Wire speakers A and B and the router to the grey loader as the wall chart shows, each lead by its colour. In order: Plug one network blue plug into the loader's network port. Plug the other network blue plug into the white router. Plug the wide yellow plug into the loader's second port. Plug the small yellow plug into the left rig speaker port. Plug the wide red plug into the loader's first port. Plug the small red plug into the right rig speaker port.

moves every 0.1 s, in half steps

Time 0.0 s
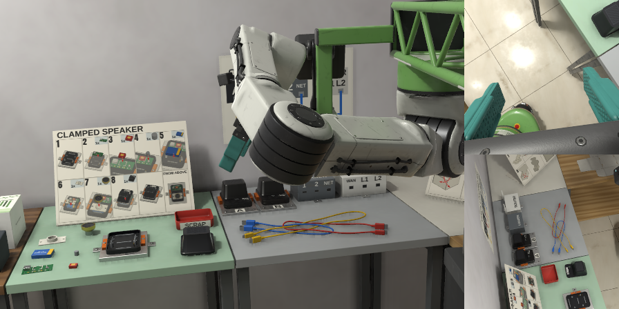C515 R495579533455588515526497596094e516549445

hold
B504502500
B512506500
B522511500
B528514500
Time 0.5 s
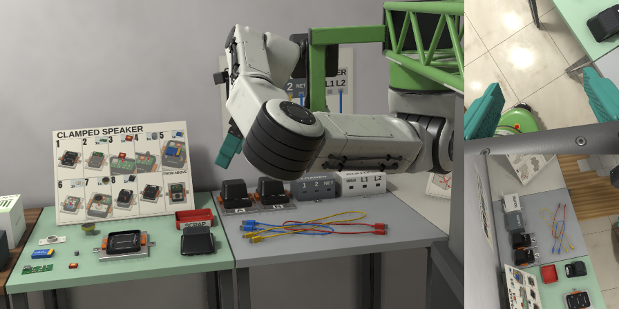C515 R492579540455588515526497596094e514549450

B528514500
B523511500
B513507500
hold
hold
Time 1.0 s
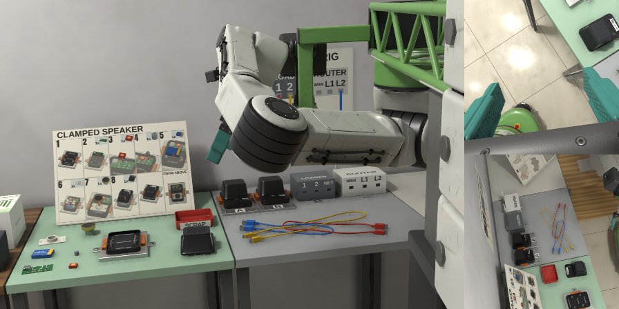C515 R488579548455588515526497596094e510549460

hold
hold
hold
R498502502
R495510517502500500500
R489522537504498501500
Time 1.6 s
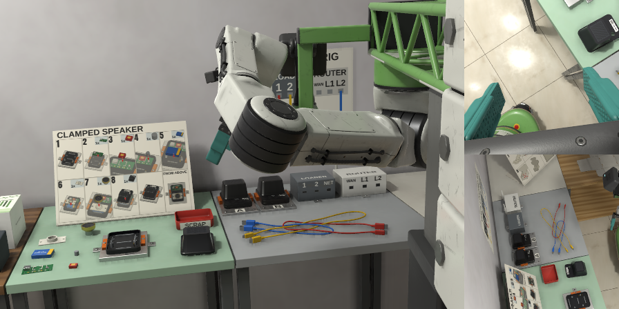C515 R488579550455588516526496596094e509549461

R479542566507498503500
R474558591509498502460
R481564608513498502460e448526586
R495564615515496503460
R516566617517496505500
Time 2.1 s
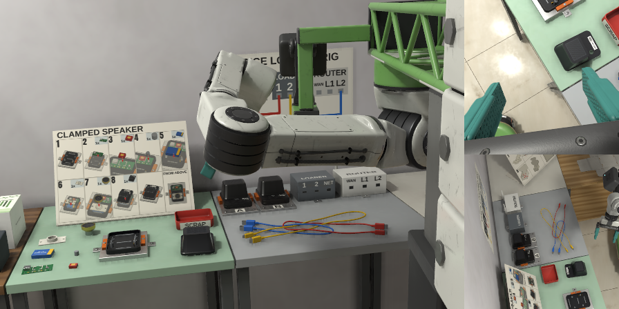C515 R483594574453585522524488596087e496556480

R534566616517496505460
R545566613519496504460
R551570610519496504460
R558576603519496504460
R561580598517496505500
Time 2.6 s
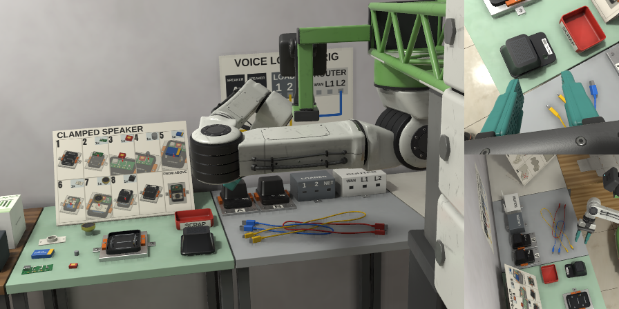C515 R494613603448579533520474594042e488569509

R563584591517496505500
R566588585517496505500
R566590576517496503500
R561586569515496503500
R547566550513496503500
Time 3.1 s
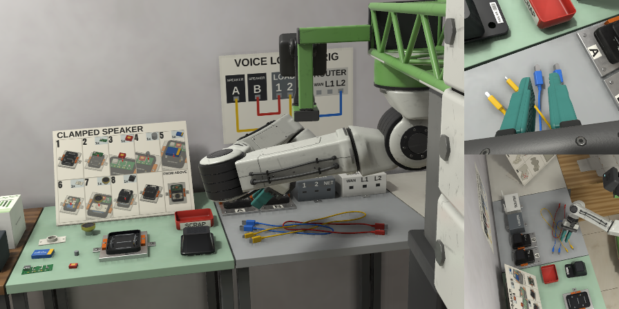C515 R511636625444572542518461590020e492588535

R533544532509498502500
R517520515
R505506505
hold
hold
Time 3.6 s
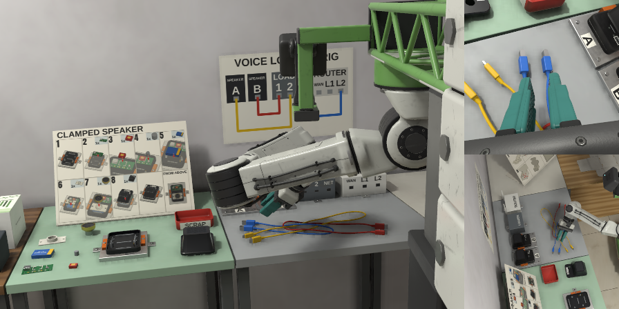C515 R515642630443569544518458589020e495593540

R491506506
R480514514
R468522523
R461526528
R464528526
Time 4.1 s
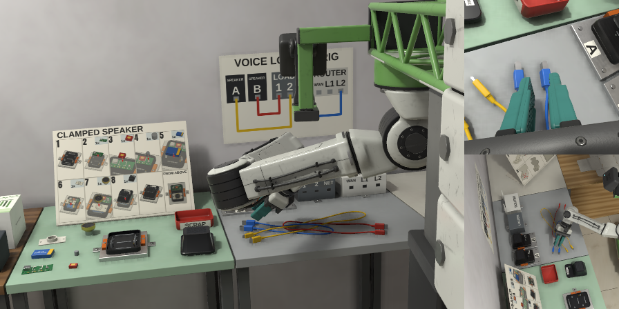C515 R509647634443570544517458589020e495594540

R473528518
R484522511
R493516506
R498514500
R500514500
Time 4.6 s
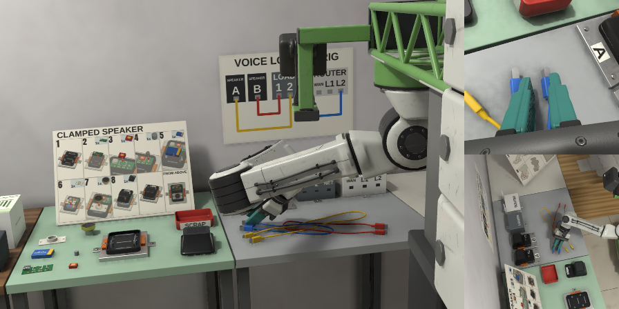C515 R505653637443569544518458589020e496596540

R501508506
R504504509
R504504511498500500500
R504504511496500501500
R504506511494500499500
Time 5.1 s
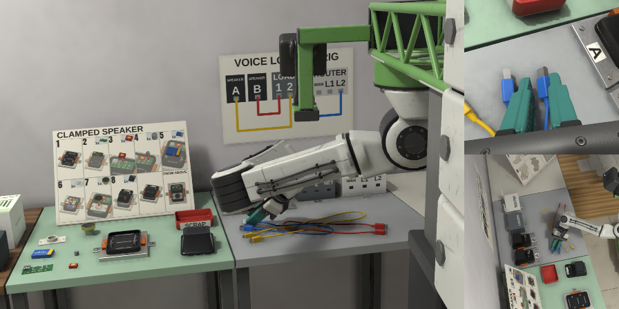C515 R505653640443569544518459589021e497597543

R504508509494500499500
R503506505
R501504504498502500493
hold
hold
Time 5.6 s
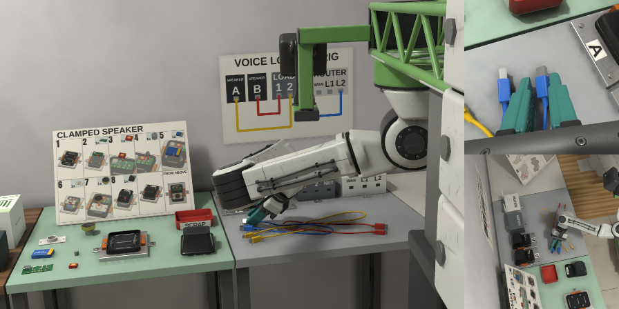C515 R505653640443571542518461590020e497596545

hold
R500504502502500500500
hold
hold
hold
R500502502490500502500
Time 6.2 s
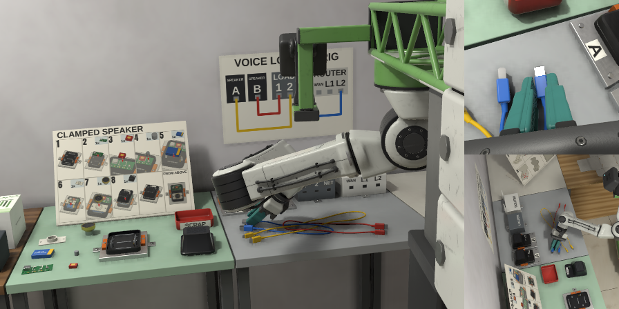C515 R505654641443570542518461590015e498596545

R501504504478500504500
R501504504473500506500
R502504502473500506500
R502504502475500505500
R500506502474500503500
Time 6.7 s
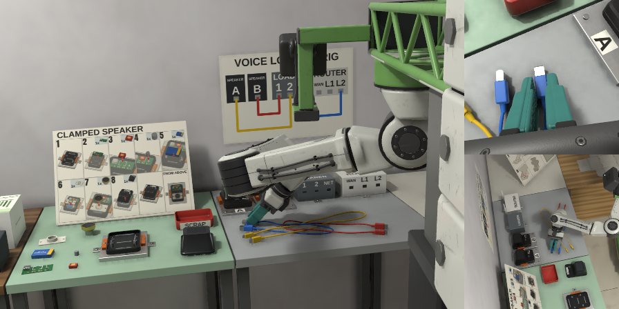C515 R506654642439575524519485597015e500592556

R500506502472500504500
R500506500475500505500
R500504500484500503500e511488526
R500504500494500501500
hold
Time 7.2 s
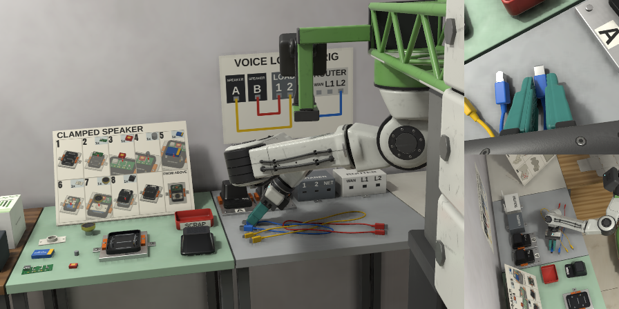C515 R506655642437576513519500598015e504589564

hold
R500504498500500500493
R500504498500500500493
R500504500500500500493
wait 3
R502494500
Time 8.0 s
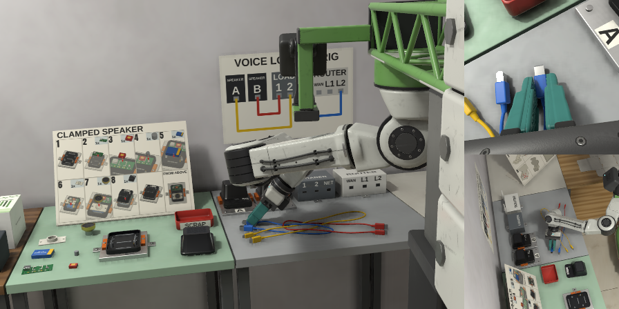C515 R506655642437576513519500598014e504589564

R506484501500502498500
R520468510500512500500
R542462518500524500500
R573468530500538500500
R596476542500550500500
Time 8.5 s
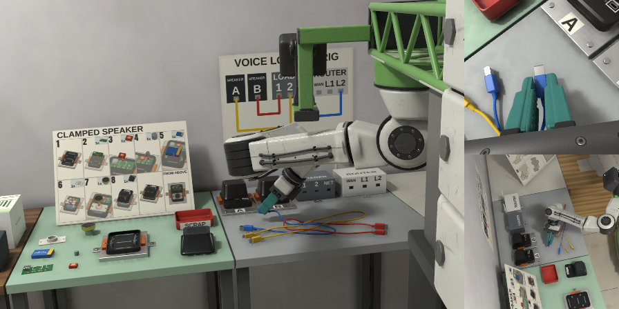C515 R517648647441576526540500592014e504585566

R610484549500558500500
R614490550500560500500
R616494550502562500500
R618498549502562500500
R618502548500562498500
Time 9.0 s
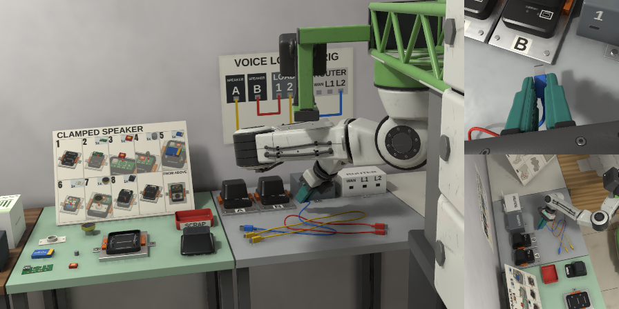C515 R548646660463576554583500556014e509583574

R614504550500562498500e525492532
R604506550502556500500e527492533
R592510549502550500500
R564510546500536498500
R535506544500522498500
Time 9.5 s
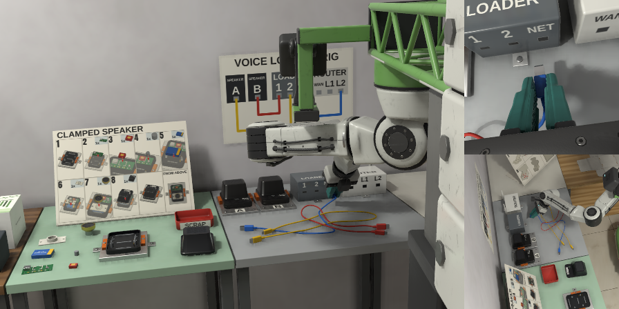C515 R571648673489576564599500516014e516582583

R513504534
R500502522
R498500511
hold
hold
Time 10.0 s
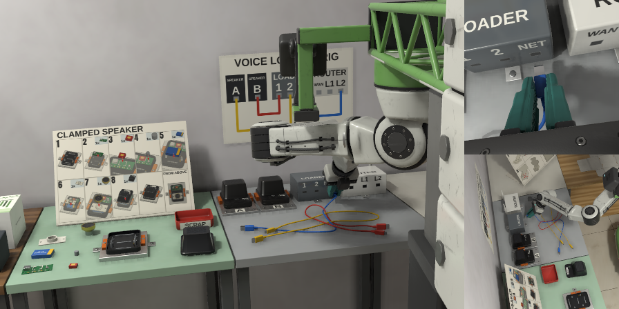C515 R572649678491576564599500514014e519582585

hold
hold
hold
R497500507
R494500511500500502500
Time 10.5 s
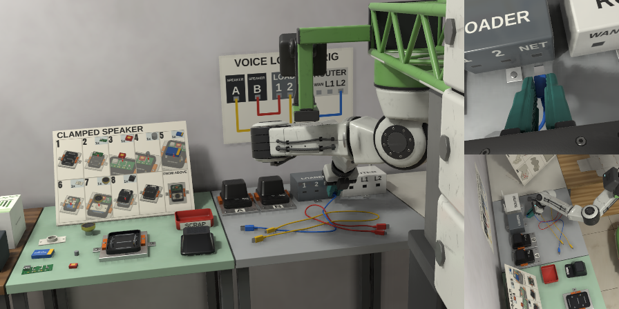C515 R571649678491576564599500514014e519582585

R497500513
R498498513
R498498511
R500500508
R501500506
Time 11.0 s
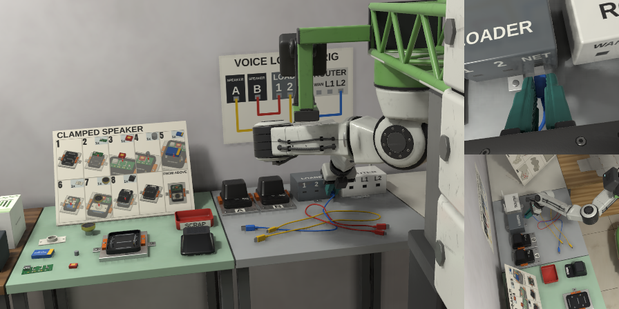C515 R571649681491576564599500514014e520582586

R500500508
R498498509
R500498508
R499500506
hold
hold
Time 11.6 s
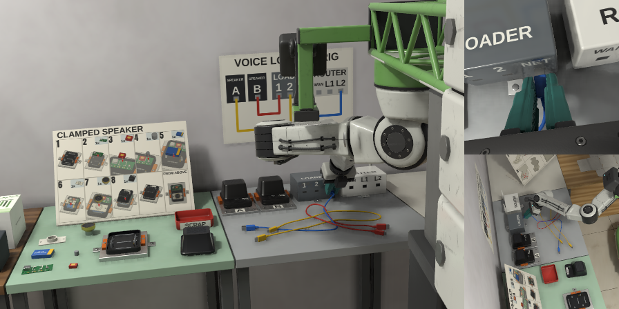C515 R571649683491576564599500514014e521582587

R498500511
R497500517
R495500517
R496500519
R496500519
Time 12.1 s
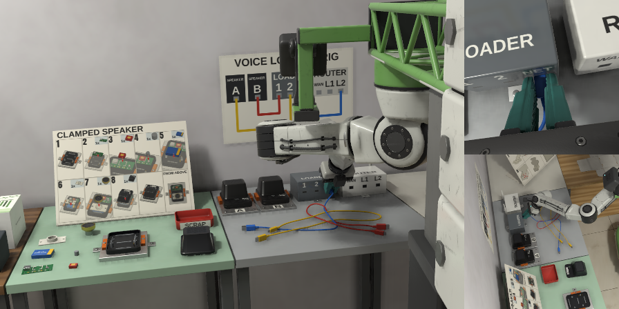C515 R571649685491577563599500514014e523582588

hold
R499500506
R498500502
R500500498
R499500496
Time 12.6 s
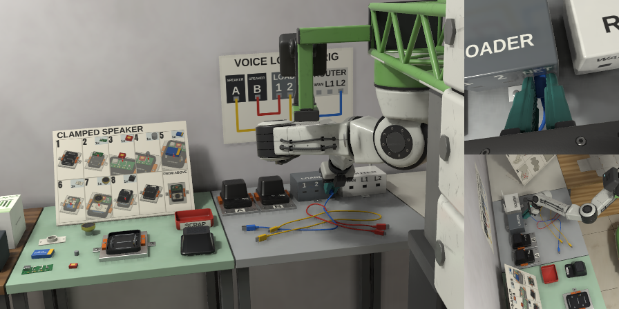C515 R571649685491576564599500514014e522582588

hold
hold
R500500498
R500500500500500500510
R498500500500500500509
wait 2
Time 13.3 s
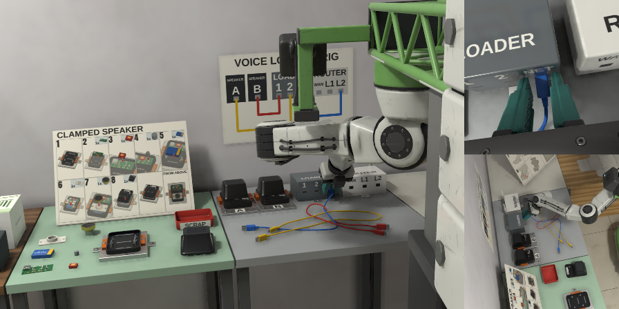C515 R570649685491576564599500514023e522582587

hold
hold
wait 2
R501488494
R501476484500498500496
R489466467501490496500
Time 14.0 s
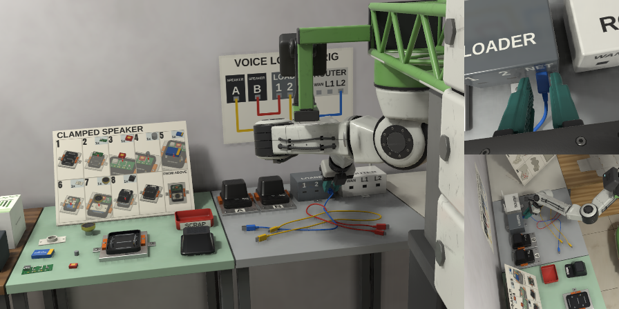C515 R570646682490576564599500515023e521581587

R472462451501478494500
R447466431504458489500
R428478417505442485500
R412488408509432482500
R405494405511428482500
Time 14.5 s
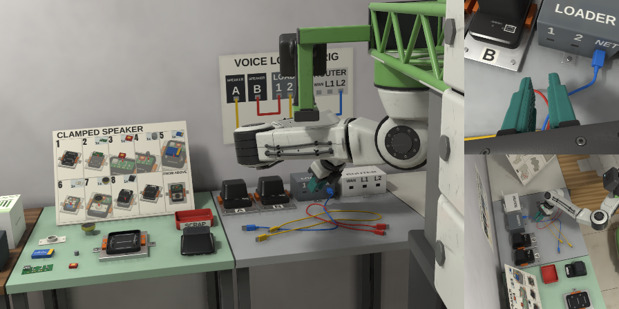C515 R553639662471575560581486557019e509581575

R405498403513428483500
R405502403516426487500
R405506403518426488500
R405510405518428490500e474532434
R410514408517430493500
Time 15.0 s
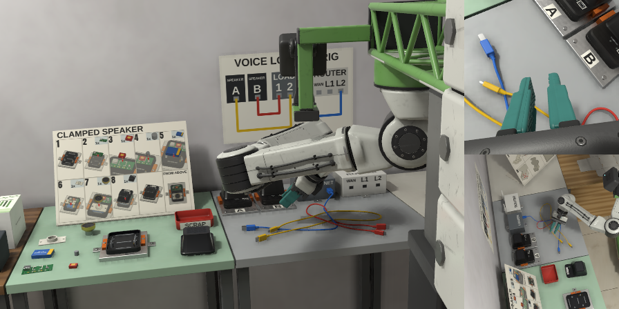C515 R528640637446572544528466590019e500590556

R417514415518434496500
R435512433514450499500
R456510456508466498500
R479506478504482499500
hold
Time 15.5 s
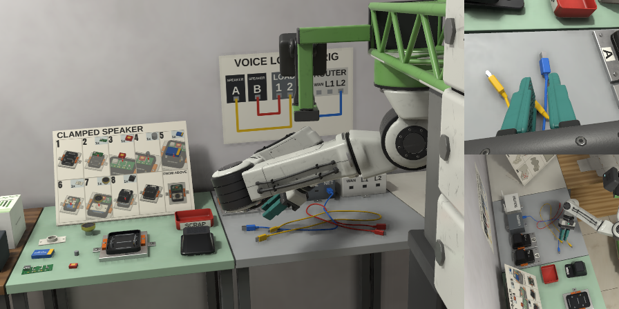C515 R516643624435569530497457590019e497596545

hold
hold
R491504504
R479512508
R466520511
R458528515
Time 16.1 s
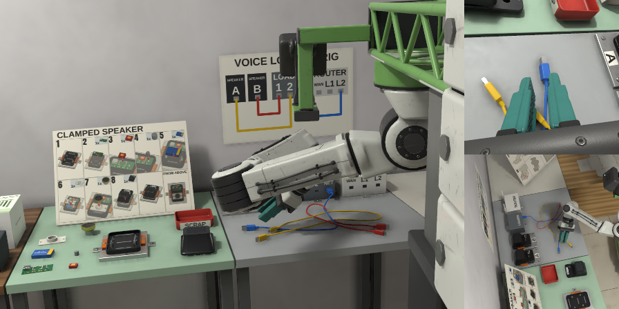C515 R512645625434569530496457590019e497597544

R464528511
R475526509500500500500
R485520505
R493514504
R498512500500500500500
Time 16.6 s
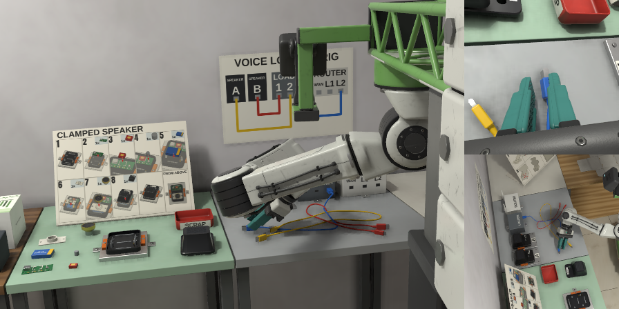C515 R505652628434569530496458590019e497599542

R500514502
R501508504
R502506508498500500500
R500506512496500499500
R500506512
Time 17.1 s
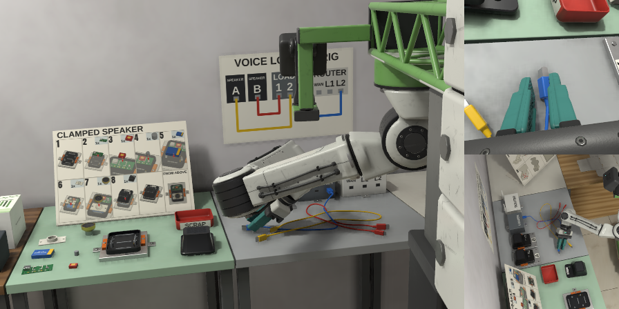C515 R505653629434569529496458591020e498599544

R500508512494500499500
R500510510494500499500
hold
R500504502498500498494
hold
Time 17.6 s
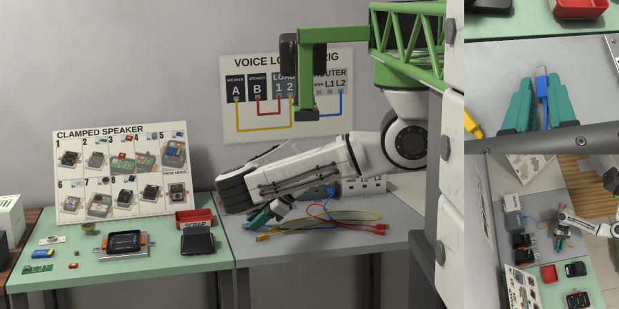C515 R505654631434570527496461592019e499599546

R500504502
R500504502502500500500
hold
hold
hold
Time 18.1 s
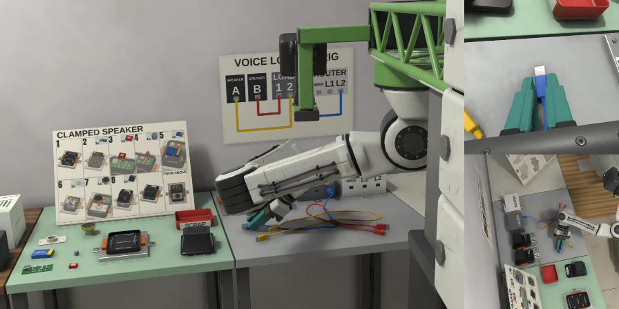C515 R505654631434570527496461592015e499599546

hold
hold
R500504502489500498500
R499504504477500498500
R499504504473500499500
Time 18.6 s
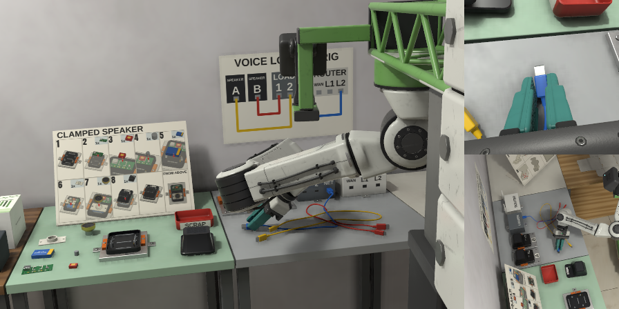C515 R505654632435573521495469595015e500598550

R501504504473500499500
R500506502473500499500
R500506502473500497500
R500506502473500497500
R500506502475500499500
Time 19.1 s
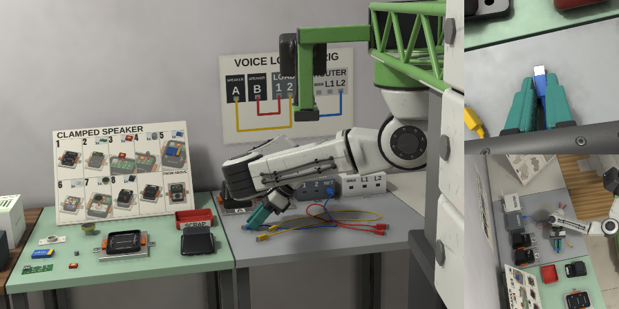C515 R505655633435576502495493600015e503595560

R500506500485500499500
hold
R500506500498502500493
R500506500500502500493
R500506500500500500493
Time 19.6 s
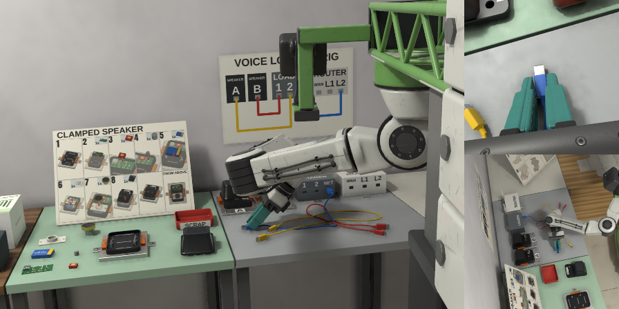C515 R505655633435576497496500600015e504594562

hold
hold
hold
R500494500
R505482503500502498500
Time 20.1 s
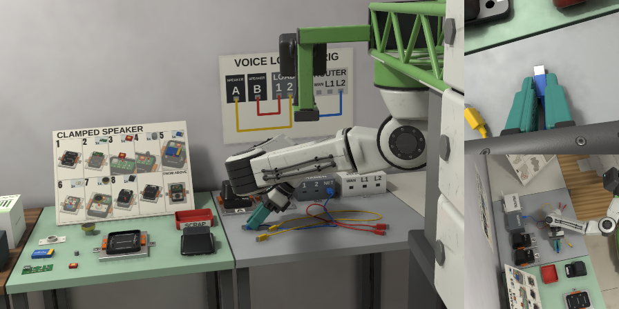C515 R505654633435576497496500600014e505594562

R516466519500510498500
R534458538500518500500
R557462562500528502500
R575468577500538500500
R592474579500544500500
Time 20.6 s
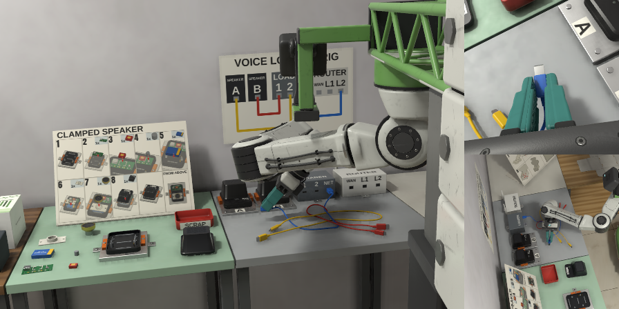C515 R516646645436576510516501599014e508589571

R603478573502546500500e535478552
R613482565502548500500
R619486553500548500500
R623490544500546500500
R624494538500546500500
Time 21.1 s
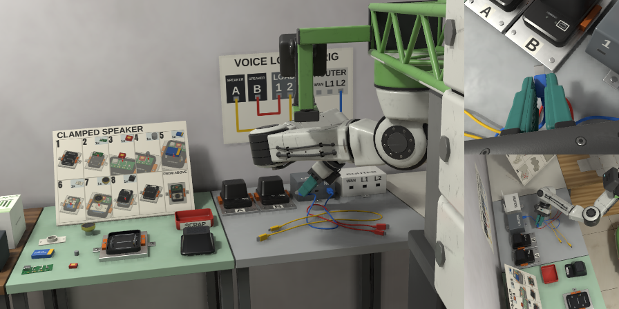C515 R550642662447576538559501581014e519585584

R625496534502546500500
R628500529502546500500
R630504527500544500500
R630506527500544500500e552498536
R628510529500546498500e551500532
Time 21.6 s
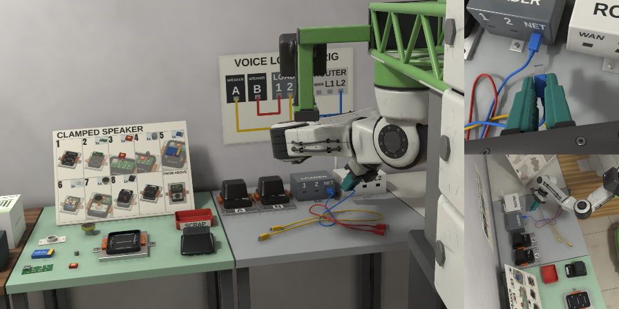C515 R581642670465576555585501553014e532585594

R624512530500546498500e553502530
R617516533502544500500
R606518538502542500500
R580520541500532498500
R549516541500520498500
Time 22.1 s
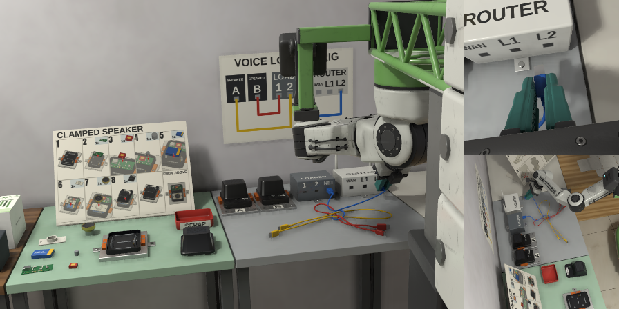C515 R611647680489576564599500517014e546586601

R521512532502510500500
R502508522
R496504511
hold
hold
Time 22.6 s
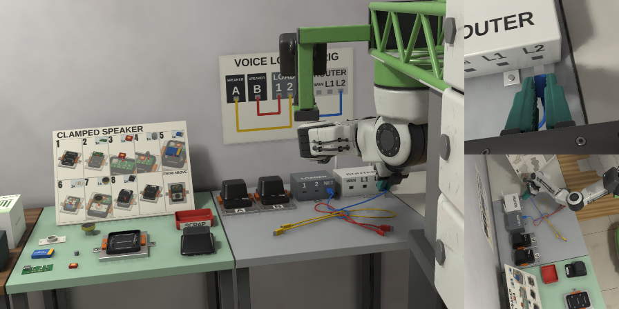C515 R612649684491576565599500514014e549587602

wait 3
R498498502
hold
R500498500
hold
hold
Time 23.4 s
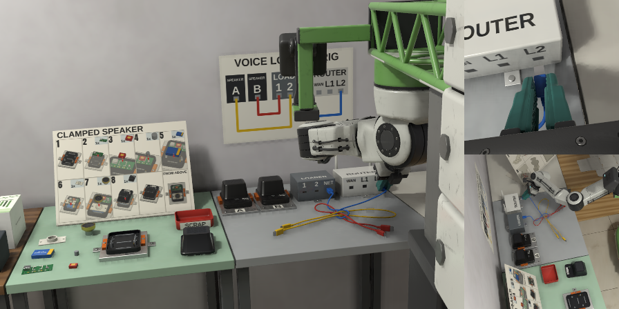C515 R612649685491576565599500514014e549587602

R499500504491500498500
R500500508485500497500
R500500510489500498500
R500500508496500499500
R500498508
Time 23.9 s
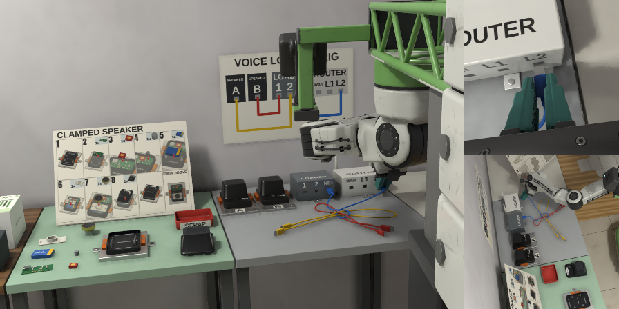C515 R612649687492580559599500514014e551587603

R500498508
R500500508
R498500509
hold
hold
hold
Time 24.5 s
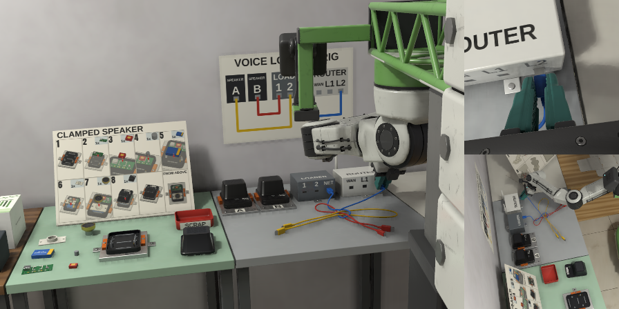C515 R612649688492581559599500514014e552587603

R498500509
R497500515
R498500519
R496500519
R496500519
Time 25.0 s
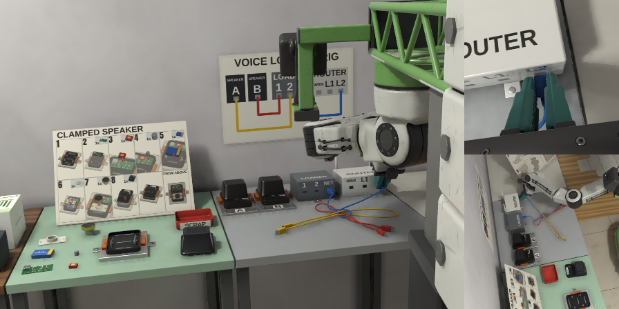C515 R612649690492581558599500514014e553587604

hold
R499500506
R498500502
R500500498
R499500496
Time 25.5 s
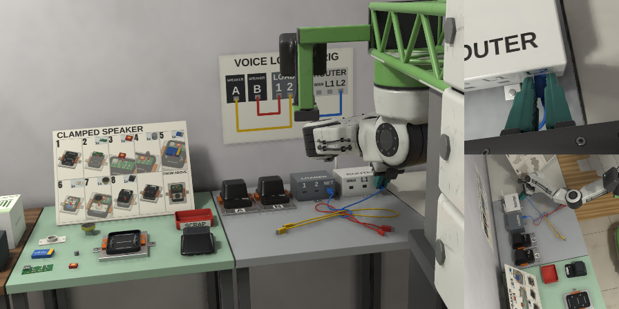C515 R611649690492580559599500514014e553587604

hold
hold
R500500498
R500500500500500500510
R500500500500500500509
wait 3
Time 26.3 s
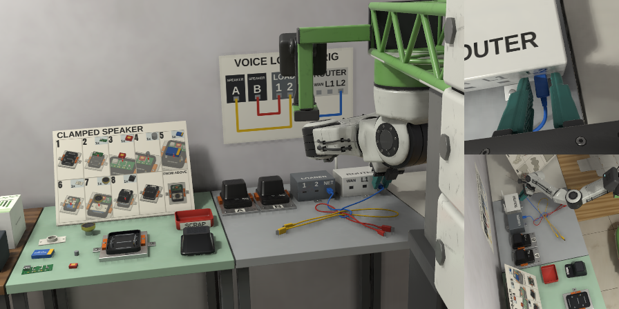C515 R611649690492580559599499514024e553587604

hold
hold
hold
R501488494
R502482489e492482502
R500486492e497466507
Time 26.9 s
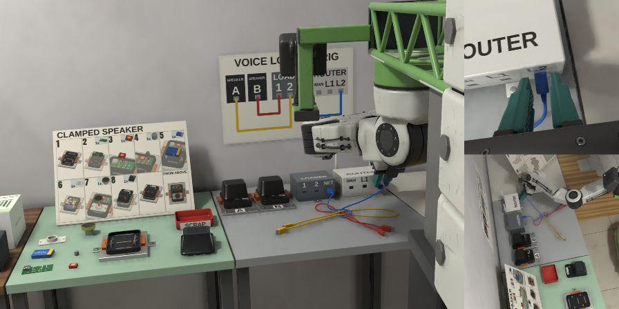C515 R612647689492580559599499514023e552585604

Re504448511
Re511444512
Re515442511
R500498500498500500500e518444511
Re520444510
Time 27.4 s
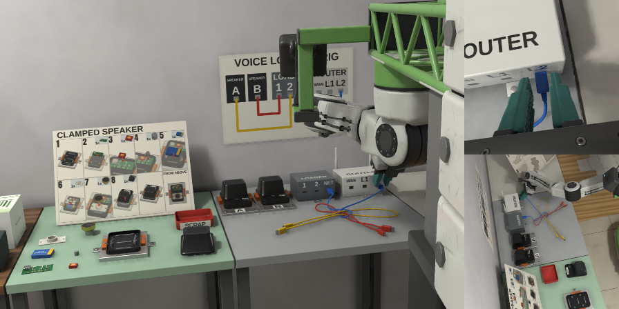C515 R612647689492580559599500514023e555571607

hold
R496490491500496500495
R484480473502488498500e502438498
R468466455503474493500
R445468438506454489500
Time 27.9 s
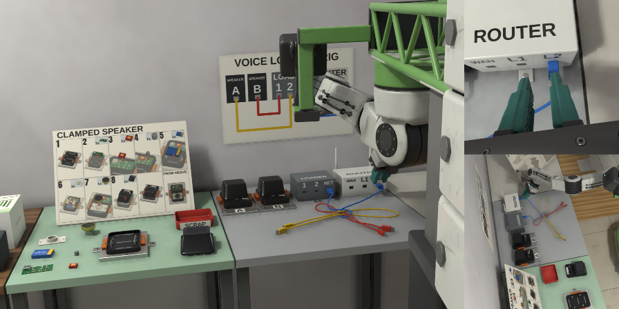C515 R607642682486580559596496528019e556557606

R426482425507438486500
R415488421509428486500
R408492421512424487500e464486485
R406496419514422489500e462492483
R408496417516422491500e462498483
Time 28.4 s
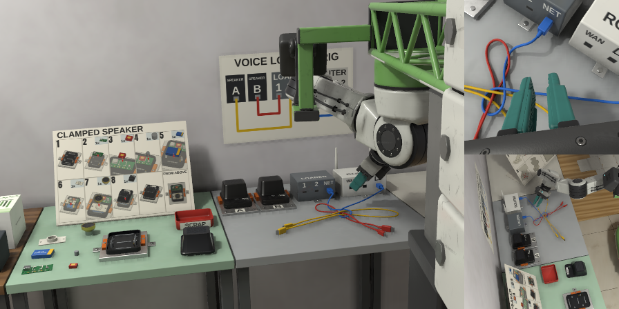C515 R584639661460577550558479579018e544552602

R406500417517422493500e462506483
R406502417517422494500e466510484
R406506417518422498500
R408506417518422500500e468514484
R408508417517422505500e470506484
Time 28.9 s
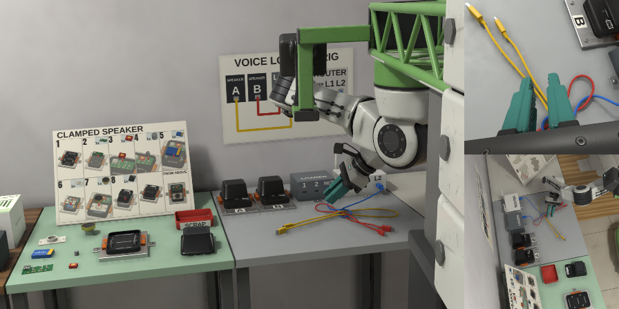C515 R559640639435572524493463593018e534554597

R408508419518424507500e483486487
R413510424516428507500e494468491
R425510434514436507500e503464495
R445508452509454506500e508470498
R467504470505472505500e506482499
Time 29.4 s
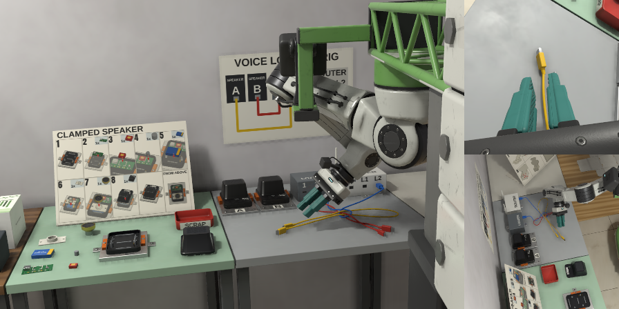C515 R540643623426567495451450572018e532548594

R485500487502486502500e502494500
hold
hold
hold
hold
Re515486505
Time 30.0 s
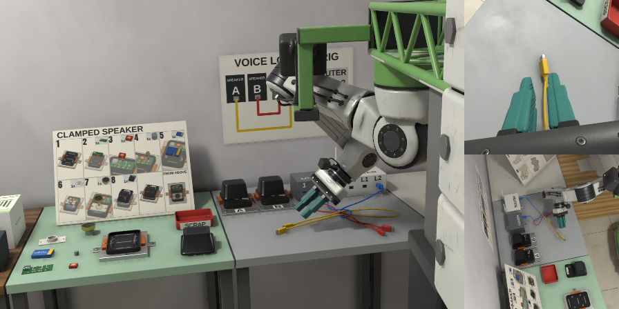C515 R539643622425566492448450569018e532547594

Re526476509
R500500500e528474509
R491504498e509490502
R480510494e482512493
R463520491
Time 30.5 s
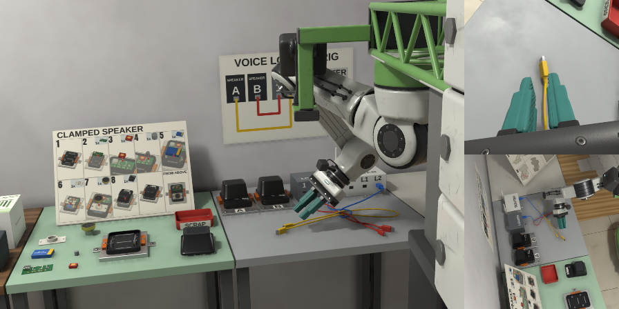C515 R538644621425566493449450570018e535544595

R457526490e478516490
R463526491e493506497
R473524495500500500500e502502502
R483518497e500508502
R492514500
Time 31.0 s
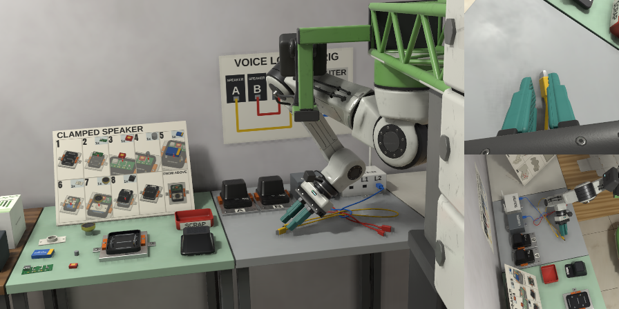C515 R529651619425566492448450569018e532546594

R498514498
R500514500
R499508504
R495504507
R492504510
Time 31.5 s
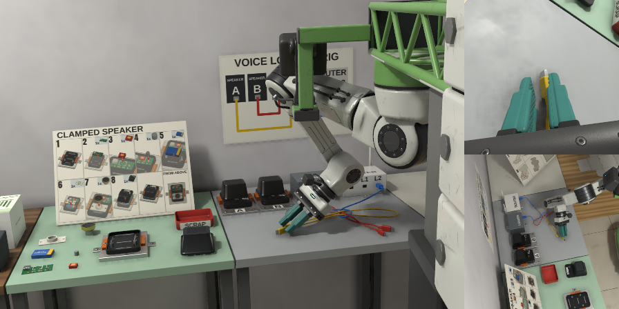C515 R528653620425566492448449569019e532548594

R492506510
R493508507
R495508505
R495508505500500498495
hold
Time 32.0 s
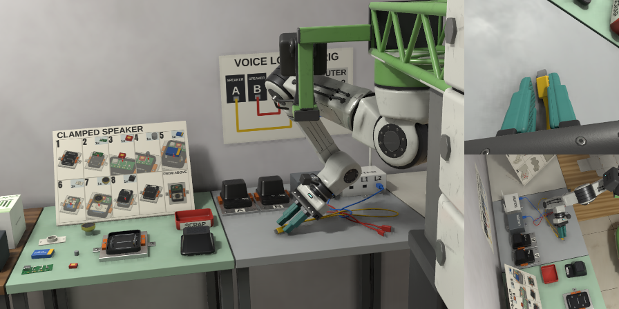C515 R527653622425566491448450570019e532549594

hold
hold
hold
hold
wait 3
R496506503490500492500e502494500
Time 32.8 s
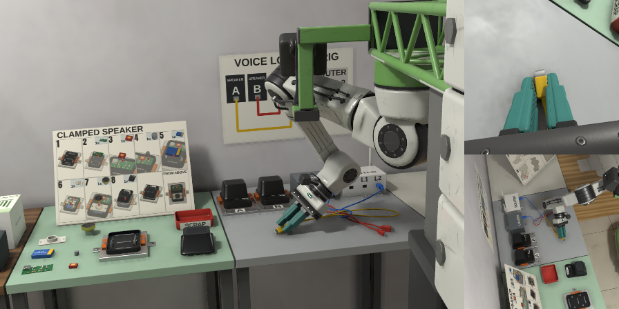C515 R526653622426566491448451570016e532549594

R495508503478500482500e504488499
R495508503473500479500e504488499
R496506503473502479500e500498500
R496506503473502479500e496504499
R496506501471500479500e496512501
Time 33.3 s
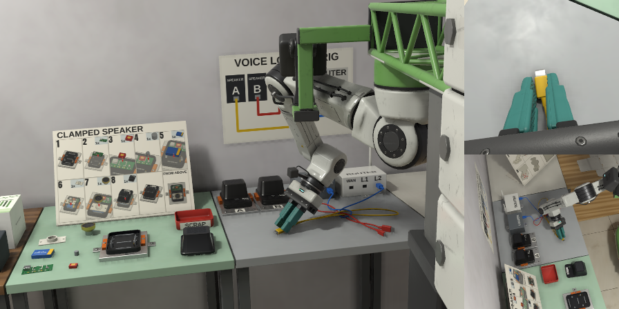C515 R526654623439575475442478578016e532547594

R498508500471500479500e501514504
R498508500474500481500e498518502
R500506500483500487500
R500506498
hold
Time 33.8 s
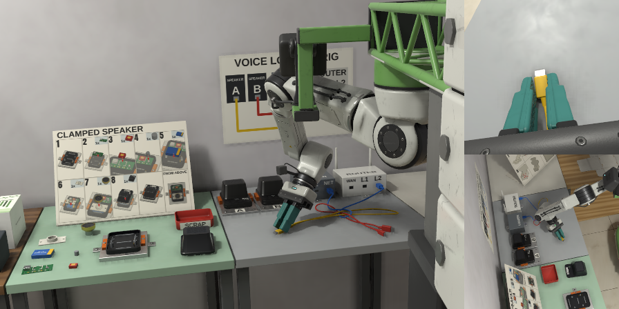C515 R525655624449576461440501580016e531551594

hold
hold
R500504498500500500492
R500504498500500500492
R500504498500500500492
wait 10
R502496500
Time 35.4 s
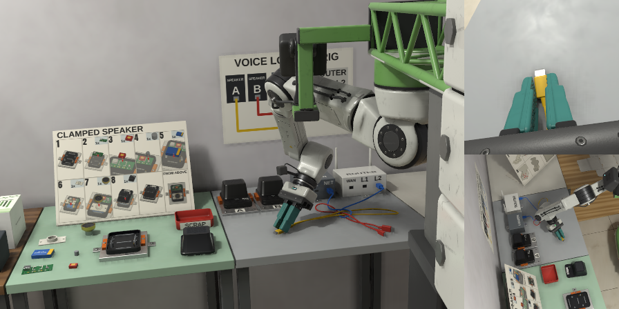C515 R525655624448576461440500580015e532551595

R502486502
R507472507
R512464510
R514470509
R514480507
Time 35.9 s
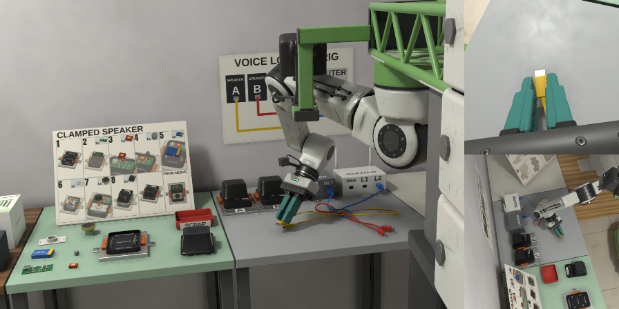C515 R527649625448576461440500580015e532547594

R509490504
hold
hold
hold
R502500500500502500500 B501500501
R506500501 B501500502
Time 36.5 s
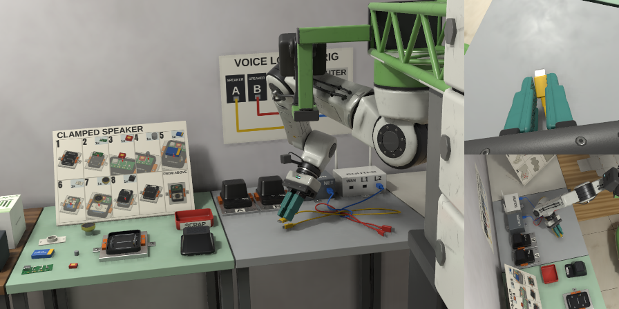C515 R528648626448576461440500580015e533546594

R511498502 B501500504
R516498501500502500500 B501500506
R520500500 B502500507
R525500501500504500500 B502500508
R527500503500504500500 B502500510
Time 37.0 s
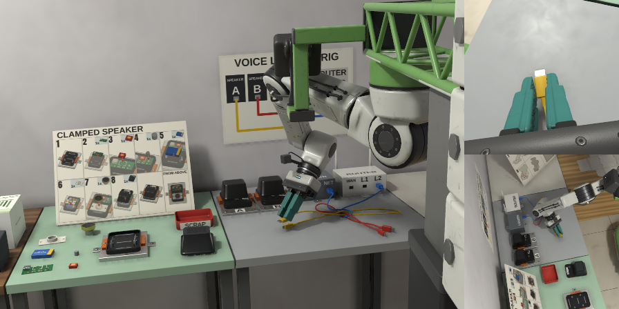C515 R529648626448576461440500580015e531546595

R533498500500506500500 B503499512
R535500501500506500500 B504499513
R539500502500506500500 B504500514
R541500502500506500500 B504500516
R545498501500506500500 B504499517
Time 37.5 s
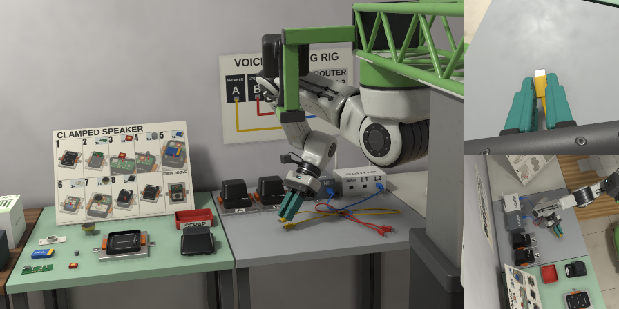C515 R529648626448576461440500580015e527547598

R549500502500508500500 B504499518
R551500502500508500500e530496516 B505500519
R553500501500508498500e530496516 B506500520
R555498501500508500500e530498516 B505499521
R557498501500510500500e532500518 B505499522
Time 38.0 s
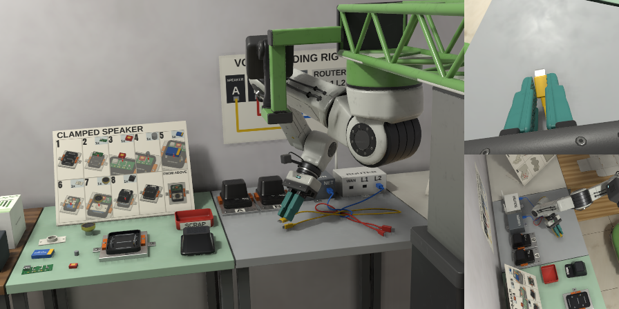C515 R529648626448576461440500580015e522546601

R560498502500510500500e535500520 B506500522
R562500504500508500500e535502520 B506500522
R564500501500508500500e535504520 B506499523
R564500501500510500500e535504520 B506499524
R564500501500510500500e539500521 B506499524
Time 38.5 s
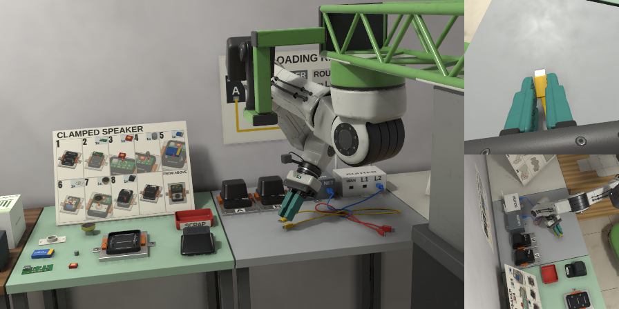C515 R529648626448576461440500580015e517547605

R564500501500510500500 B506500524
R566500503500510500500 B506500524
R564500501500510498500 B506499524
R566498501500510498500 B506499524
R562498502500510500500e541502520 B506499523
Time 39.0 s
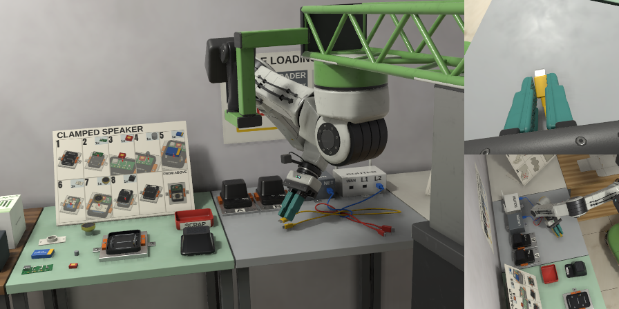C515 R529648626449577461440501580015e512549608

R560500502500510500500e545500521 B506499523
R560500502500510500500 B506500523
R558500503500508500500 B506500522
R556498503500508500500 B505499521
R555498501500508500500 B505499520
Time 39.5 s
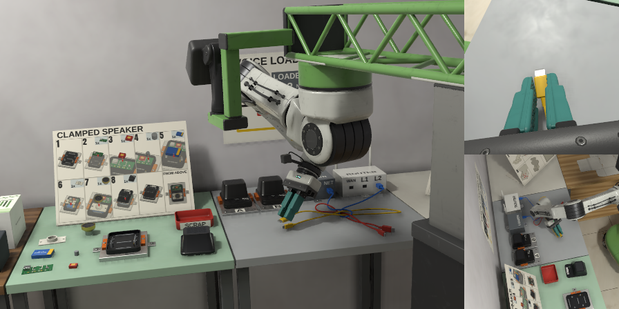C515 R529648626448576461440500580015e508550611

R551500500500508500500 B505500519
R547500503500508500500e538502517 B505500518
R545498501500506500500e536502515 B504499517
R543500501500506500500e533502514 B504499516
R539500500500506500500 B504500515
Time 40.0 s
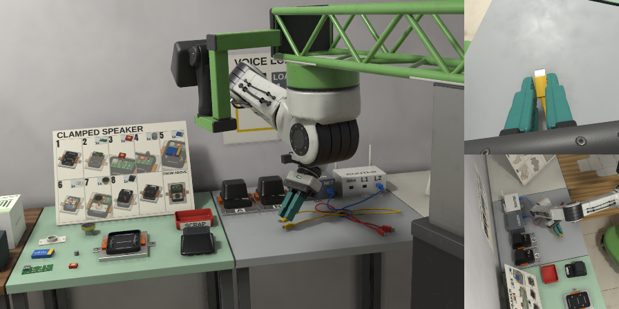C515 R529648626448576461440500580015e506551613

R535498503500506500500 B503500513
R533498501500506500500 B503499512
R529500500 B503500511
R523502502500504500500 B502500509
R518500500 B502500507
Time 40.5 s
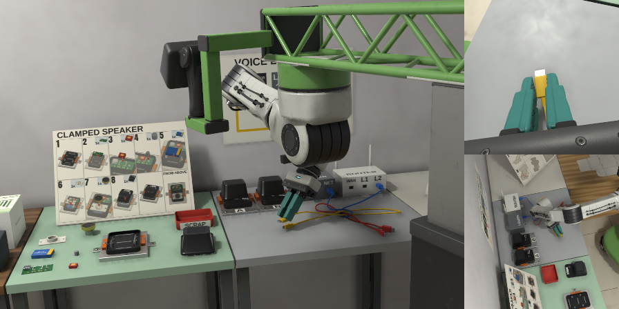C515 R529648626448576461440500580015e504553614

R518498500 B502500506
R510498500500502500500 B501500504
R506498499 B500500502
R504500499
hold
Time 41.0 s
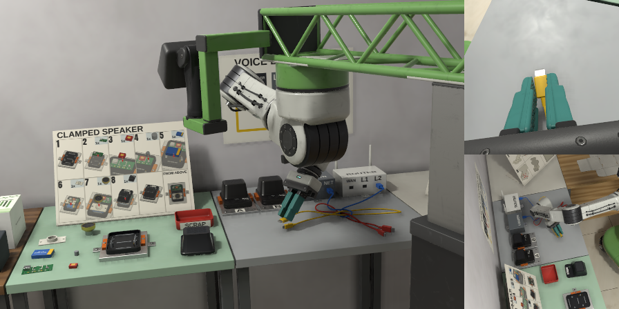C515 R529648626448576461440500580015e503553614

hold
hold
R506492509500510500500e502506502
R514484520500524500500e509506504
R526474536500546500500
R537464552500566500500
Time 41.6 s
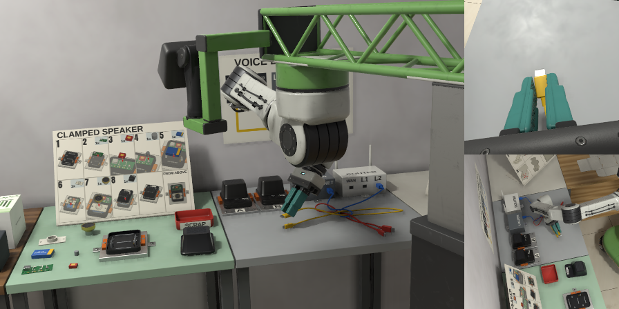C515 R532645630442576471456501590015e506553615

R546462564500580500500
R546466568500584500500e552454504
R548472568502586500500e533470501
R548478568502586500500e510482498
R546490568500586500500e500492498
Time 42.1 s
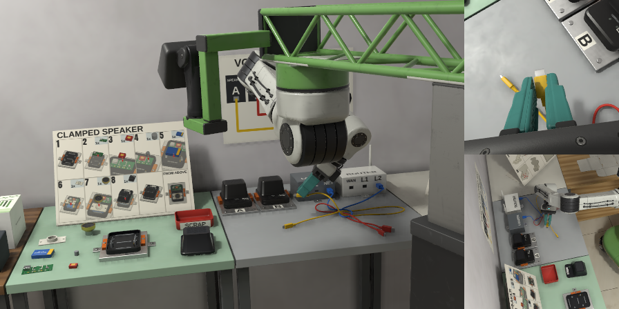C515 R544637648439576519531501595015e516545616

R549498570502586500500e485500497
R549506570502586500500
R546514568502586498500
R546522566500584498500
R542530565500578498500e472506493
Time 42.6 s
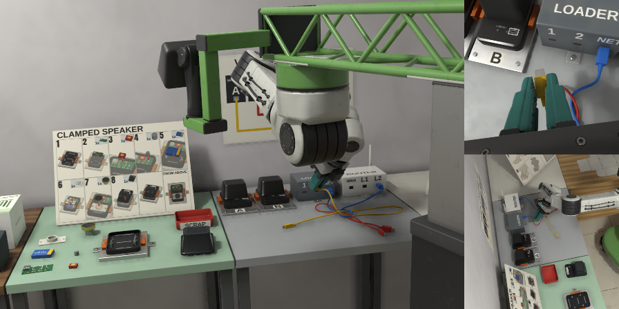C515 R557639667470576558589501545015e511545615

R530538557500560498500
R518540547500540498500
R507534533500520498500
R500524520
R496512509
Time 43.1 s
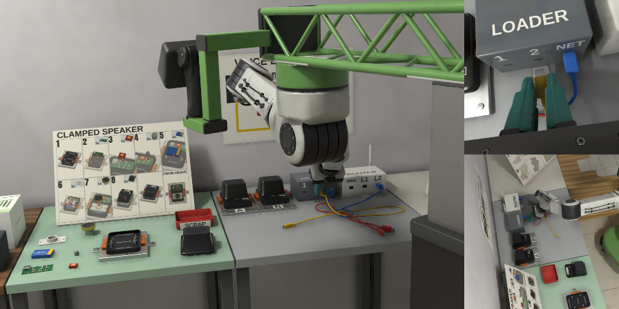C515 R562648678491576564599500514015e508550615

R498504502500500500500
hold
hold
hold
R498502502498500498500
R499502504495500497500
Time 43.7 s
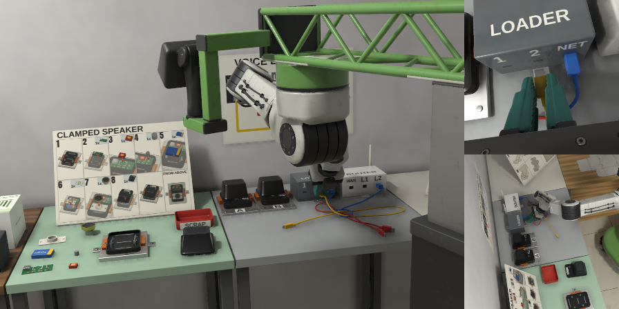C515 R561648678491577563599500514015e508551615

R498500509496498499500
R500500508
R500500508
R498500509
R500500508
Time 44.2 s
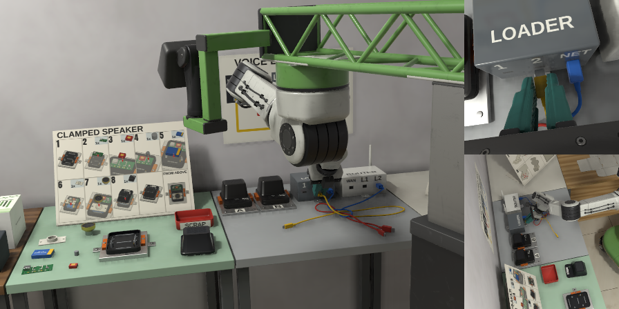C515 R561649681491578562599500515015e508551616

R500500508
R500498508
R498498511
hold
R496498511
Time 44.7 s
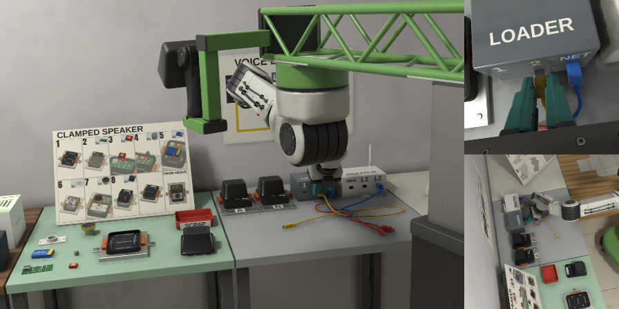C515 R561649681491579561599500514015e508552616

hold
hold
R498496502506500501500
R499496496511500502500
R501496496e508490500
R502498498e506494501
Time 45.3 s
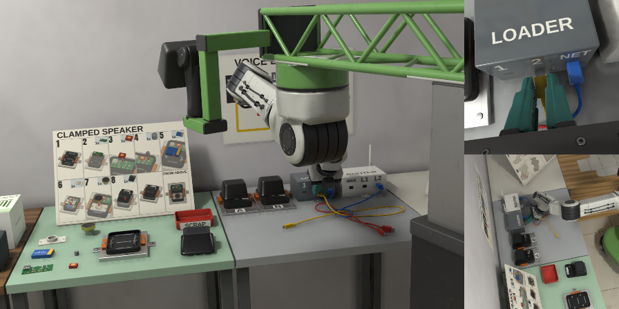C515 R561648681491576564599500514015e509551616

R501498504
R497500507
R498500509
R498500509
hold
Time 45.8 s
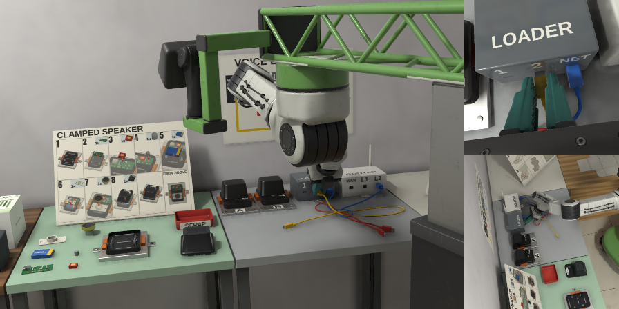C515 R561648682491576564599500514015e509551616

hold
R498500511
R497500515
R495500517
R496502519
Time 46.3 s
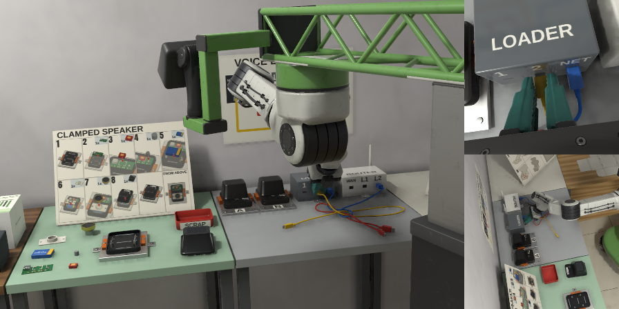C515 R561648682491577563599500514015e509551616

hold
hold
R497500507
R498500502
R500500498
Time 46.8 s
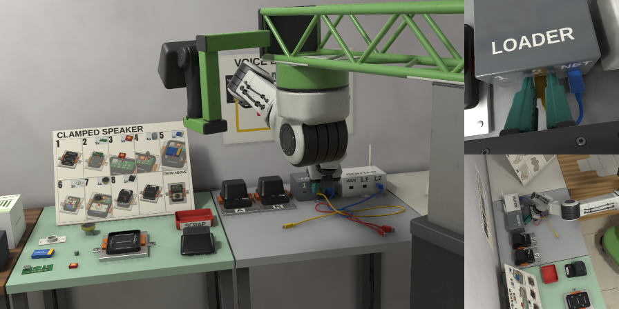C515 R561648683491576564599500514015e509551616

R499500496
hold
hold
R500500498
R500500500500500500510
R500500500500500500509
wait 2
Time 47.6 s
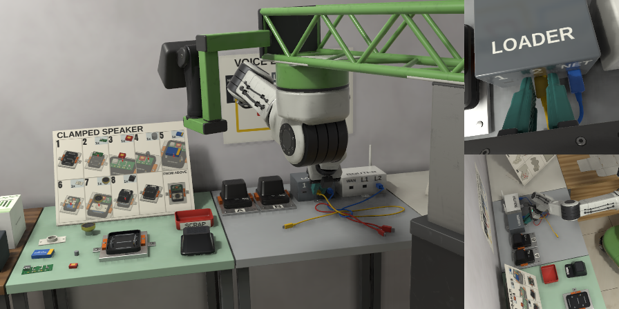C515 R561648683491576565599500514022e509552616

hold
hold
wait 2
R501490494
R501478485500498500494
R499468474502490500500
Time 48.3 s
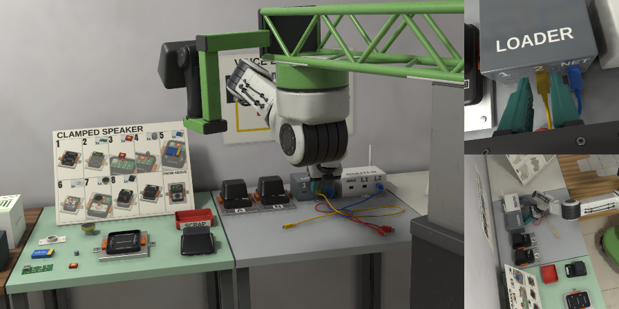C515 R561645681490576564599500516024e508550615

R494462462502478502500e509468496
R488466451505458503500e527476503
R483478444507440503500e547492511
R476488440507428505500
R473490438507422507500
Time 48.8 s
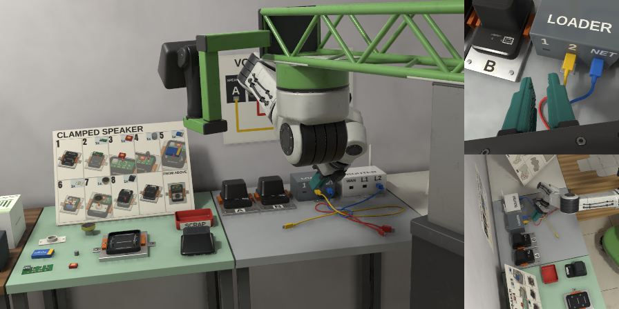C515 R557639669463573558584500554018e516546616

R473496438508420509500
R473498438506418509500e548538515
R473502436504418509500e541540512
R473504436502420510500e526544509
R473508436502420512500e518546507
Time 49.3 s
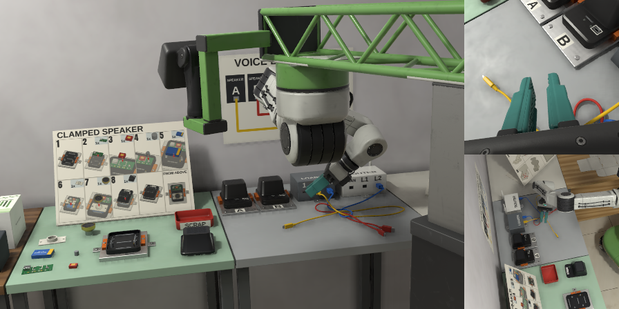C515 R549639651426566515520500598018e525556620

R473508436500420512500e517534505
R474510440500424510500e507528503
R477512448500432508500e488536500
R481510459497448507500
R489506474497466505500
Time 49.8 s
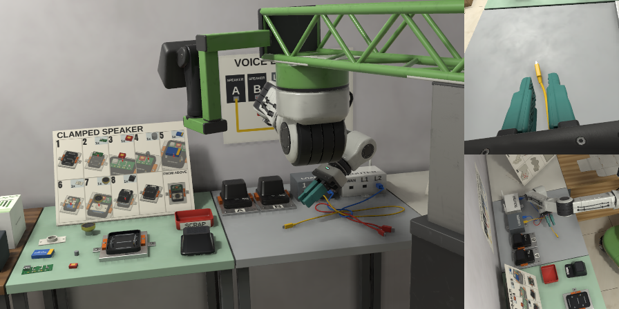C515 R543642638426559469462500592018e525565620

R495502487498484502500
R499502494500494500500
R500500500
hold
R498500500
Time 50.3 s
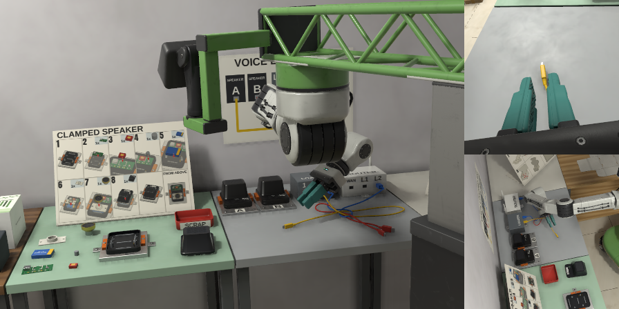C515 R543642637427559465457500590018e524567620

R491504496
R480510490
R466518482
R457524478
R460526482
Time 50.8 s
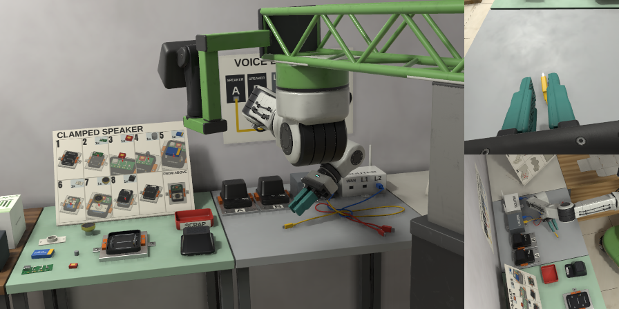C515 R535646633427559466457500590018e518568619

R471524488e498480500
R484518491
R493512497
R495518497
R500520500
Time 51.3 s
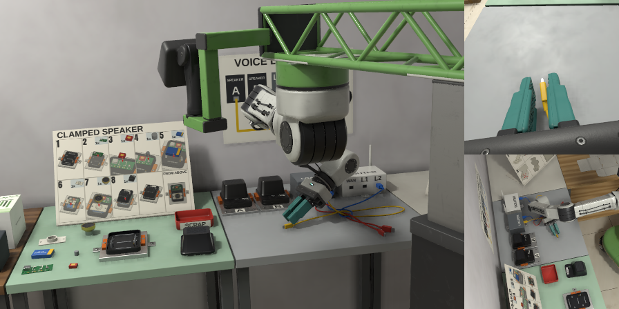C515 R532652631427559465457500590018e517567619

R500518500
R500514500
R500510500
R502506500
hold
R500502500500500500482
hold
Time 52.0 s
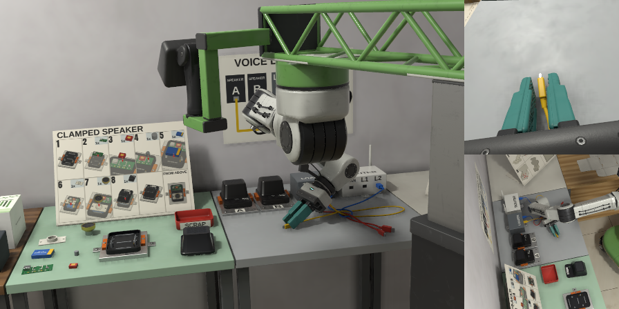C515 R532655631427559465457500590018e518570619

hold
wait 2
R500502500
hold
hold
R500490500
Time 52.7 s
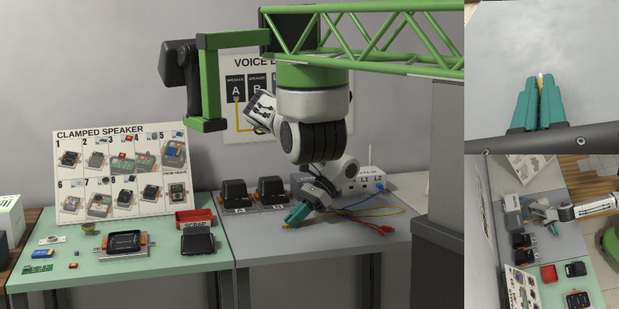C515 R532655631427558465457500590007e518570619

R501478504502504498500
R503462514500520500500
R505458525498538502500e519448502
R508460541500558502500e529438502
R510466551500572502500e524438499
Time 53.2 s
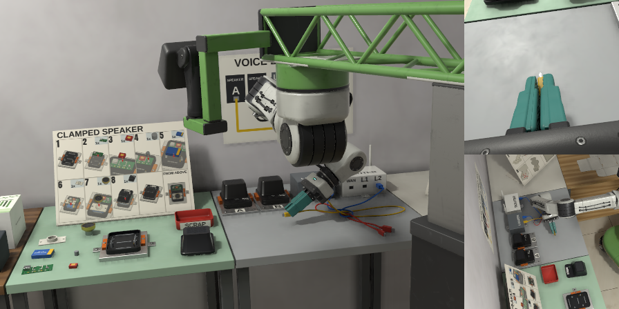C515 R533646637420559486482500598007e521560620

R508472551500582502500e513438495
R506478548500584502500e504436491
R501480543500584500500e475448487
R500482539500584500500e439466482
R495484538500584500500e413478475
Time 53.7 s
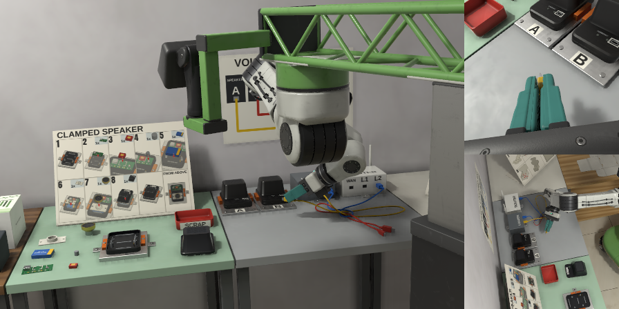C515 R533640649432558545556500583007e517546617

R493486538502584500500
R489486537502584500500
R486488533500586500500
R482490532500586500500e421438441
R480492531500584498500e419446433
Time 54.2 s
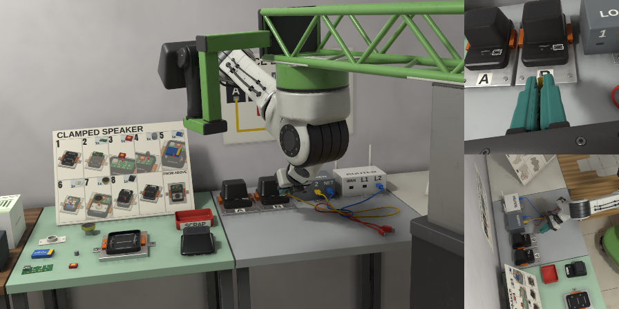C515 R531637659484557581598500519007e496533605

R477494529498584498500e414460428
R473494526496584501500e411476424
R468494525489580504500e427486433
R464500524482574510500
R462500522471568520500
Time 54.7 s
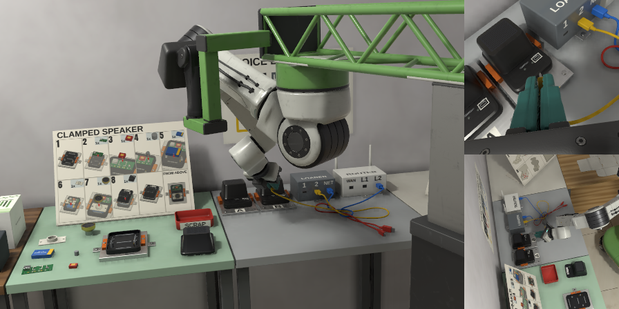C515 R525636666540564566585501447007e477527588

R459500521463562530500
R463500518459556541500e536492527
R464502515459550551500e550498543
R466502513461544561500e555506550
R466502513464540566500e555518552
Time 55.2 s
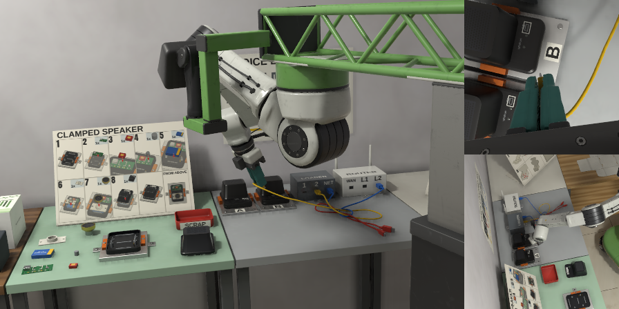C515 R515637670529594517548501412007e484528595

R467506511469536570500e553530552
R467506511474534573500e551540551
R472508514481530569500e544552548
R477510519486526560500e537560541
R482518524490518543500e528566535
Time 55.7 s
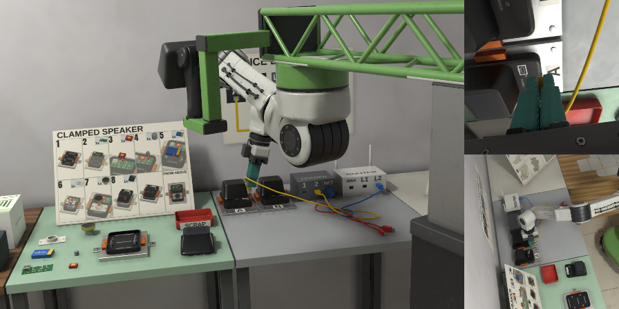C515 R506638673471595495518500402007e495539607

R490524531495510524500e518566527
R493522528e506556517
R496516521e502538510
R498510511e501518504
R501504504502500502500e503506504
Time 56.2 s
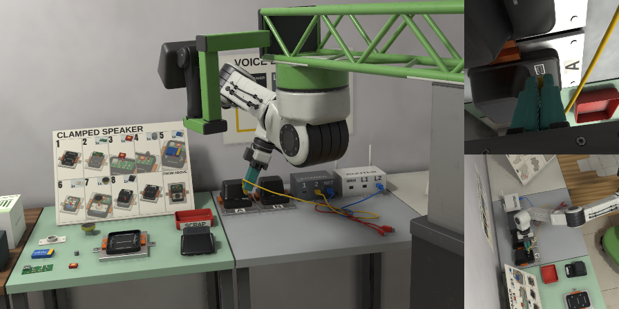C515 R504643679461592494514499401007e498551612

hold
R500500498500500500500
R500500498
R500506498
R498512500
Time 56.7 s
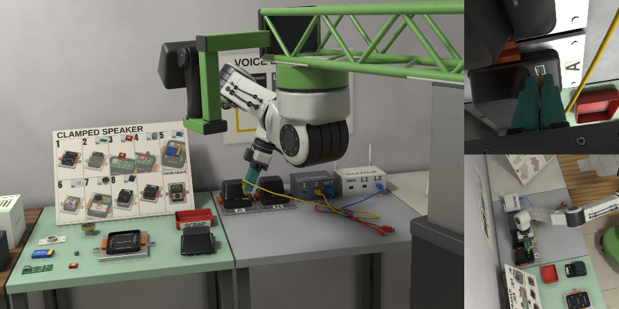C515 R504643679460592494514500401007e498552612

R496514501
R496510499
R496506499
R496504499
R496504499499500504500
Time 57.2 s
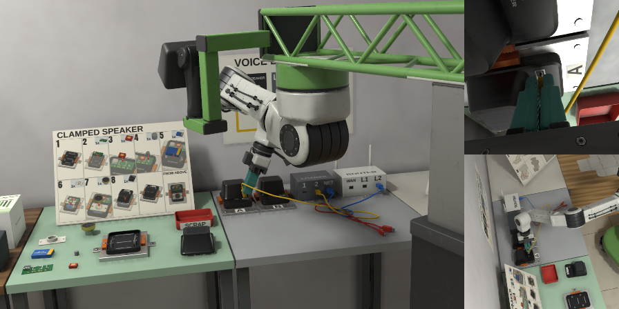C515 R504646679460592494514500401007e497553612

R496504499497500513500e512518508
R500506500496500521500e518530511
R504508499497500527500
R506510501498500523500
R506510501498500513500e516524507
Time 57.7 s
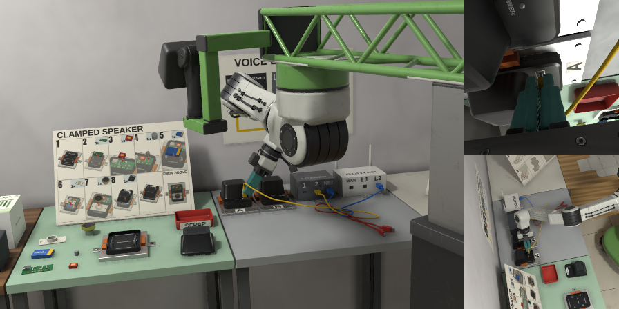C515 R504646679444583492514500401007e504558615

R504510499499500504500
hold
hold
R502510500
R500514498
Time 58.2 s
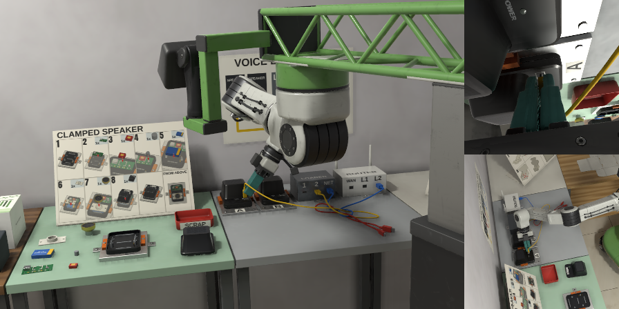C515 R504647680442581491515500401007e505560615

R500516498
R500516498
R500516498
hold
R500506498
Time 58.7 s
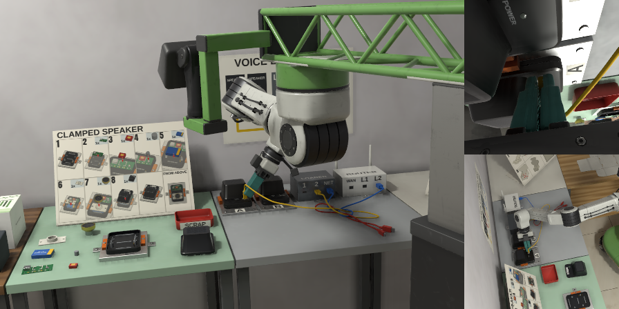C515 R504648680442581492514500401007e505561616

R500502498
R500498498
R500496500
hold
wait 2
R500498498500500502510
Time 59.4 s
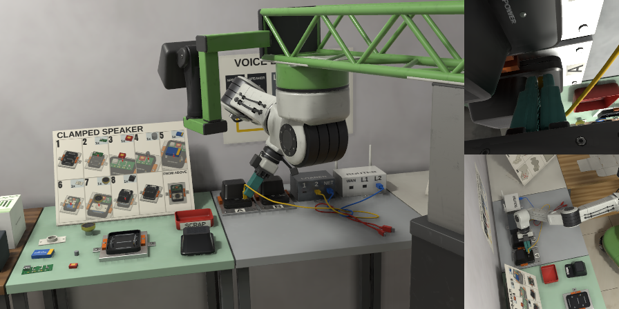C515 R504648680443582491514500401007e504561615

R500498498500500502509
hold
hold
hold
R502502500
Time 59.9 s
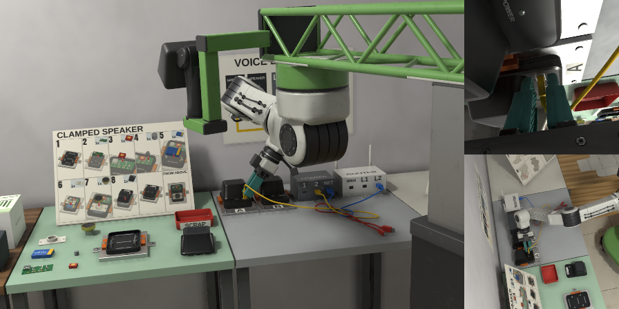C515 R504647679443581492514500401016e504560615

hold
hold
hold
R504486499
R508472498
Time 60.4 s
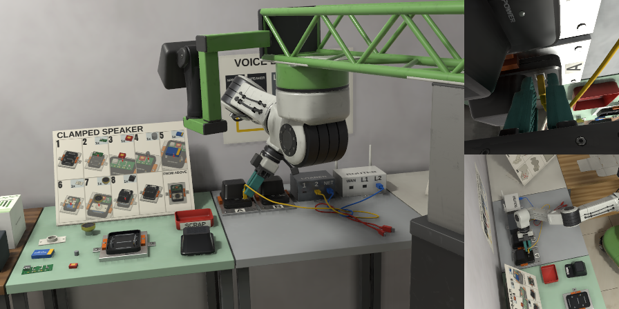C515 R505646679442581492514500401016e504560615

R514452491
R523440481500502498500
R539440461502508491500
R554452442507514484500
R573472428511526471500
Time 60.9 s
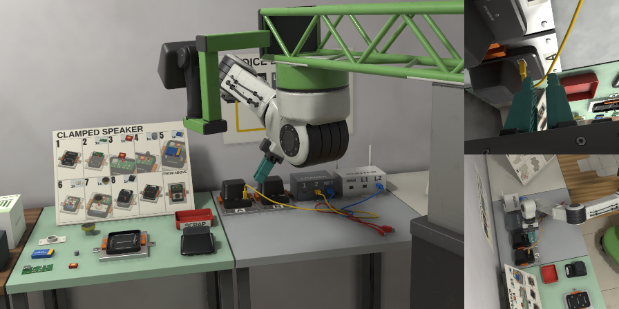C515 R515633670449586500506503400016e498546611

R592490420514538458500
R603502416514544448500
R608508417513546444500
R610512419510548441500
R612514416506548440500
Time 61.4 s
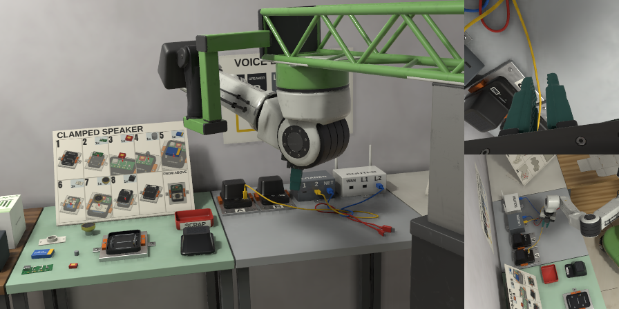C515 R542634648499598522471521407016e477542596

R610516417502548440500
R610518419500548441500
R610522420496548442500
R610524420494548442500
R605526424490546443500
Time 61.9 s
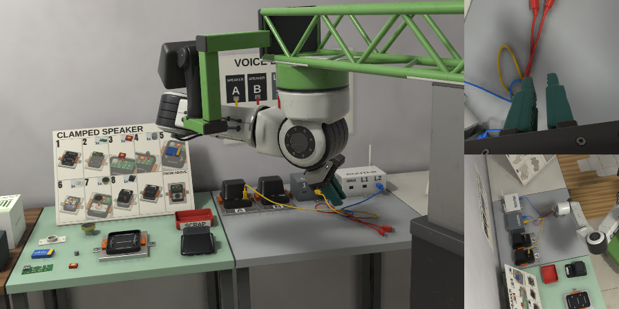C515 R571639626555583508449540424016e464563588

R596526428490542449500
R573520446490532461500
R548514464492522473500
R525506483497512486500
hold
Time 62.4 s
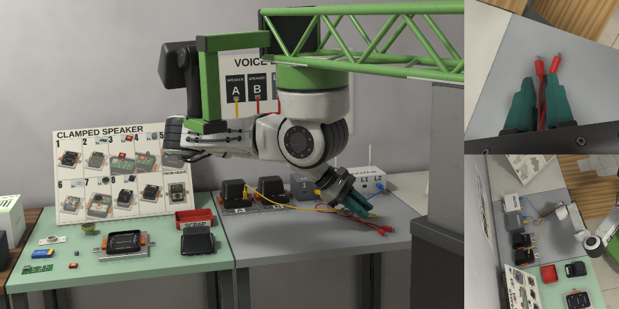C515 R585643616574566489445550433016e467577589

hold
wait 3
R500502500
hold
hold
hold
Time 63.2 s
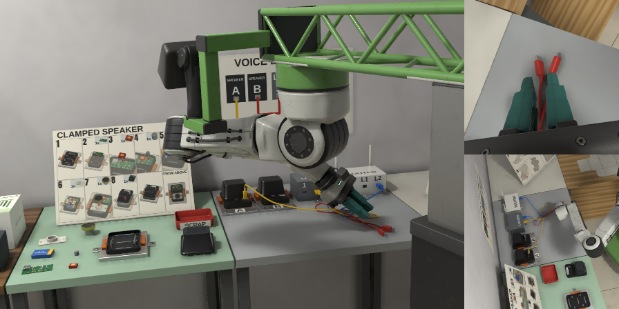C515 R585643616574567489445550433016e467578589

R530508498477500517500
R558516494454500536500
R574522493446500546500
R566526493450500543500
R545526493469500527500
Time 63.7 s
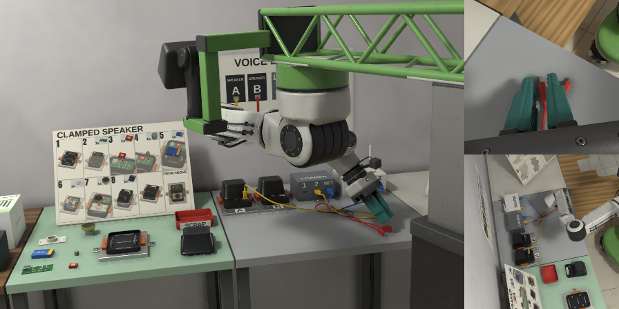C515 R600649615551576461437503423016e491574609

R521526494488500511500
R505528497
R503526504
R503516516
R506506527
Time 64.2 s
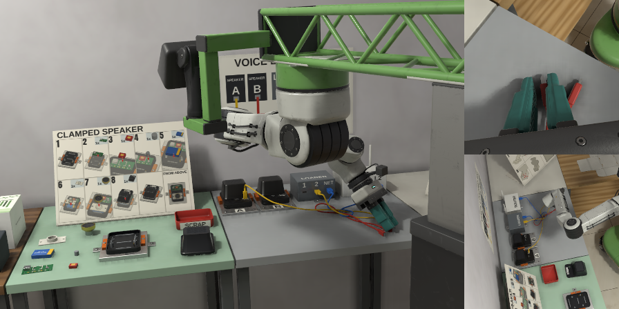C515 R602655616550576459437499422016e497578612

R511502533
R511500533
R504492520
R499484504
R497474496
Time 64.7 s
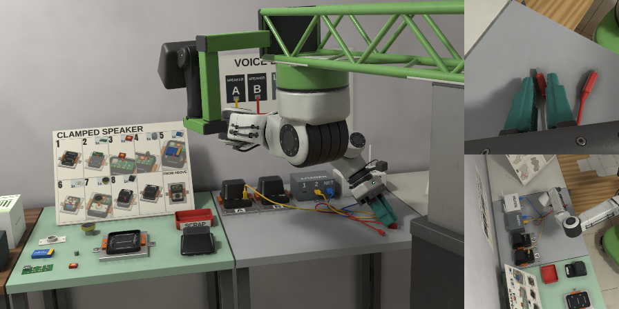C515 R603653621550576459437499422016e500578613

R491468498505500497500
R470466502523500481500e437478472
R447466502542500465500
R437470501552500457500
R443476499550500457500
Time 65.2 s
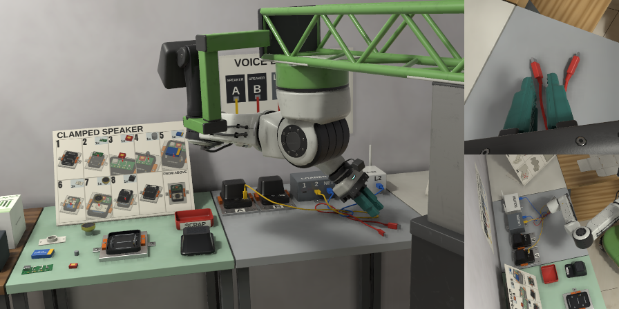C515 R592644622568571482442539429016e480575602

R465486499531500471500
hold
R500500500
R500500500500500500500
hold
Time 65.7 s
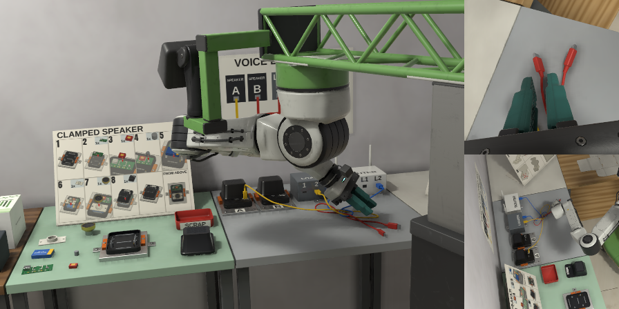C515 R589643622574566489445550433016e471578593

hold
R511506496500496500500
R525512491500492500500
R540518486500486502500
R550522484500482500500
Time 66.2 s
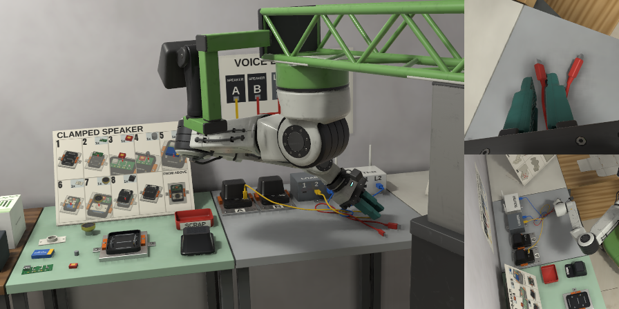C515 R595646620574567494450550429016e473580595

R546524487500484500500
R535524491500488500500
R520520496
R510516498
R504516499
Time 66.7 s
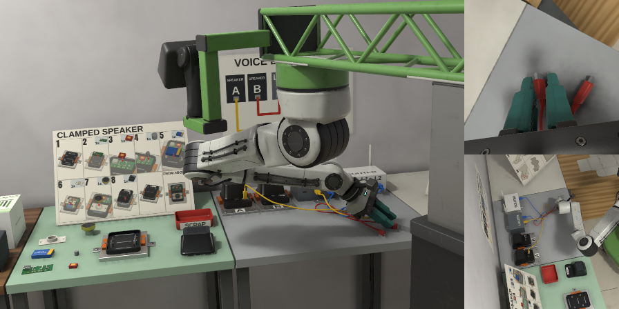C515 R602652618575566499455550426016e477595594

R500516500
R501508506
R504506509
R506508511
R506510511
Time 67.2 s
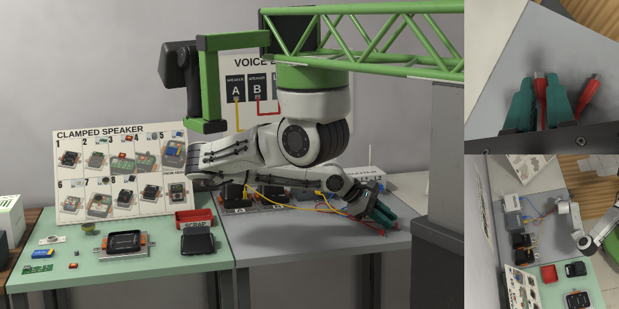C515 R603653620575566500456551426017e478596595

R506510509
R504512507498500502497
hold
R501508504500500502497
hold
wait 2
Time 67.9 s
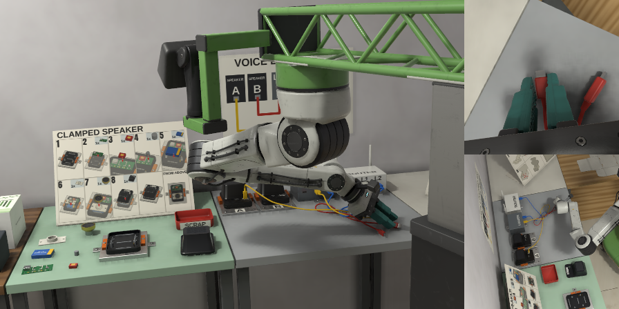C515 R603653621575566499455550426016e479595596

R501510504487500509500
R501510506475500515500
R503512505471500520500
R503510505471498520500
R501510506471498520500
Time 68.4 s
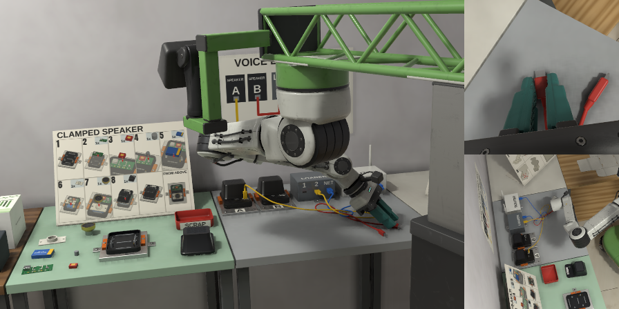C515 R604654622567573485451528418016e487584605

R501510504471500520500
R501510504471500520500
R500510502473500518500
R500508502484500511500
R500508500495500505492
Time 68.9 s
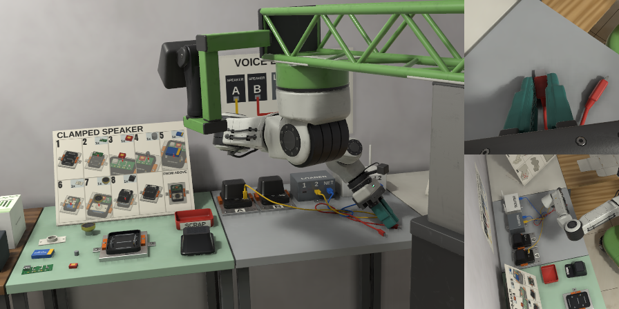C515 R604655622556576467448500414016e497581611

R500506500500500502492
R500506500500500500492
hold
hold
hold
R498496500
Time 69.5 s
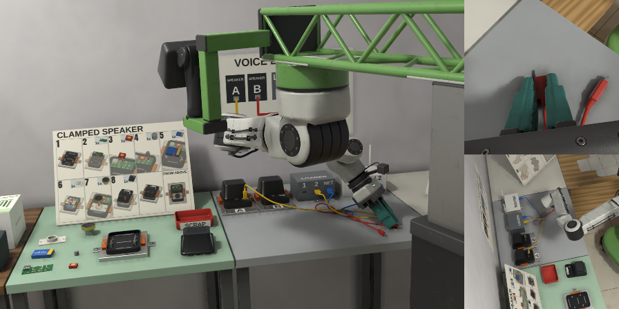C515 R604655622556576466448500414015e497582611

R496484503500496502500
R493464516500484500500
R484452532500470500500
R470452551500450500500
R460458565500434500500
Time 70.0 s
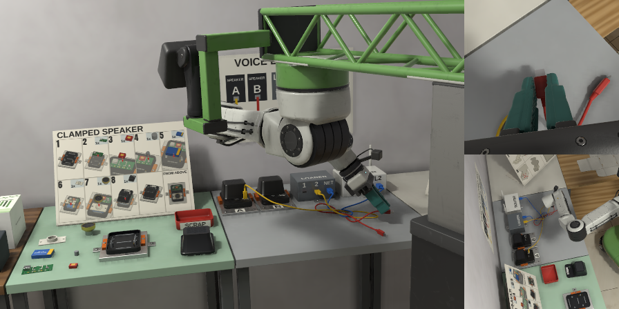C515 R599645631562577484475500403015e490573609

R455466568502428500500e447448472
R454472564502428498500e446492464
R452476563500426498500
R446480566500422498500
R442486567502420500500
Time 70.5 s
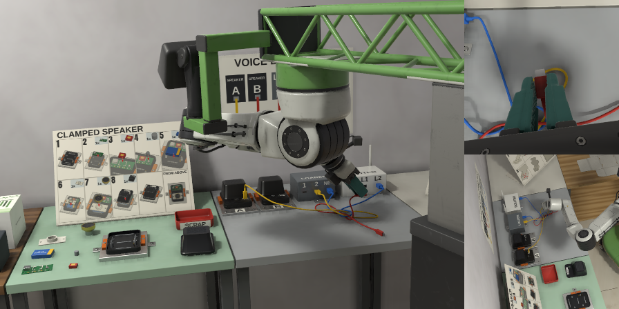C515 R586639648559576527542500409015e476574599

R438490566502418500500
R435496562500418500500
R430500559500418500500
R426506558502418500500e519562492
R425512554502418502500e527550503
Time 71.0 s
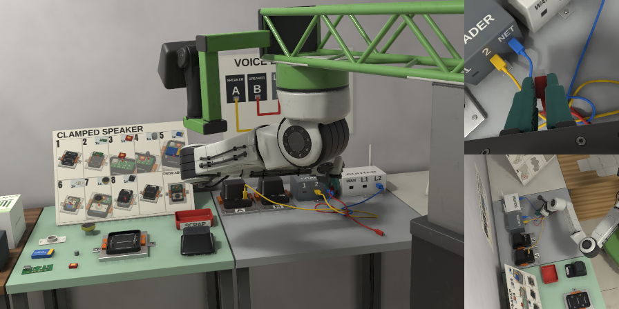C515 R567639664526576560592499461015e475596592

R426518548500422502500e535544509
R428526545500426502500e537540511
R441532541500442502500
R459536537500460502500
R475532528498478502500
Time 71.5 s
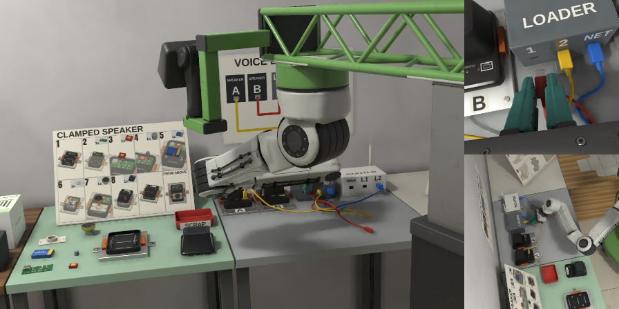C515 R552646675492576565599500512015e483605594

R489524518
R498512509
hold
hold
R499500504502500500500
R497500507
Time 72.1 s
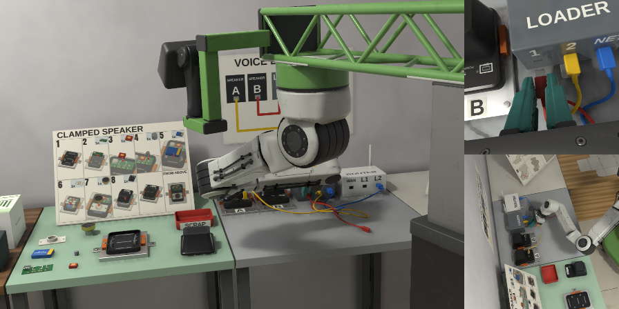C515 R552648677491576565599500514015e485606594

R498500509
R498500511
R500500510
R500500508
R500498508
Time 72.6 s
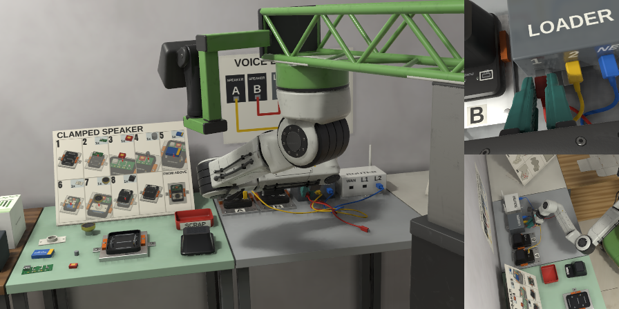C515 R551648679491576565599500514015e485606595

R498498509
R498500509
R498500509
R500500508
hold
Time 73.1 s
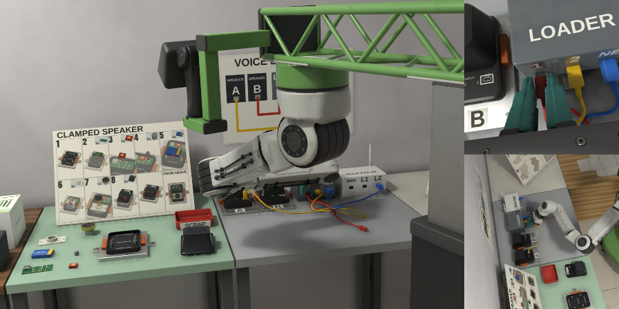C515 R551648681491576564599500514015e486606596

R499500506
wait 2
R498500511
R497500515
R497500517
R498500519
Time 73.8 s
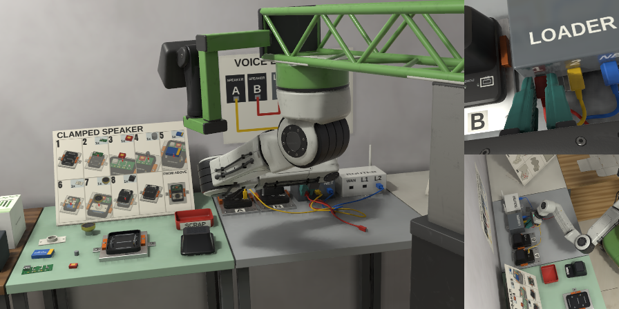C515 R551648682491576564599500514015e486605596

R499500515
hold
R498500509
R498500502
R500500500
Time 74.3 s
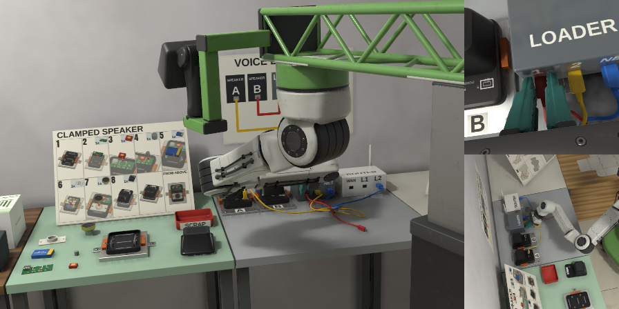C515 R551648682491576564599500514015e486605596

R500500498
hold
hold
R500500500
R500500502500500500510
R500500502500500500509
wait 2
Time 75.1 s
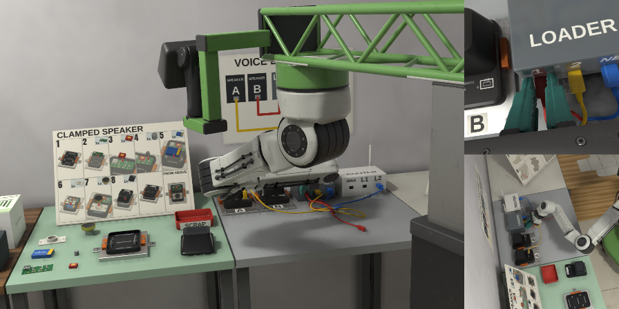C515 R551648682491576565599500514016e486606596

hold
hold
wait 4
R502498500
hold
hold
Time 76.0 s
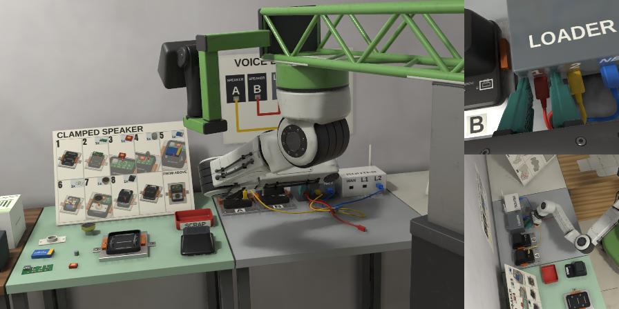C515 R551648682491576565599500514024e486606596

hold
R501488494
R501478485498502500494
R505468474496510499500
R509464465494522499500e468468492
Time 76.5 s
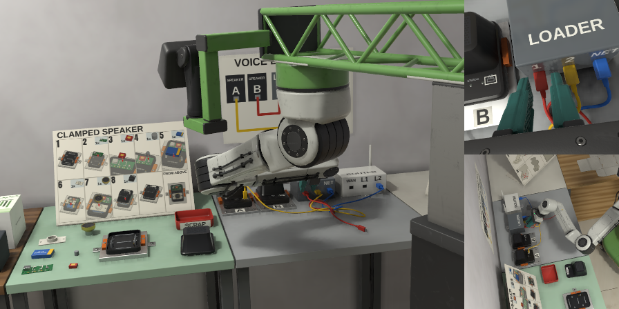C515 R552643678495577564600500508024e484604596

R514470460488542502500
R520480457484562503500
R521488455484574503500
R523490452484578503500
R525494452487580505500
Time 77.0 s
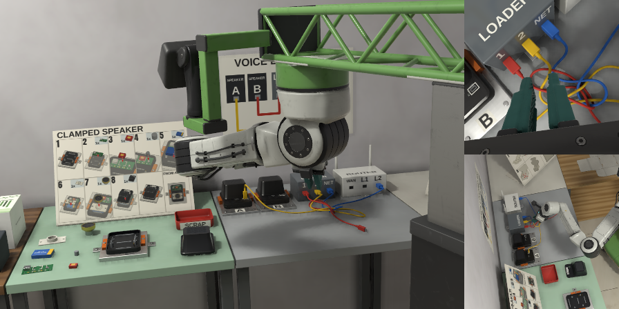C515 R557639667526584547587501451018e472591591

R525494452491582504500
R525496450494582501500
R523496451498582500500
R523498452500582498500
R525500454499582494500
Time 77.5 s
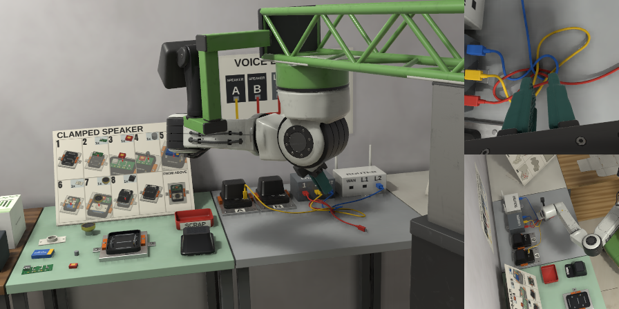C515 R564638654549586516530500405018e468576591

R525502452500582490500
R525502452499580486500e522526518
R525504452496580482500e531546522
R525506452494580481500
R525506452489578478500
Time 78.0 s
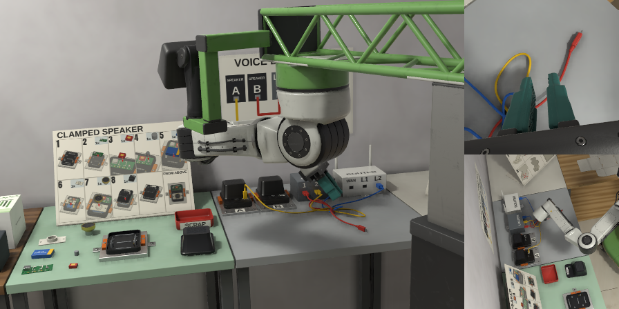C515 R570640641557577473458500409018e474582596

R525508454485576477500
R524508456481572477500
R521508461480566480500
R516508470483550485500
R510506480488532492500
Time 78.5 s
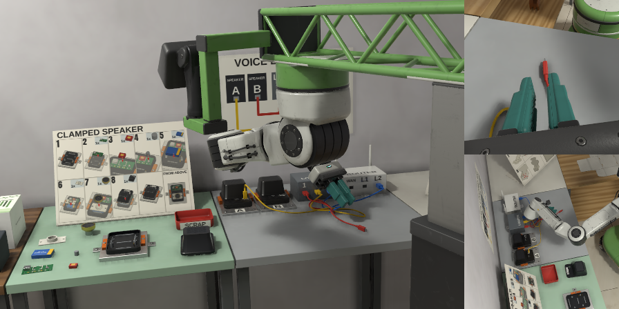C515 R575642631544560433416500445018e493592606

R504502489495516497500
hold
hold
R506506491
R512512479
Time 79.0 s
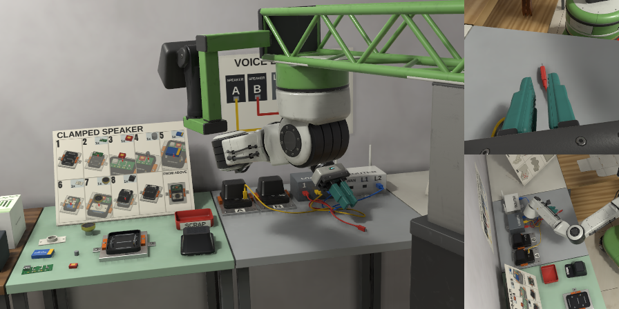C515 R576643629541559431414500449018e496593608

R520518467
R524522458500502500500
R523526463
R517526472
R509518484
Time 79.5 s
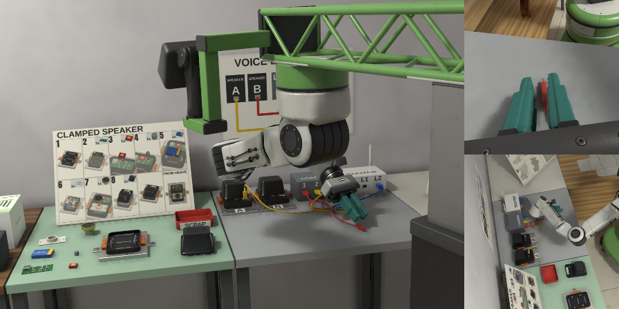C515 R581649621540559430413500450018e495597606

R504514491
R502516498
R502520498
R502518500
R500514500
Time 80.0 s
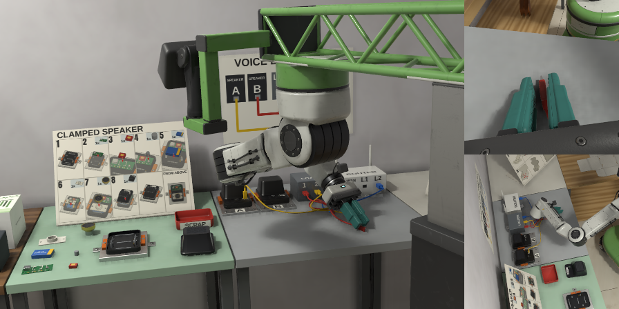C515 R582654620540559430413500450018e496600605

R500510500
R500506500
hold
hold
R500500500500500500482
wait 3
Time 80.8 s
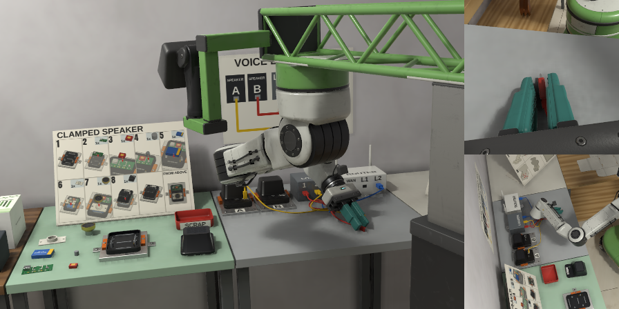C515 R582654620540559430413500450012e496601605

hold
hold
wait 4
R500490502
R498474509503496504500
R492456530512486510500
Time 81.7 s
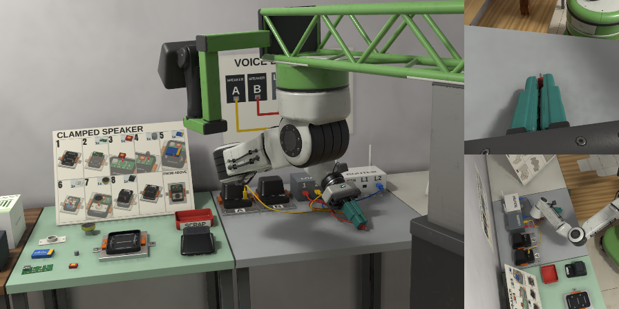C515 R582652621541560431414500449007e495599605

R485446556524474518500
R472444585534462528500
R460448606542452538500
R449458612544446546500
R440466606541444551500
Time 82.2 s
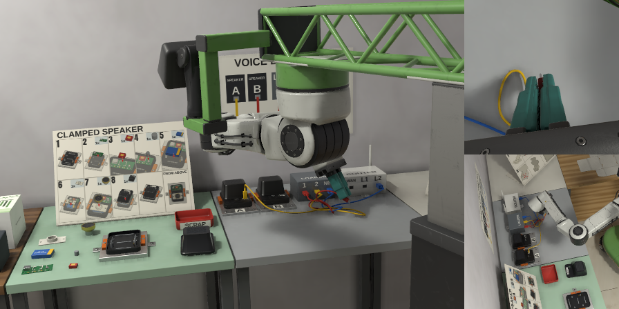C515 R573639644537588469438498421007e487577606

R430476598534444556500
R423484591528444560500
R413494585523444563500
R403500577517444564500
R400510569508448562500
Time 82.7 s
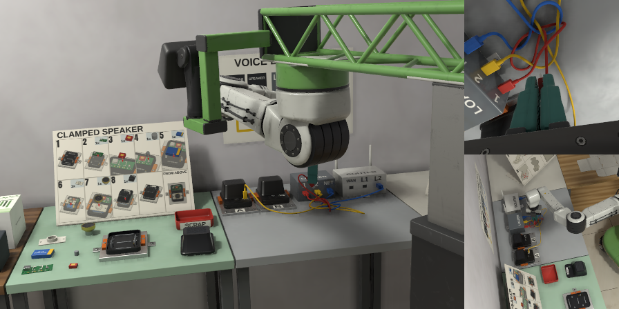C515 R552635667491600500487499401007e495557611

R404520562503454556500
R427526554501466543500
R452528546499480527500
R475526536500492512500
R490520522
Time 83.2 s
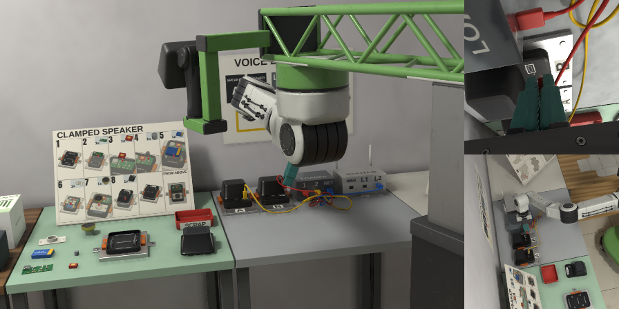C515 R535642681461592494514500401007e511561617

R496510511500500502500
hold
hold
hold
hold
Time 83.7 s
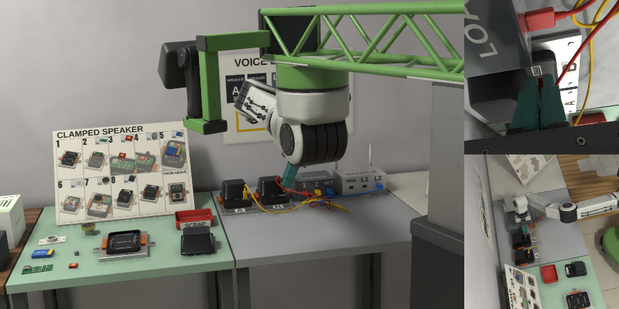C515 R534643682460591494514500401007e512562618

hold
hold
hold
hold
hold
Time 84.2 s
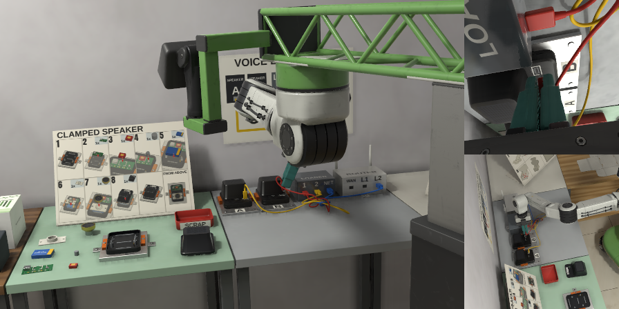C515 R534643682460591494514500401007e512562618

R499508504
R496516509
R495518507
R496512501
R496506499
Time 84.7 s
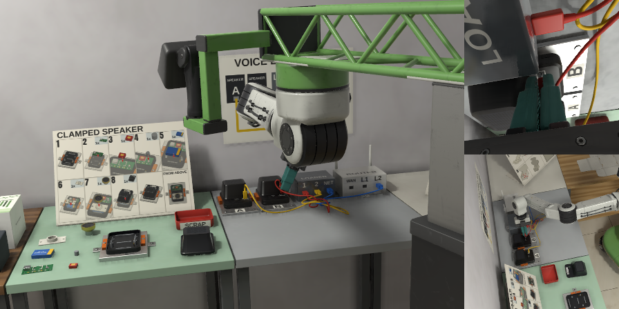C515 R534646684460591494514500401007e513565618

R496504499500502502500
R496504499498502509500
R496506499497500517500
R500506500497498523500
R504508499497500525500
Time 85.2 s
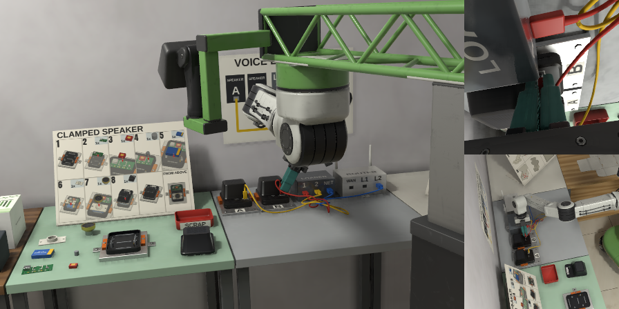C515 R533646684450587493514500401007e519566620

R506510501498500519500
R506510501498500511500
hold
R502510500500502500500
R502508500
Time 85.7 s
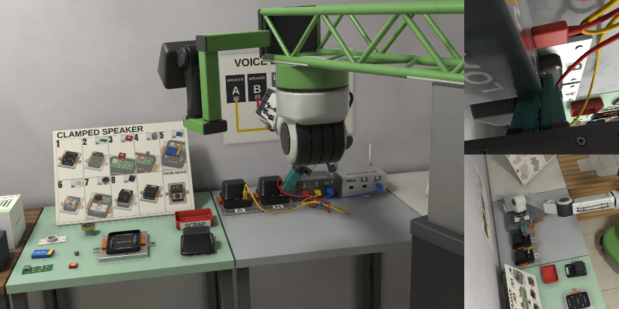C515 R534647684441580491514499401007e526569620

hold
R502508500502500498500
R502510500
R500514500
R500516500
R500516500
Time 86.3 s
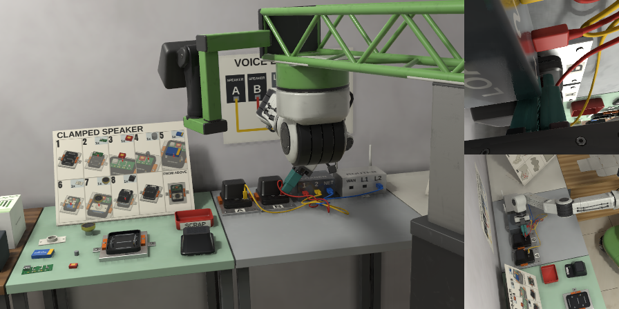C515 R534648684441580491514500401007e527570621

R500514500
hold
R500506500
R500502500
R500498500
R500496500
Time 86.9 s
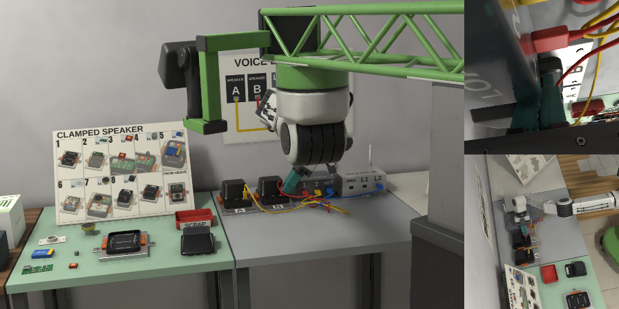C515 R534648684441581492514500401007e526569620

hold
hold
R500498500
R500500500500500500510
R500500500500500500509
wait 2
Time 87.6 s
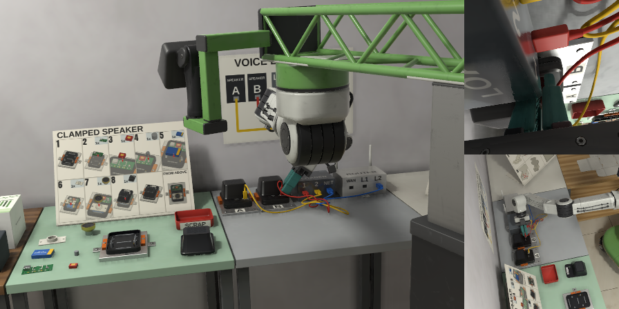C515 R534648684442581492514500401014e526569620

hold
hold
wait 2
R504490499
R508476498
R513454495
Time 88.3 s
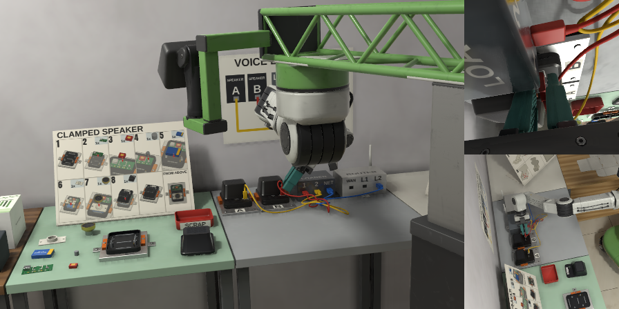C515 R535645683442581492514500401016e526568620

R516438491
R520424480
R523422463502496498540
R521428443505488493540
R518440429511476485540
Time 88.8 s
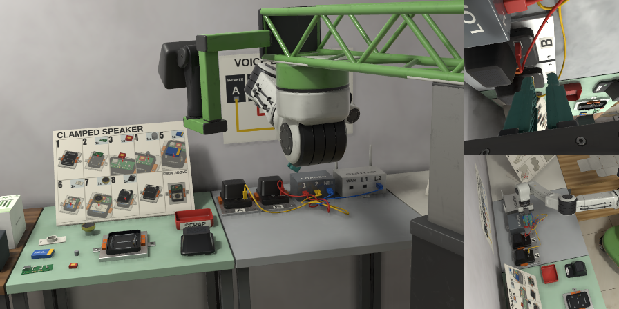C515 R540627676444582492517502401016e519553619

R519456423520462476540
R519470423524448469540
R517480425527440464540
R518482427530438459540
R517482425530438459538
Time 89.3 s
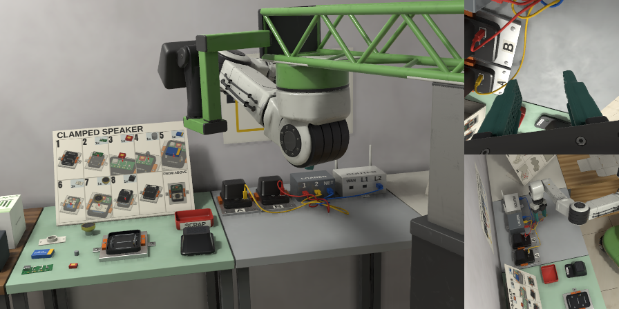C515 R545619654477597496565512425055e496540608

R519482425530438459500
R520484429529440461500
R517486435525446464500e412520436
R513490453519460472500e429538453
R508492470512474481500e455528468
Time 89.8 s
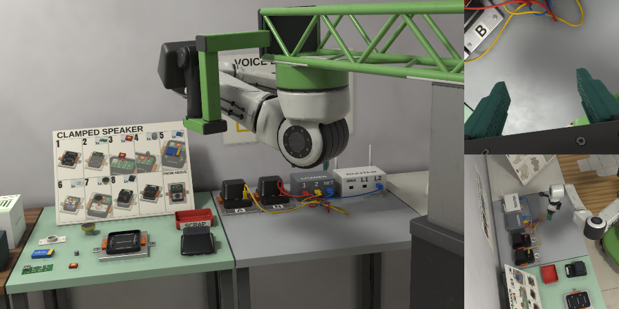C515 R549615638504599515593501464080e473541591

R505494485506486491500e480508484
R503500493
hold
hold
hold
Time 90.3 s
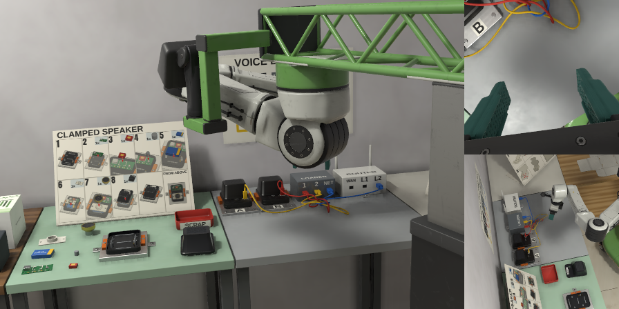C515 R550615637506598516595500467080e470542589

hold
hold
hold
hold
hold
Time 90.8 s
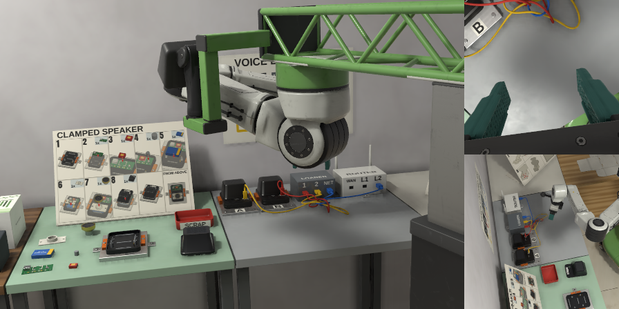C515 R550615637506598516595500467080e470542589

done
